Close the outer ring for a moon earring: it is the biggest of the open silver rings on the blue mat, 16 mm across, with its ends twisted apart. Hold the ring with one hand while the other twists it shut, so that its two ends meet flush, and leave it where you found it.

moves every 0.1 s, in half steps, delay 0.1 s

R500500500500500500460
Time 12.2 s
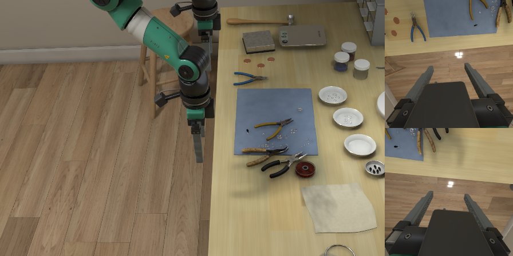C541 R485731492500600500494500400080e445627510 L491723574500600500494500400080e460613595

R506504527509502495460
R516510565519502486460
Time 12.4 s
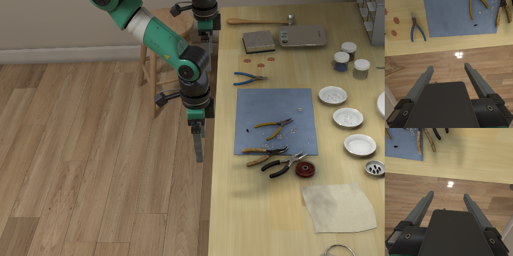C541 R485731493500600501494501400063e445627510 L491723574500600500494500400080e460613595

R528510618537506474460
R539506664550506465461
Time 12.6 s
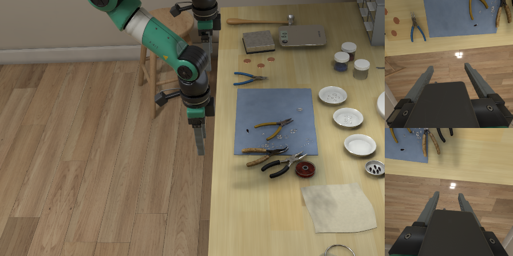C541 R487733501506600508493508401034e442629512 L491723574500600500494500400080e460613595

R543486694563510455500
R545462712570512447500
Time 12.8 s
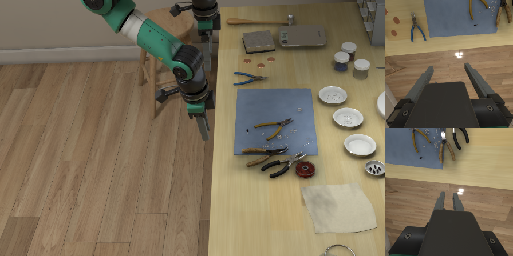C541 R490733515517596523493524403009e437633516 L491723574500600500494500400080e460613595

R539432710576516443500
R533402699578518440500
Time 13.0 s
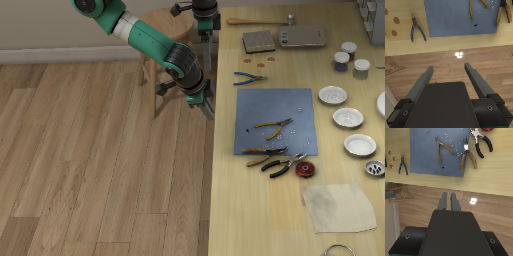C541 R494729532531586540494544410009e429637520 L491723574500600500494500400080e460613595

R521378670576520443500
R510364639573520446500
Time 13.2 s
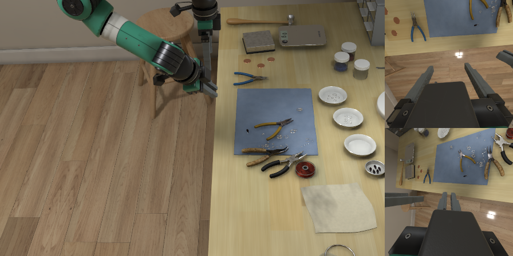C541 R496720547546570554498562421009e421639524 L491723574500600500494500400080e460613595

R500366602563520455500
R496380572553518462500
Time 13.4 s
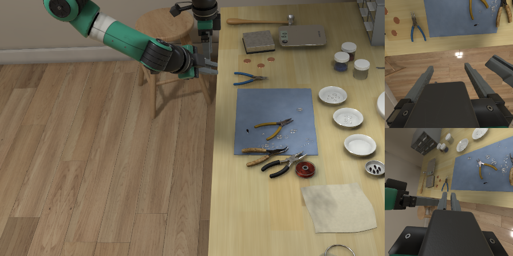C541 R496710557558553562503575434009e412641526 L491723574500600500494500400080e460613595

R493410543540514473500
R494444525
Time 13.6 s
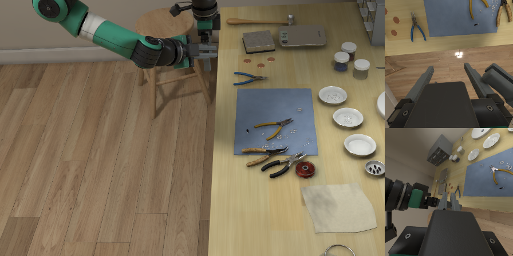C541 R497702560566541563506581442005e407641527 L491723574500600499493499400078e461612595

hold
hold
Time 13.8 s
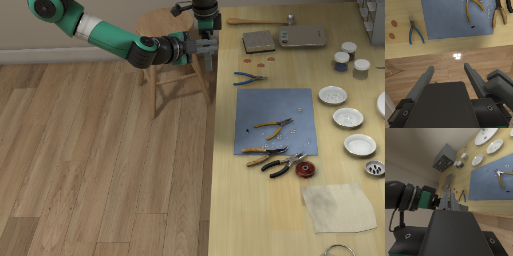C541 R498700560569537563506583445005e407641527 L494723572504600494491495401077e461612595

R481488518
R500500500500500500500 L500500500500500500500
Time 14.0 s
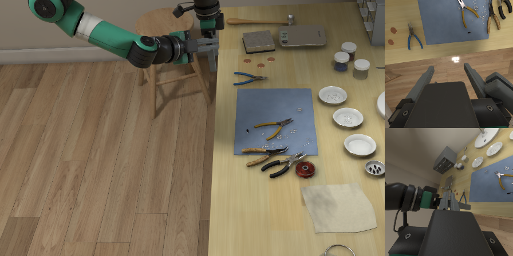C541 R498699560569536562506583445005e407641527 L496723572506600493490493401077e461612595

hold
hold
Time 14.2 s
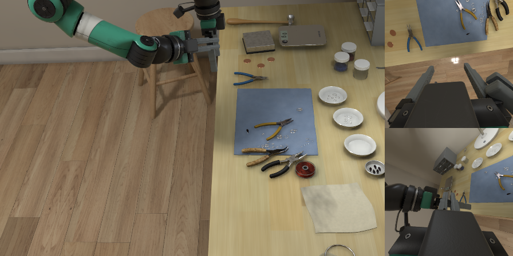C541 R501698559571536560506583444008e407641527 L500722569513598487487489401078e462612596

hold
L458502523
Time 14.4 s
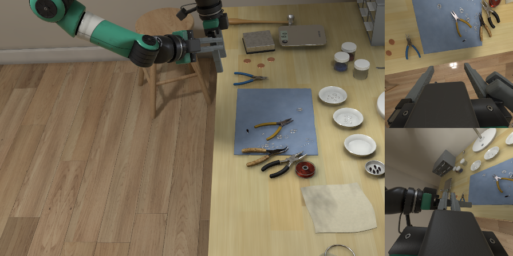C541 R501698558572536560505583444008e407641527 L500723569514598486486488402078e461612596

R480506511 Le501496494
R482504501501494503500 Le501496494
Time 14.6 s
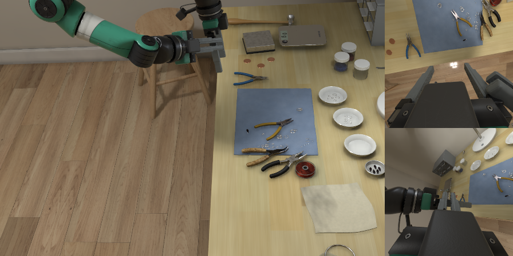C541 R500698558571536560505583445008e407641527 L500723569513598487487489402079e461612596

R485504489502498501500 Le501500494
R487502475504502502500
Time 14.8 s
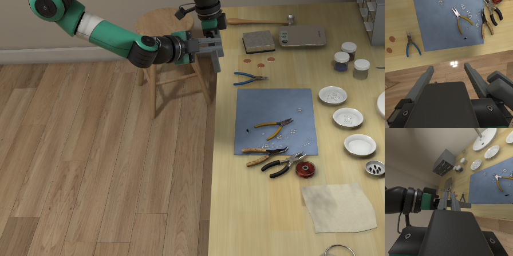C541 R500699558571536561505583445009e407641527 L499723569512599489487490401080e461612596

R489500465504504502500 L475502518509494515497
R493498460504506502500
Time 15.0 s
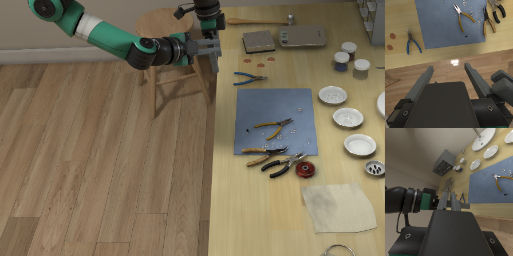C541 R498699556572535560504584446009e406641527 L496723571508599492489493401080e461612596

R500496463502506501500 L497496503
R502498475
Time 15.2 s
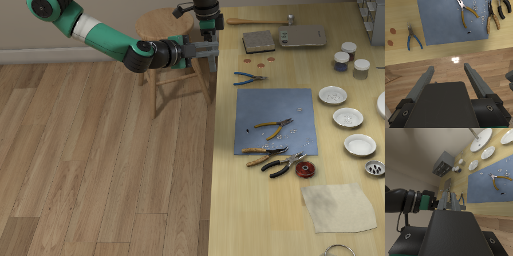C541 R498698552573535559503584446009e406641527 L496723572506599492490493401077e461613596

hold
R502500496500502500500
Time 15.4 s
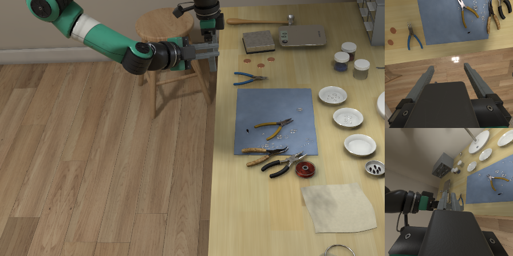C541 R498698551573535559503585447009e406641527 L495723572506600493490493401077e461612596

hold
R500500500
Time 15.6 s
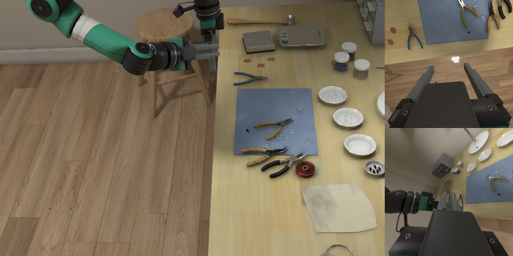C541 R498698551573535558502584447009e406641527 L495723572506600493490493401077e461612596

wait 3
L502502501500498500500e503498499
L506506501496494498500
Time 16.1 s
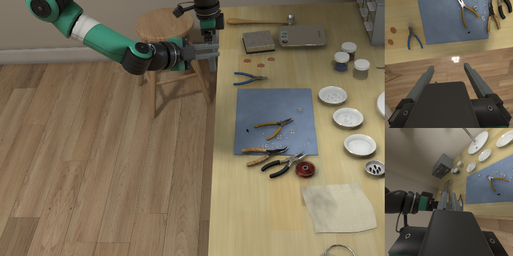C541 R498698551573535558502584447009e406641527 L495723572506600493491493401077e461612596

L512510503492486499500
L518514503486480496500
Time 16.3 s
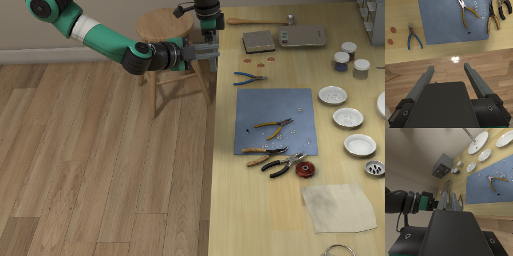C541 R498698551573535558502584447009e406641527 L496723572506599491493492401077e461613597

L525514506482472497500
L528516510476466494500e471550548
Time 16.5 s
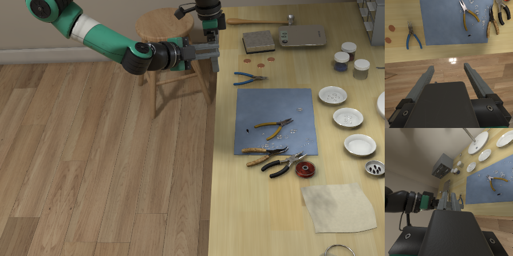C541 R498698551573535558502584447009e406641527 L498724572508599488500488401077e459616599

L532512511472462495500e461558557
L532508516468458493500
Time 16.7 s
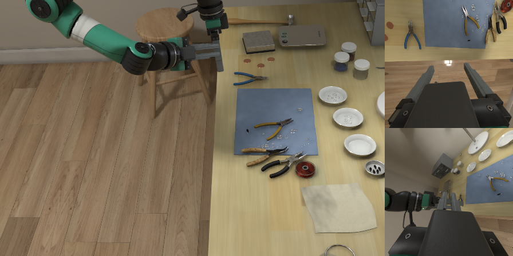C541 R498698551573535558502585447009e406641527 L500726573511598482510480402077e457621604

L533498519466456492500
L529488523463456491500
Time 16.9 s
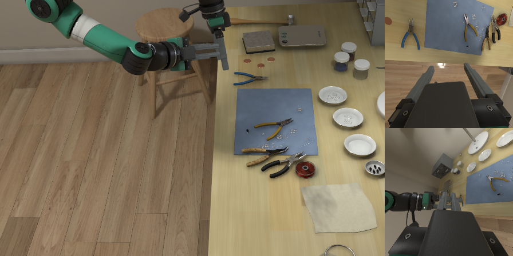C541 R498698551573535558502585447009e406641527 L503726574515595474521472406077e453626609

L526476526462456488500
L519466528462458488500
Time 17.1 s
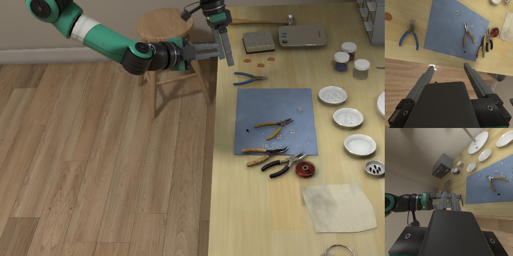C541 R498698551573535558502585447009e406641527 L505725576521592467531461413077e447631614

L514456528462460488500
L511448526463466489500
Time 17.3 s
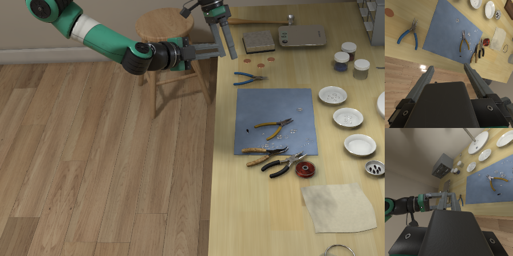C541 R498698551573535558502585447009e406641527 L507721579528587460540452422077e440635618

L504446526468470489500
L501446522472476488500
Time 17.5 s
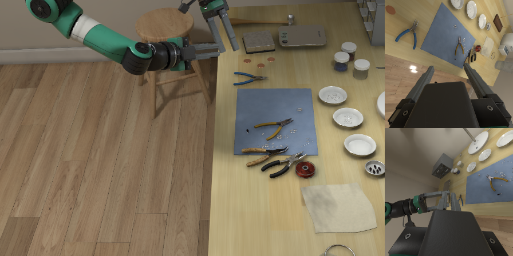C541 R498698551573535558502585447009e406641527 L507717581534582455545443431077e434637622

L498452519478480491500
L498460514482484492500
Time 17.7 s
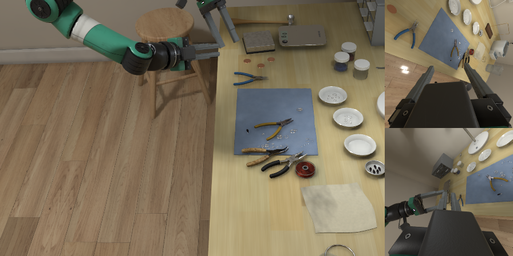C541 R498698551573535558502585447009e406641527 L507713583540578452547437438077e428639624

L499472508487490495500
hold
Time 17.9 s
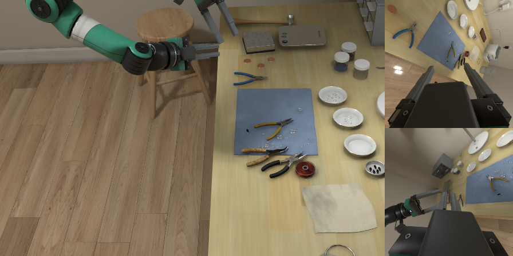C541 R498698551573535558502585447009e406641527 L507710584543575450548434442077e425640625

hold
hold
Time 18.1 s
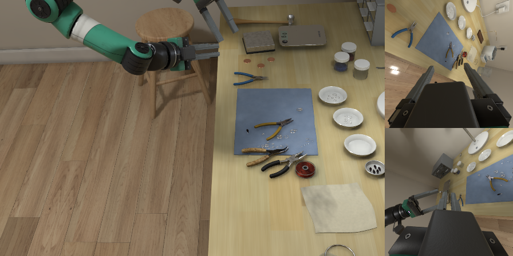C541 R498698551573535558502584447009e406641527 L507709584544574449548433444077e425640625

hold
R499500513500496500500 L502500501500500500460
R497498527501492498500 L502500501500500500460
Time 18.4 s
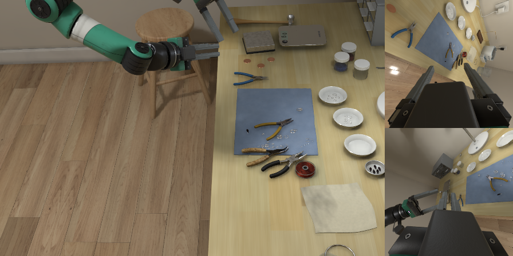C541 R498698551573535558502584447009e406641527 L507709584544574449548433444077e425640625

R495496543501488498500 L502500501500500500460
R491496551501486498500 L499500502500500500460
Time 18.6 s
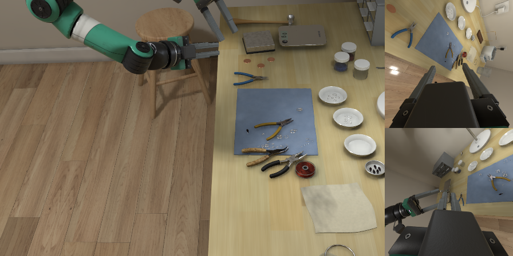C541 R498698554572534561504585447009e406641527 L507709584544574449548433444054e425640625

R491496551501486498500 L500500500500500500460
R492496544501486498500 L500500500500500500468
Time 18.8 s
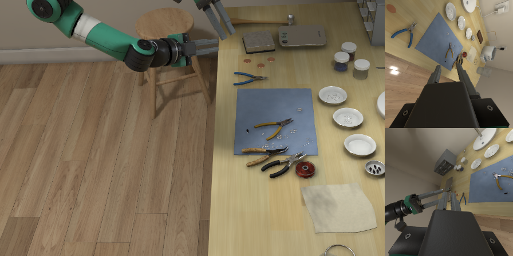C541 R497698558569534563507585447009e406641527 L507709584544574449548433444032e425640625

R496498531
hold
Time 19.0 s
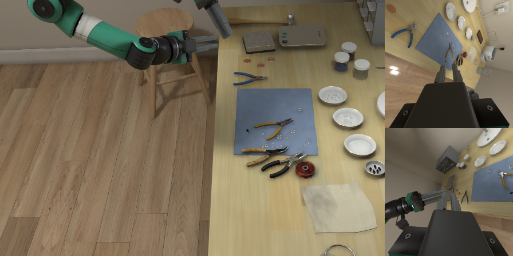C541 R497698561567534566509585448009e407641527 L507709584544574449548433444006e425640625

hold
hold
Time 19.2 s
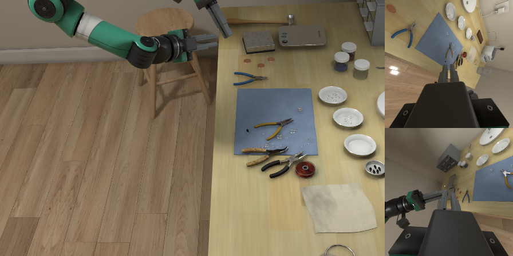C541 R497698562567534566509585448009e407641527 L507709584544574449548433444006e425640625

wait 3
B502501497
B508502487
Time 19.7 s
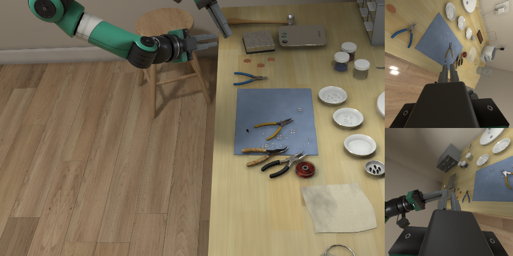C541 R497698562567534566509585448009e407641527 L507709584544574449548433444006e425640625

B516505472
B526507456
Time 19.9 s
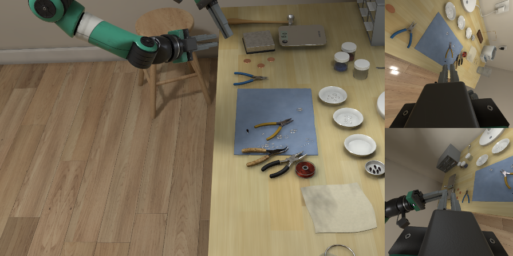C541 R498698561568534565508585447009e408641528 L509710582543574448547433443006e429640625

B534509443
B540510432
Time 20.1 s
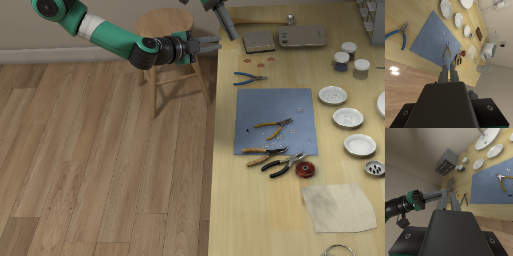C541 R502698556572534560505585447009e411641530 L514710577539574446543433440006e439640625

B544510425
B546511421
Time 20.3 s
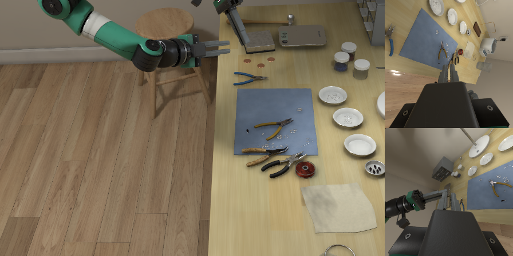C541 R508698548578533553500585447009e414641531 L522709568534574442537433436006e453640623

B546511421
B544511424
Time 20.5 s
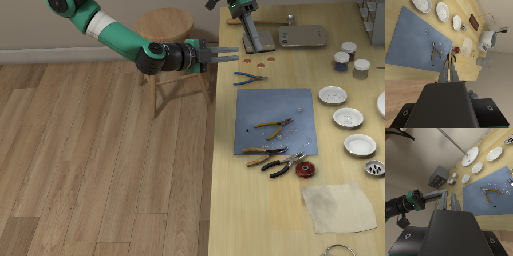C541 R514698539583533544494585447009e419641533 L530709557527574439530433432006e467640619

B541509430
B535508440
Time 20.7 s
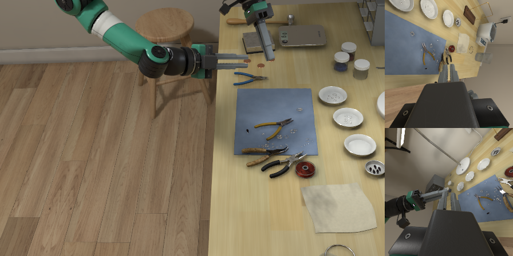C541 R518698530588534535488585448009e423641533 L536709546520574436522433429006e480640615

B528507452
B519506466
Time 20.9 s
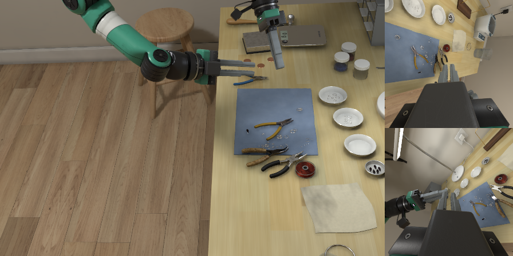C541 R521697522590533527484585449009e426641533 L540709536515574435516433428006e488640610

B511503482
hold
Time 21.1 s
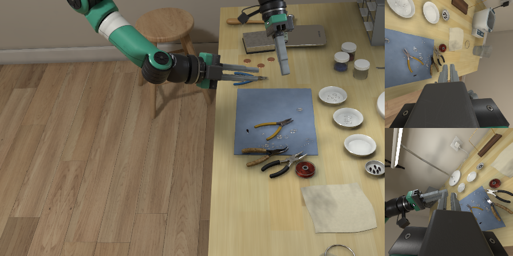C541 R522697518591533523482585450009e427641534 L542709532512574434513433427006e492640609

hold
R499500502
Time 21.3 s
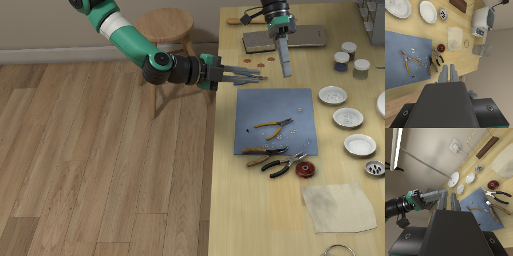C541 R522698518591534523482585450009e427641533 L542709531512574434513433427006e492640608

hold
hold
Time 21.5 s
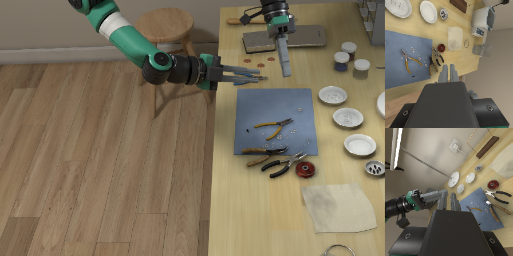C541 R522698518591534523482585450009e427641534 L542709531512574434513433427006e492640608

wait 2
R500508500e500508500 L500508500e500508500
R500518500e500518500 L500518500e500518500
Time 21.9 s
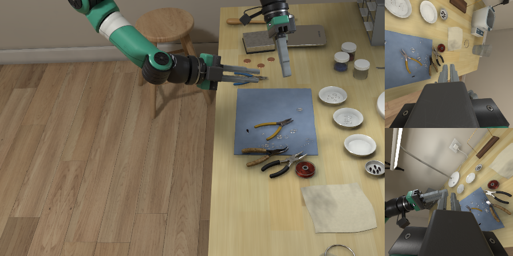C541 R522698518591534523482585450009e427641534 L542710531512574434513433427006e492640608

R500534500e500534500 L500534500e500534500
R500548500e503546499 L500548500e501546498
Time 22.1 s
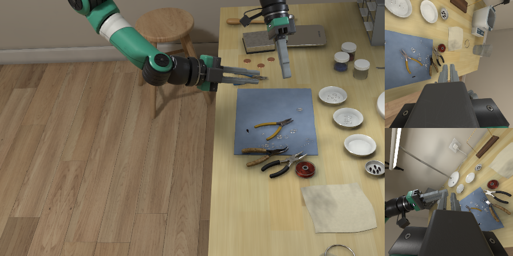C541 R522700518591534523482585450009e427643533 L542712531512574434513433427006e492642608

R500562500e506554496 L500562500e503552497
R500566500e507556494 L500564500e503556497
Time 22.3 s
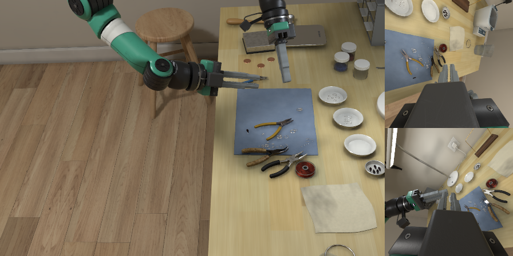C541 R522705518591534523482585450009e427647533 L542717531512574434513433427006e492646608

R500566500e506556496 L500564500e503556497
R500562500e503556497 L500560500e503556499
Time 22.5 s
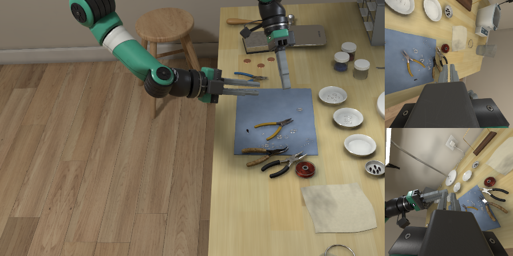C541 R522710518591533523482585450009e428652533 L542722531512574434513433427006e493650608

R500556500e500556500 L500556500e500556500
R500554500e499556502 L500554500e500556500
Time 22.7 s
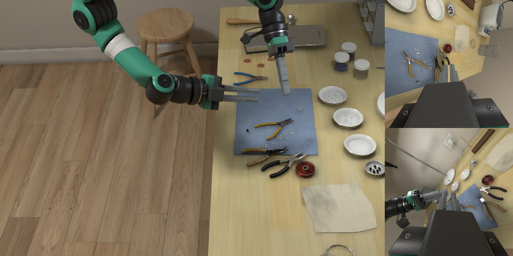C541 R522715518591533523482585450009e428656533 L542727531512574434513433427006e493655608

R500554500e499556502 L500556500e500556500
R500556500e500556500 L499558502e500556500
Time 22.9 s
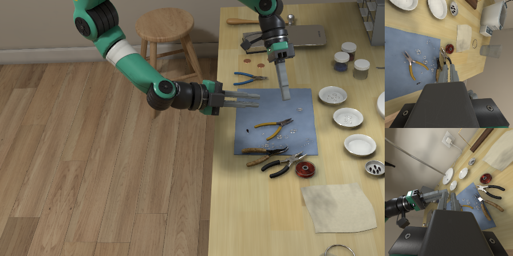C541 R522719518591533523482585450009e428661533 L542731531512574434513433427006e493659608

R500556500e500556500 L500558500e500556500
R500556500e500556500 L500554500e500556500
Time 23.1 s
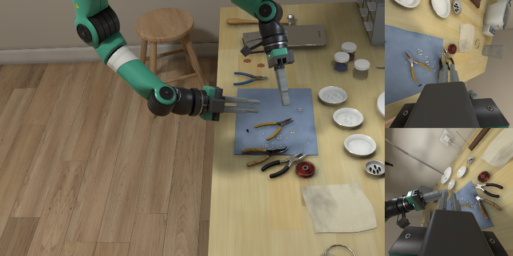C541 R522724518591533523482585450009e428665533 L542736531512574434513433427006e493664608

R500554500e497556501 L500552500e500556500
R500554500e497556501 L500552500e499556502
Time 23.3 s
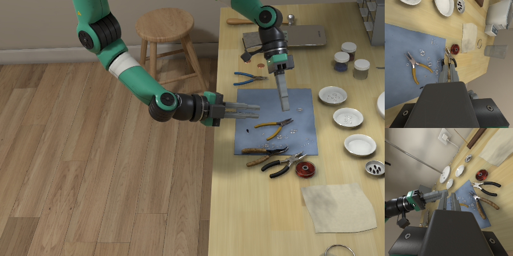C541 R522728518591533523482585450009e428670533 L542740531512574434513433427006e493668608

R500556500e500556500 L500556500e500556500
R500556500e500556500 L500556500e500556500
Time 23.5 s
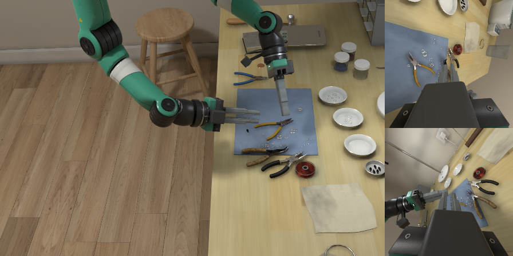C541 R522733518591533523482585450009e428674533 L542744531512574434513433427006e493673608

R500552500e497556501 L500552500e499556502
R500542500e491556507 L500542500e496556505
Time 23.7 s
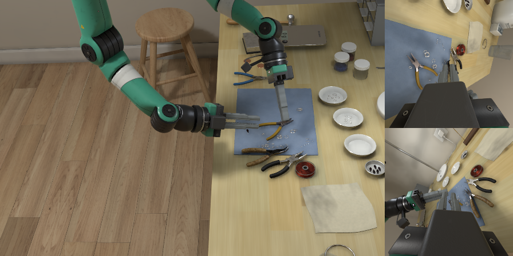C541 R522737518591533523482585450009e428679533 L542749531512574434513433427006e493677608

R500528500e491542507 L500530500e496542505
hold
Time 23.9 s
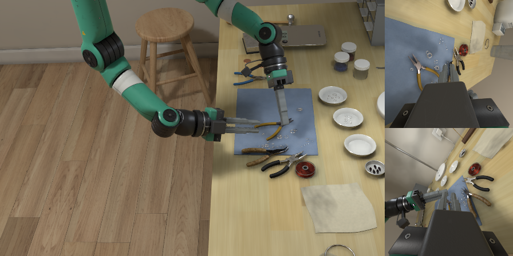C541 R522740518591534523482585450009e427683533 L542752531512574434513433427006e492682608

hold
hold
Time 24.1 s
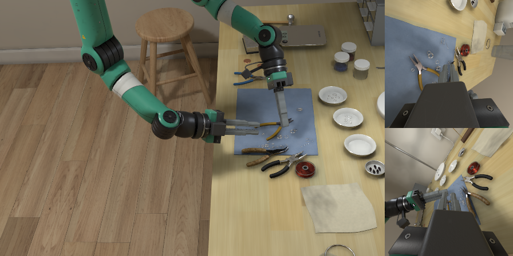C541 R522740518591534523482585450009e427684534 L542752531512574434513433427006e492683609

hold
L502510494504502502500
L504520486506504501500
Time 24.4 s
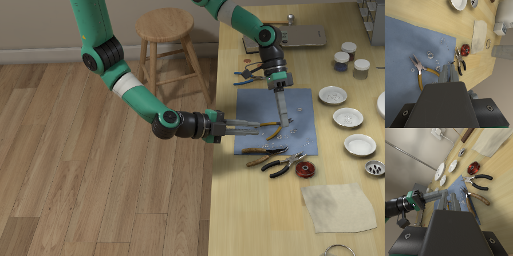C541 R522740518591534523482585450009e427684534 L542752531512574434513433427006e492683608

L506530476510506502500
L504534471514508502500
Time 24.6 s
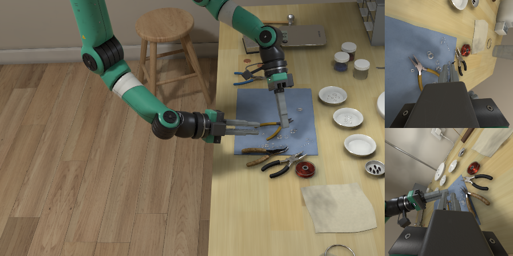C541 R522740518591534523482585450009e427684534 L542754530511576435512434426006e495682606

L504532471514510502500
L502526475513508501500
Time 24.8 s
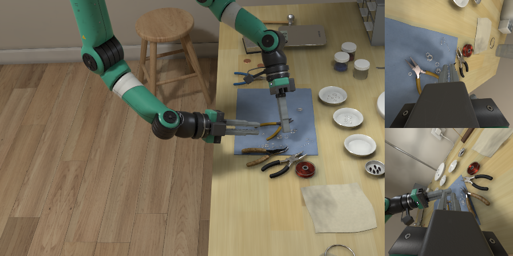C541 R522740518591534523482585450009e427684534 L543758527508579439511438422006e498680602

L501516483508506501500
L499510491
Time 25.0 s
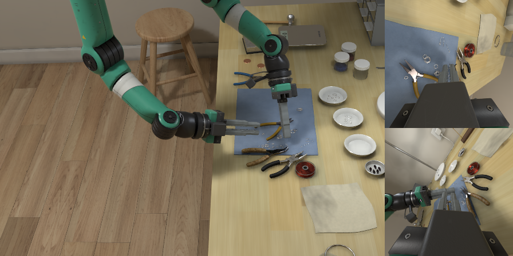C541 R522740518591534523482585450009e427684534 L543759526507580440509440421006e501679599

L499504497
hold
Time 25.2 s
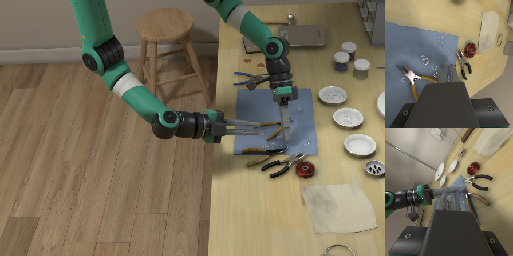C541 R522740518591534523482585450009e427684534 L543760525506581441509441420006e502679598

hold
L499502497
L498506495
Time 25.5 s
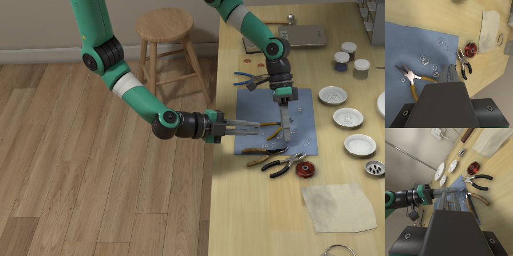C541 R522740518591534523482585450009e427684534 L543760525506581441509441420006e502679598

L499508493
L499508493
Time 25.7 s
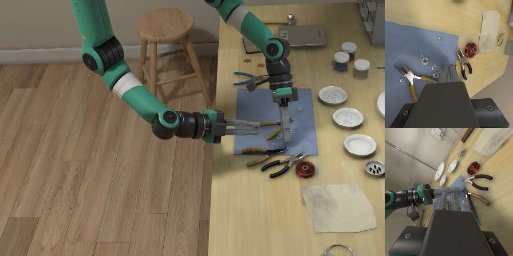C541 R522740518591534523482585450009e427684534 L542760524506581441509441420006e502678597

L501508494
hold
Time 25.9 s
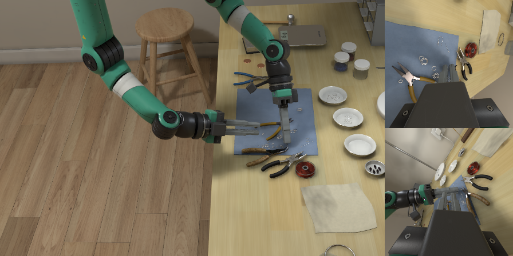C541 R522740518591534523482585450009e427684534 L542761524506581441509441420006e503678596

L502504496
hold
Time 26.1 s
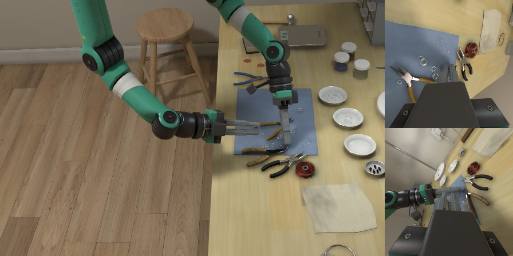C541 R522740518591534523482585450009e427684534 L543761523506581441509441420006e503677596

hold
hold
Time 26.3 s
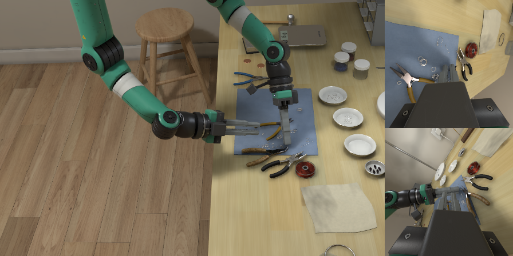C541 R522741518591534523482585450009e427684534 L543761523506581441509441420006e503677596

hold
hold
L501500498
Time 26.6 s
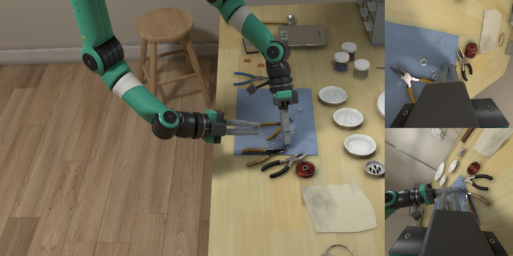C541 R522741518591534523482585450009e427684534 L543761523506581441509441420006e503677596

L503500499500500500497
hold
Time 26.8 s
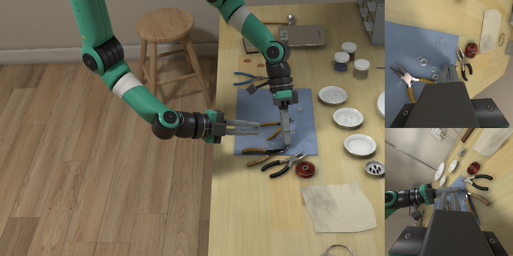C541 R522741518591534523482585450009e427684534 L543761523506581442509441420005e503677596

hold
hold
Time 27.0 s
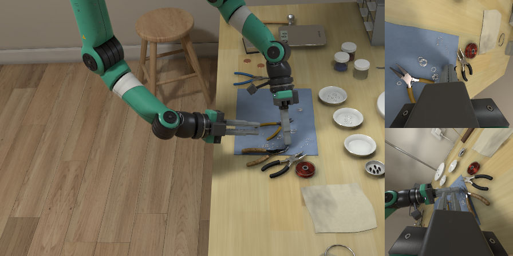C541 R522740518591534523482585450009e427684534 L543761523506581441509441420000e504677595

hold
hold
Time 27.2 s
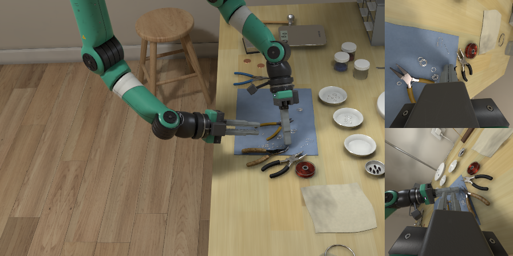C541 R522741518591534523482585450009e427684534 L543761523506581441509441420000e504677595

R502502501 L499498502
R504502500499498502500 L501494503
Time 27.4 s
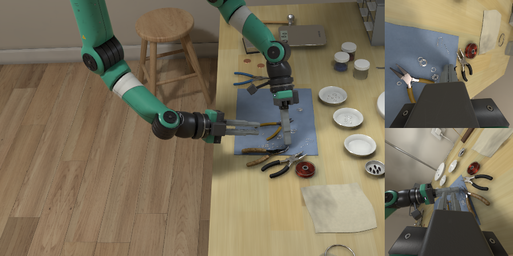C541 R522741518591534523482585450009e427684533 L543761523506581441509441420000e504677595

R506504501500498504500 L502486505501500498500
R511504500499496506500 L501480507
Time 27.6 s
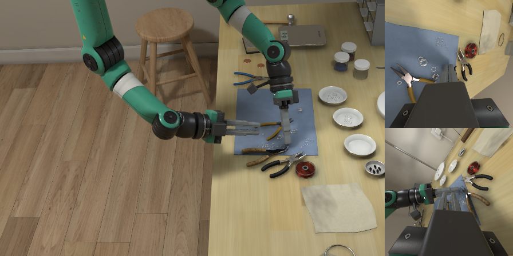C541 R523741518591534524481584450009e427684533 L543761524506581442509441420000e503678596

R515506500499496508500 L496484514500500500500
R518506499498496510500 L489494521500498504500
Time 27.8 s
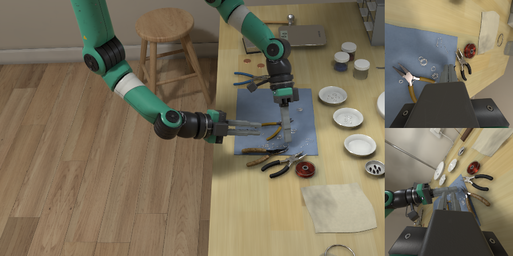C541 R524741518590536525480584449009e428684532 L543759524507581442508441420000e501679598

R520506498498496510500 L479506524496496509500
R522506499497494512500 L472508519489494515500
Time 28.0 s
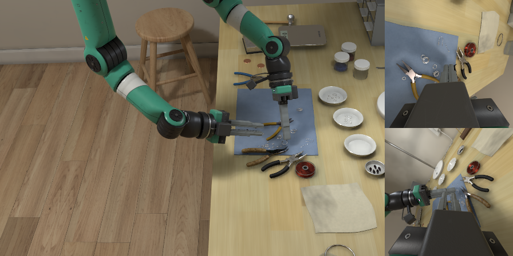C541 R525742518589539525478583449009e430684532 L542759526506581442510441420000e500679600

R523506497497494512500 L463500506476494520500
R523506497497496512500 L463484491466492525500
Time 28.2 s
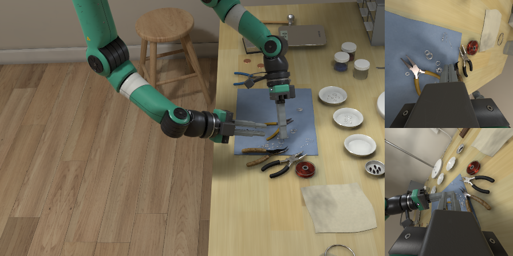C541 R527742518587542527477582448009e431684530 L539760527503578438515438423000e499680601

R523504497495496511500 L468466478456488527500
R521504496495498511500 L480452470448484526500
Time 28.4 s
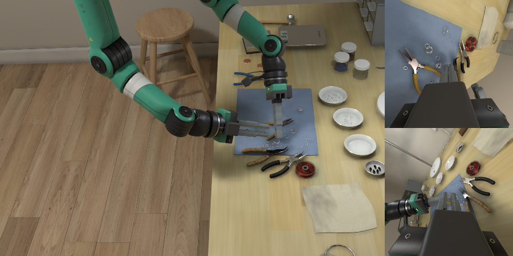C541 R529743518585545527475581447009e433684529 L536758526499571430521432430000e498681603

R519502495496498509500 L497442471447482523500
R518502494497498507500 L511440474449478517500
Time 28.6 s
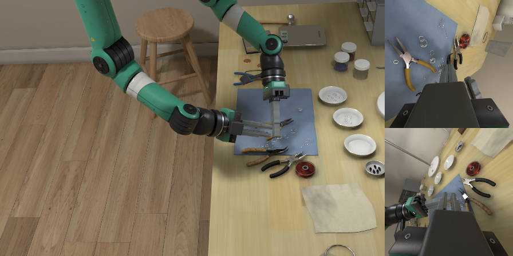C541 R531743517584547527473579446009e435683529 L535753524498560420530424442000e498681605

R512502497498498506500 L520448483458480512500
R510502498 L521462492468482508500
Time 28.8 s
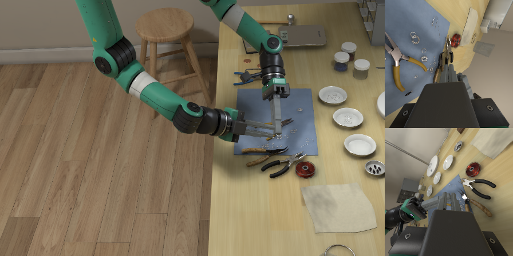C541 R532743517583549527472578445009e436683528 L536749522501549413536419454000e498681605

L515478495
L509488499490494502500
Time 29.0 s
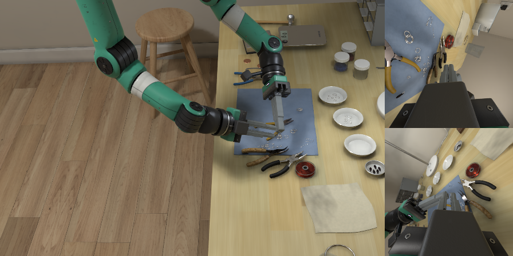C541 R533743517582550527471578445009e436683528 L538746521504543410539416462000e498681605

hold
hold
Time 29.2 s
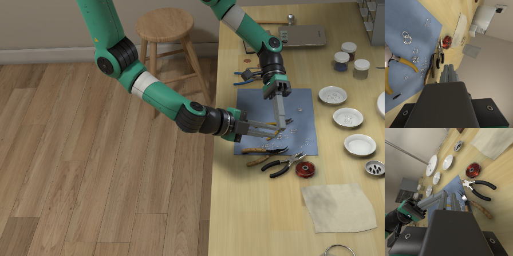C541 R533743517582550527471578445009e436683528 L538746521504542409540416463000e498681605

hold
R506504502501500494500
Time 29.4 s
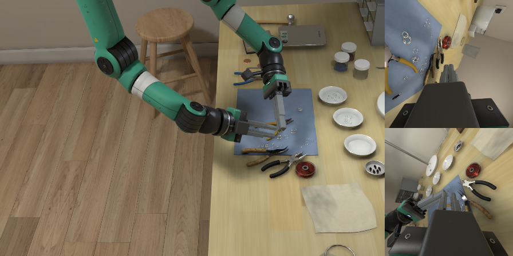C541 R533743517582550527471578445009e436683528 L538746521504542409540416463000e498681606

R511508505501502487500
R515510506
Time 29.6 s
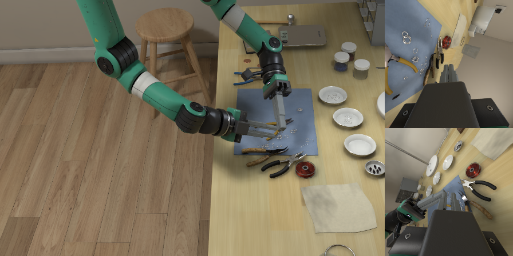C541 R533744517584548527473579445009e437683527 L538746521504542409540416463000e498681605

R516510504
R514508504499502497500
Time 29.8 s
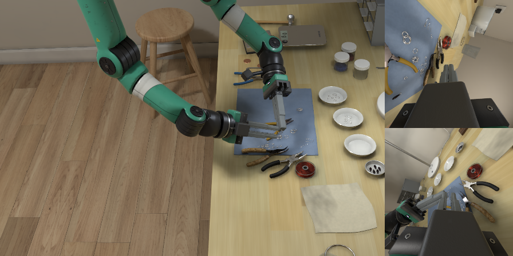C541 R535744517585545527475580445009e439683526 L538746521504542409540416463000e498681605

R512506503
R508504501
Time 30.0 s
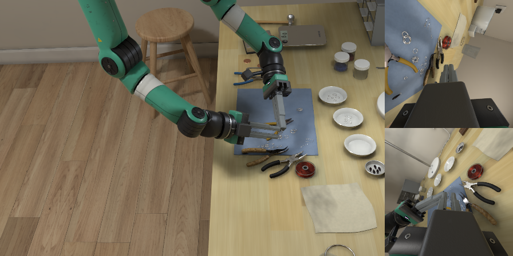C541 R536745518585545526475580445009e440682526 L538746521504542409540416463000e498681605

R506502502
hold
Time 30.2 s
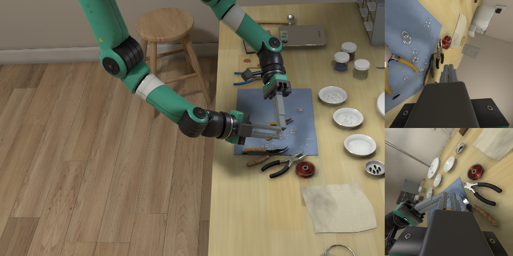C541 R536745518586545526475580445009e440682526 L538746521504542409540416463000e498681605

hold
hold
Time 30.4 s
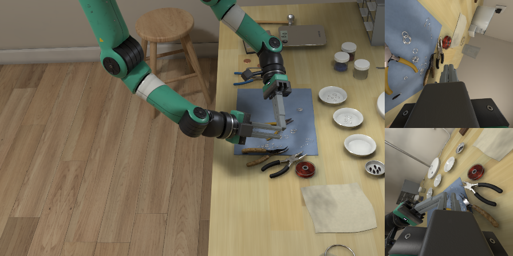C541 R536745518586545526475580445009e440682526 L538746521504542409540416463000e498681605

R500500500500500500491
hold
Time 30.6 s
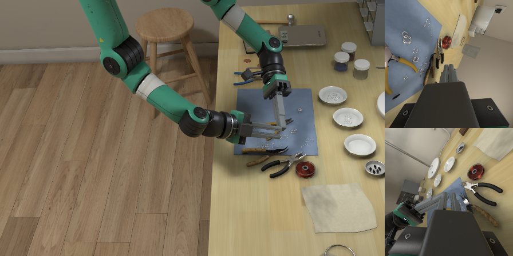C541 R536745518585545526475580445007e440682526 L538746521504542409540416463000e498681605

hold
hold
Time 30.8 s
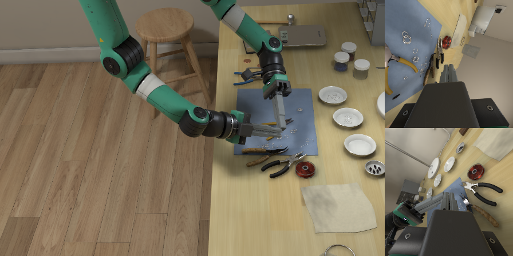C541 R536745518586545526475580445001e440682526 L538746521504542409540416463000e498681605

hold
hold
R498502499511504500500
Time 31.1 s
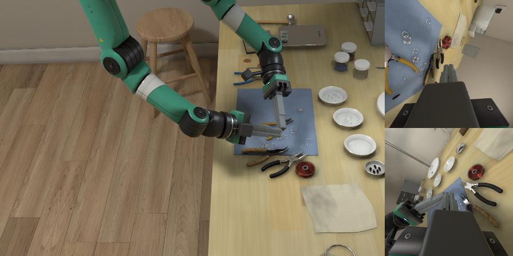C541 R536745518586545526475580445000e440682526 L538746521504542409540416463000e498681605

R498502499519510502500
R498502499532516503500
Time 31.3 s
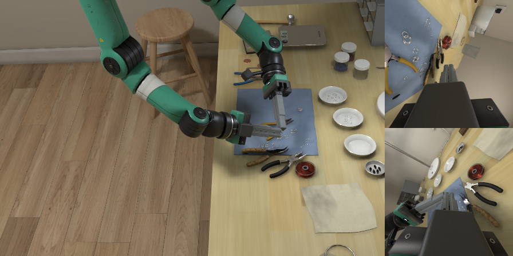C541 R536745518586544526474582449000e441682526 L538746521504542409540416463000e498681605

R500502500538520503500
R500502500542520505500
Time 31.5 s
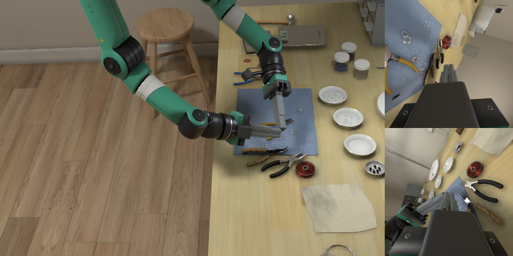C541 R536746518587542526471586458000e441682525 L538746521504542409540416463000e498681605

R500500500542520503500
R501500498542520503500
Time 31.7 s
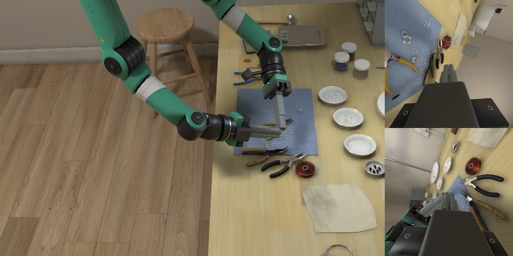C541 R536746518588540526468590470000e442682525 L538746521504542409540416463000e498681605

R501498498542522503500
R501498498544522504500
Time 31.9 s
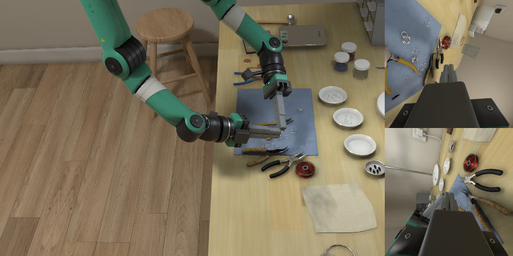C541 R536746518589537526466593483000e442682524 L538746521504542409540416464000e498681605

R501498498544522504500
R501498498543520505500
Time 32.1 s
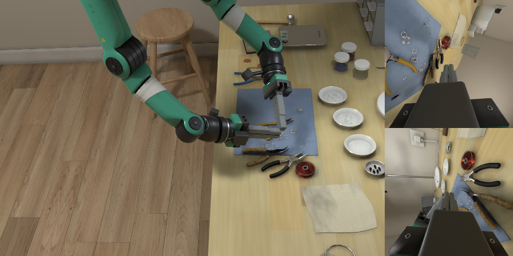C541 R536746518590535524464593497001e443681524 L538746521504541409540416464000e498681605

R501498498543518507500
R501496498544518510500
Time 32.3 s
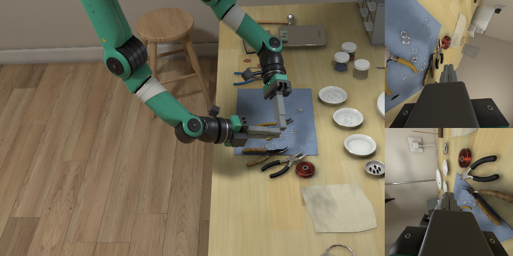C541 R536746518591534524463592510001e443681524 L538745521505541409540416464000e498681605

R501496498544516510500
R501498498537514509500
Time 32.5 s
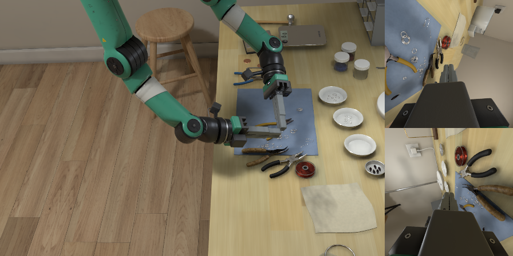C541 R536746518591534524461589523001e443681524 L538745521505541409540416464000e498681605

R503498499530512506500
R503496497518508503500
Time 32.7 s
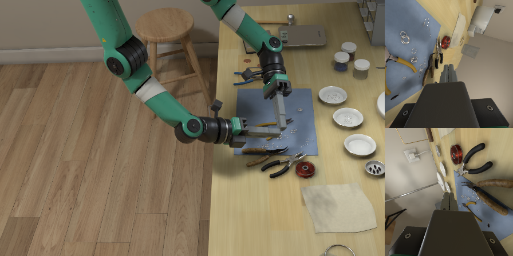C541 R536746518591534524460586532001e443681524 L539745521505541409540416464000e498681605

hold
hold
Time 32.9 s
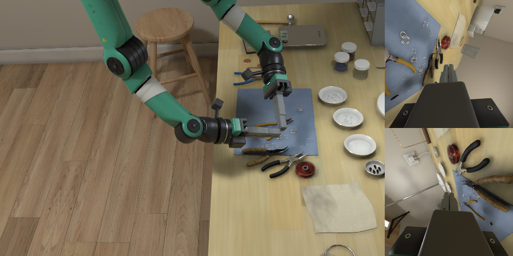C541 R536746518591534524459584536001e443681524 L539745521505541409540416464000e498681605

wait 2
L497506503503500499513
hold
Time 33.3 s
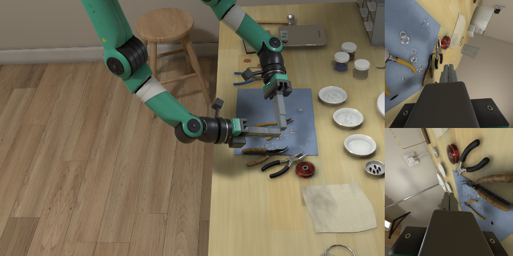C541 R536746518591534524459584536001e443681524 L539745521505541409540416464000e498681605

hold
hold
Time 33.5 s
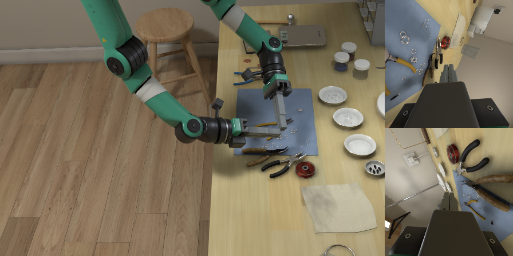C541 R536745518591533524460584537001e443681524 L538746521505542409540416464014e498681606

hold
hold
R497502501
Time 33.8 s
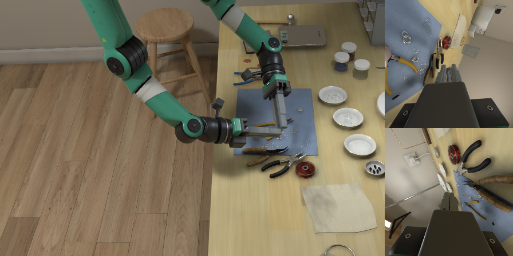C541 R536745518591533523460584536000e443681524 L538746521505542409540416463014e498681606

R497504503 L498500499
R497506503 L494498498
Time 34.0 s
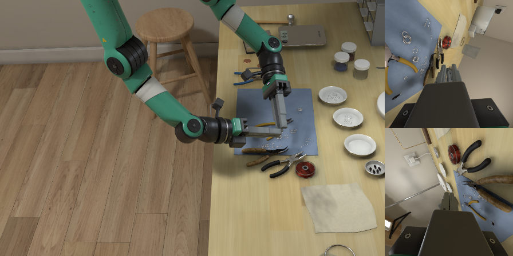C541 R536746518591533523460584536000e443681524 L538746521505542409540416463014e498681606

L491496496
L489496495
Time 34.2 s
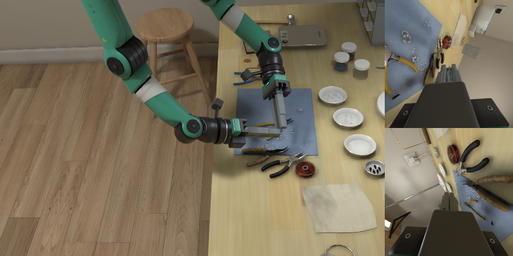C541 R536746518591533523460584536000e443681524 L538746521505542409540416463014e497681606

hold
L494498498
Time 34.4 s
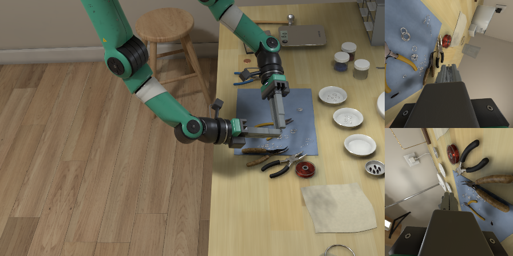C541 R536746518591533523460584536000e443681524 L537745521505542409540416463014e496682606

hold
hold
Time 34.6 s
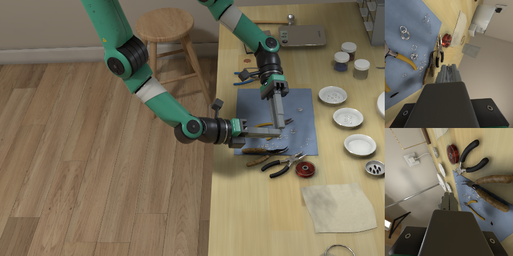C541 R536746518591533523460584536000e443681524 L536745521505542409540416463014e496682606

hold
L500500500500500500487
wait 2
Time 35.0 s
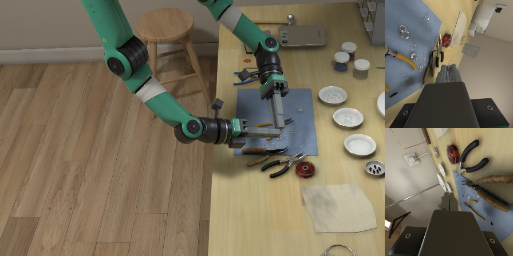C541 R536746518591533523460584536000e443681524 L536745521505542409540416463014e496682606

hold
hold
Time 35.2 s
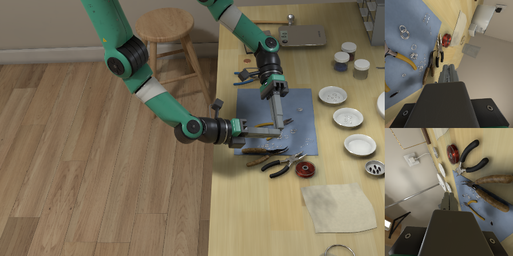C541 R536746518591533523460584536000e443681524 L536745521505542409540416463001e496682606

hold
hold
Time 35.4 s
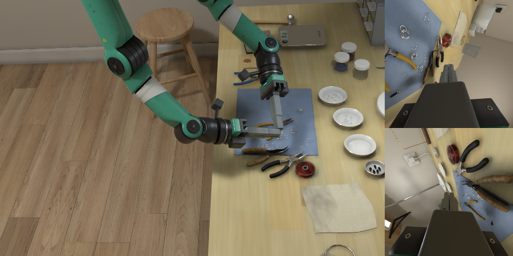C541 R536746518591533523460584536000e443681524 L536745521505542409540416463000e496682606

hold
R500502500500500500512
hold
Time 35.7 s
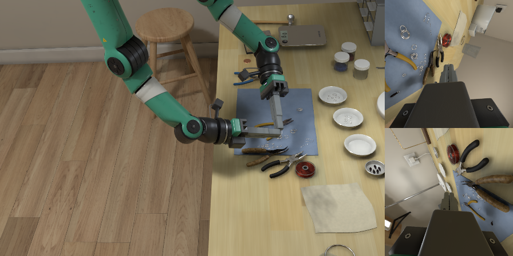C541 R536746518591533523460584536000e443681524 L536745521505542409540416463000e496682606

hold
hold
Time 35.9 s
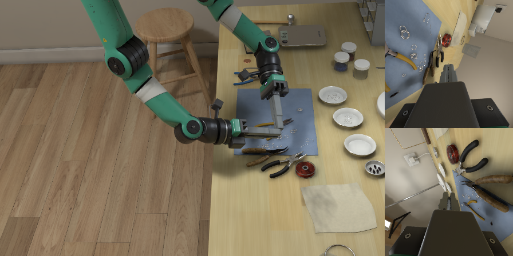C541 R536746518591533523460584536013e444681524 L536745521505542409540416463000e496682606

R500498500
hold
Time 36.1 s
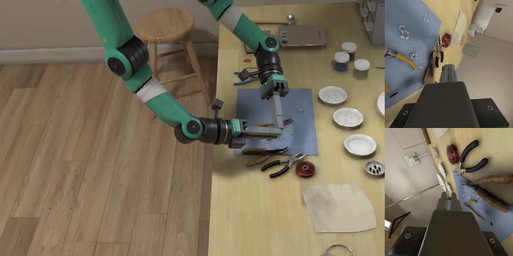C541 R536746518591533523460584536013e444681524 L536745521505542409540416463000e496682606

R496498498
R492498499
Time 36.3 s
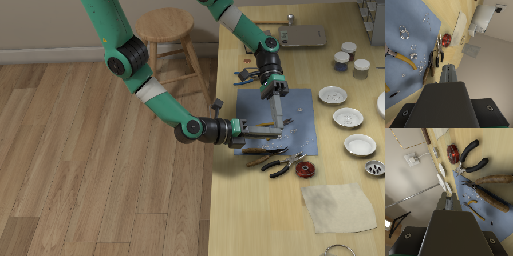C541 R536746518591533523460584536013e443681524 L536745521505542409540416463000e496682606

R486496496
R476492494
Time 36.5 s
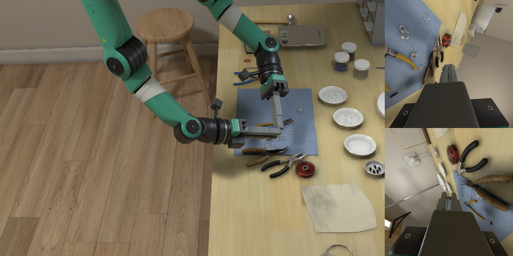C541 R535746518591533523460584536013e442682524 L536745521505542409540416463000e496682606

R465488491 L496504498505504498500
R455484489 L488510497514510497500
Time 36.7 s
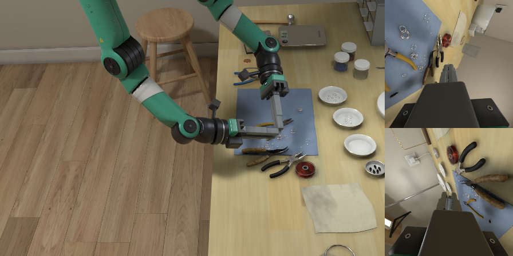C541 R533745517591533523460584536013e439682526 L536745521505542410540416463000e496682606

R449482487 L484520497527514492500
R449480487 L485532500540516487500
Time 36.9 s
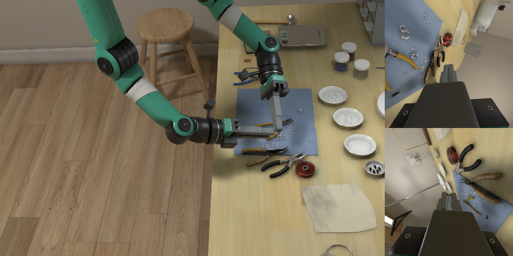C541 R529744516591533523460584536013e435683528 L535747520502547412537418457000e496682606

R455482488 L498540510551510483500
R465486491 L512542518553504477500
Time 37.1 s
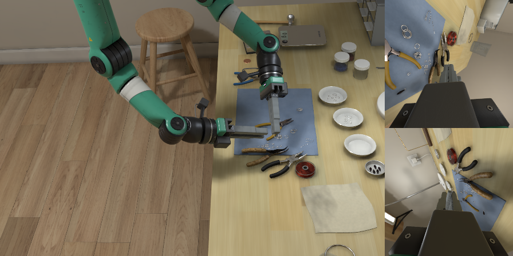C541 R525742515591533523460584536013e431684530 L534750521501558419531423445000e495682605

R478492495 L527538524550496474500
R488496497 L536530524540494472500
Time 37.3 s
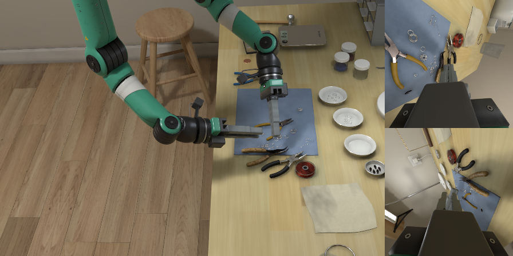C541 R522741515591533523460584536013e429684531 L535753522505569428526430434000e494682605

L534520517528492475500
L528510505515494480500
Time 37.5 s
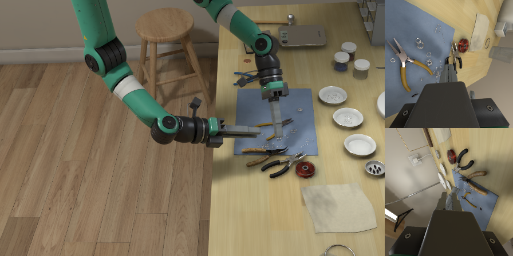C541 R522741515591533523460584536013e429684532 L538755524512575435522434428000e494682604

L519510497508496486500
L511516494
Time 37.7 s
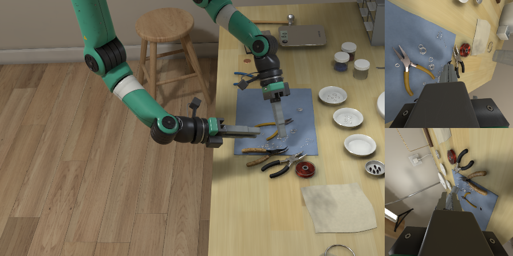C541 R522741515591533523460584536013e429684532 L540756524516576437520435427000e494682604

L505524493
L501526494
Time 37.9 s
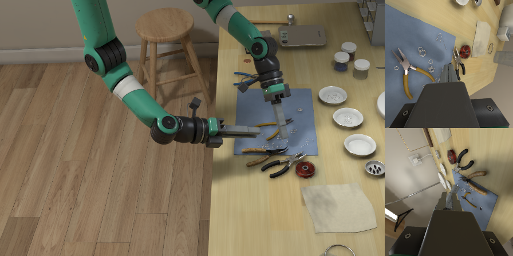C541 R522741515591533523460584536013e429684532 L541757523518576438520435426000e495681602

L497524497501500503500
L499516497
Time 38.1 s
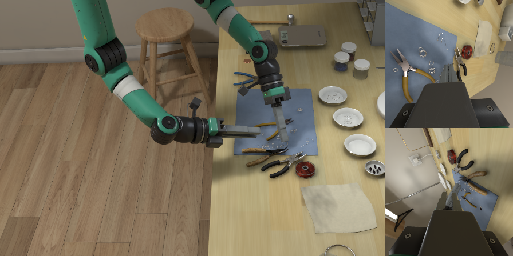C541 R522741515591533523460584536013e429684532 L541759523517577438520436426000e496681601

L500510500
hold
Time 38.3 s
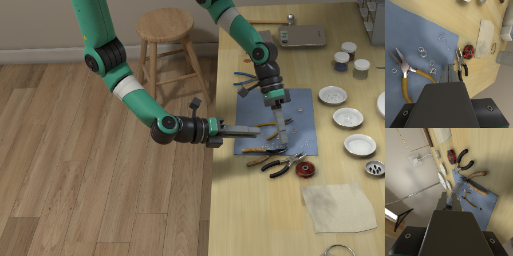C541 R522741515591533523460584536013e429684532 L541760523517577438520436426000e496680600

hold
hold
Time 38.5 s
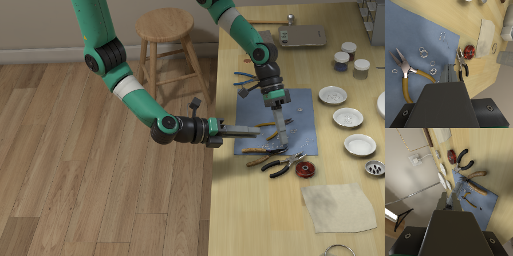C541 R522741515591533523460584536013e429684532 L541761523517577438520436426000e497680600

L500500500500500500510
L500500500500500500507
hold
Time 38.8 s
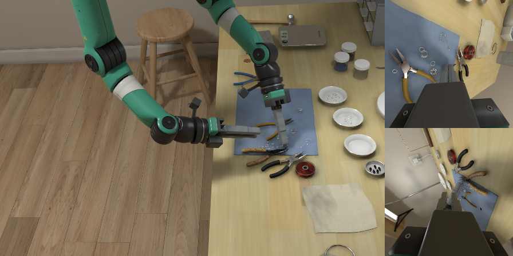C541 R522741515591533523460584536013e429684532 L541761523517577438520436426008e497680600

hold
hold
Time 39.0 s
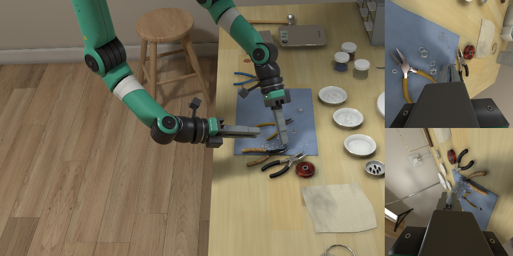C541 R522741515591533523460584536013e429684532 L541761523517577438520436426005e497680600

L499500502
L498500504
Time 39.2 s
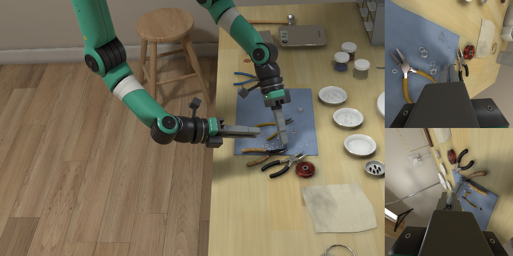C541 R522741515591533523460584536013e429684532 L541761523517577438520436426005e497680600

L498500506
L497500507
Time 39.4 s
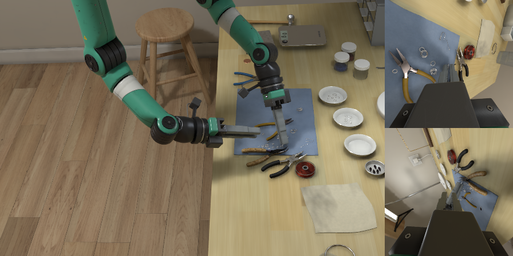C541 R522741515591533523460584536013e429684532 L541761523517577438520436426005e496681600

L497498512
L496494514498500499515
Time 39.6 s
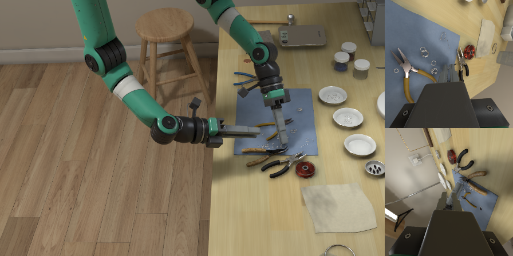C541 R522741515591533523460584536013e429684532 L540761524517577438520436426005e496681601

L495482517494500498500
L494470519488500497500
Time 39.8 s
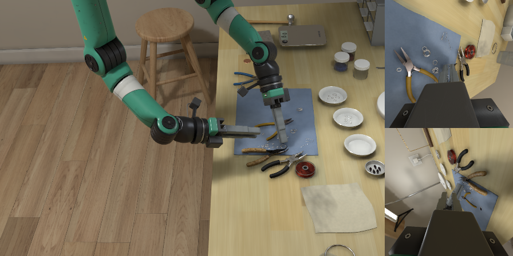C541 R522741515591533523460584536013e429684532 L540760525517577438520436426005e494681603

L492454523478500495500
L494442524471500492500
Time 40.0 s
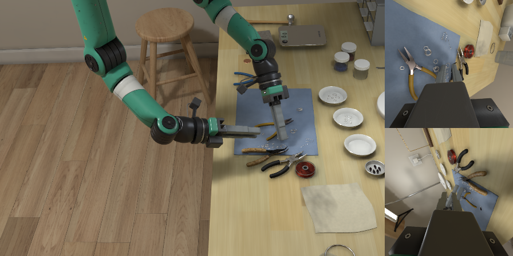C541 R522741515591533523460584536013e429684532 L540758526517574436520433428020e492683607

L493434521465500490500
L495436517465500490500
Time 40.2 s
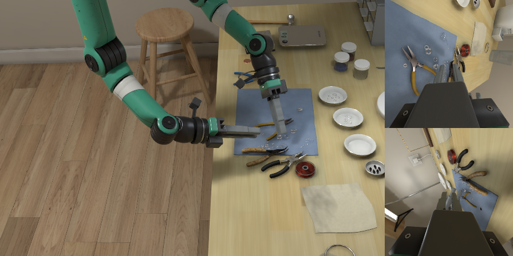C541 R522741515591533523460584536013e429684532 L539753529519569430518427434020e487684611

L497448512471500492500
L499464506479500493500
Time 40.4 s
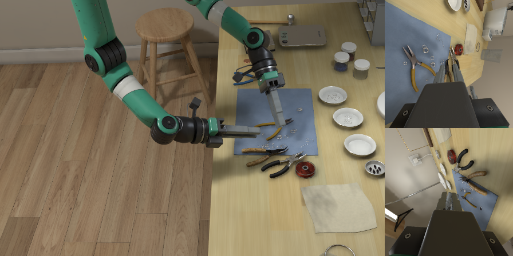C541 R522741515591533523460584536013e429684532 L538748530521561424516421441020e484684615

L501480503487500495500
hold
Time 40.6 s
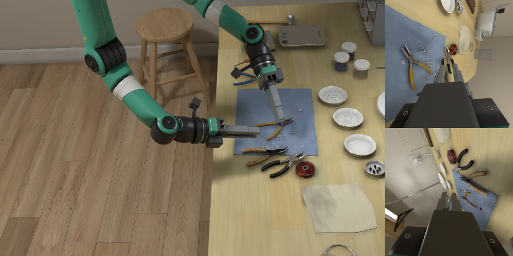C541 R522741515591533523460584536013e429684532 L539745530522556420515417446020e483684616

hold
L500498500
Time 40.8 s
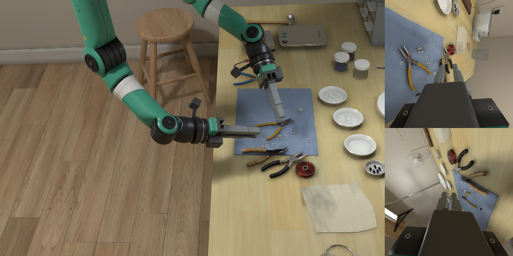C541 R522741515591533523460584536013e429684532 L539744531522555419514416447020e483684616

hold
hold
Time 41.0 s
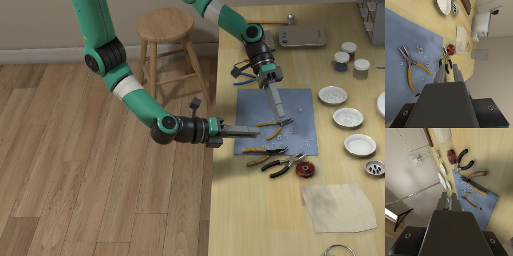C541 R522741515591533523460584536013e429684532 L539744531522555419514416447020e483684616

hold
hold
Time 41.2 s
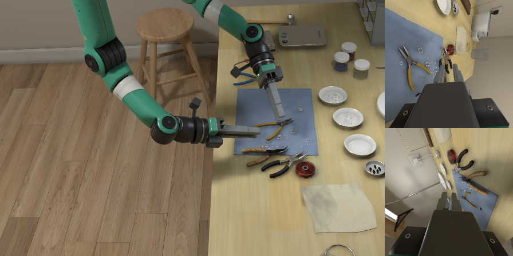C541 R522741515591533523460584536013e429684532 L539744531522555419514416447020e483684616

hold
hold
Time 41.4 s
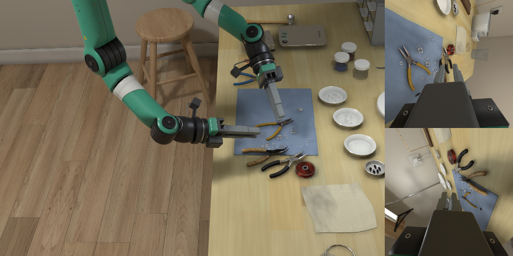C541 R522741515591533523460584536013e429684532 L539744531522555419514416447020e483684616

hold
hold
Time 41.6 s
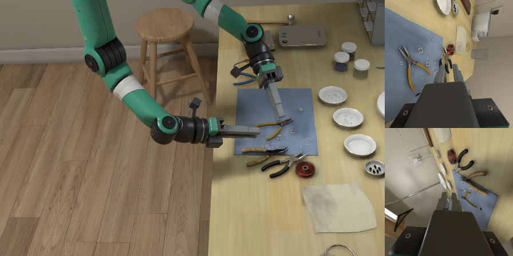C541 R522741515591533523460584536013e429684532 L539744531522555419514416447020e483684616

done
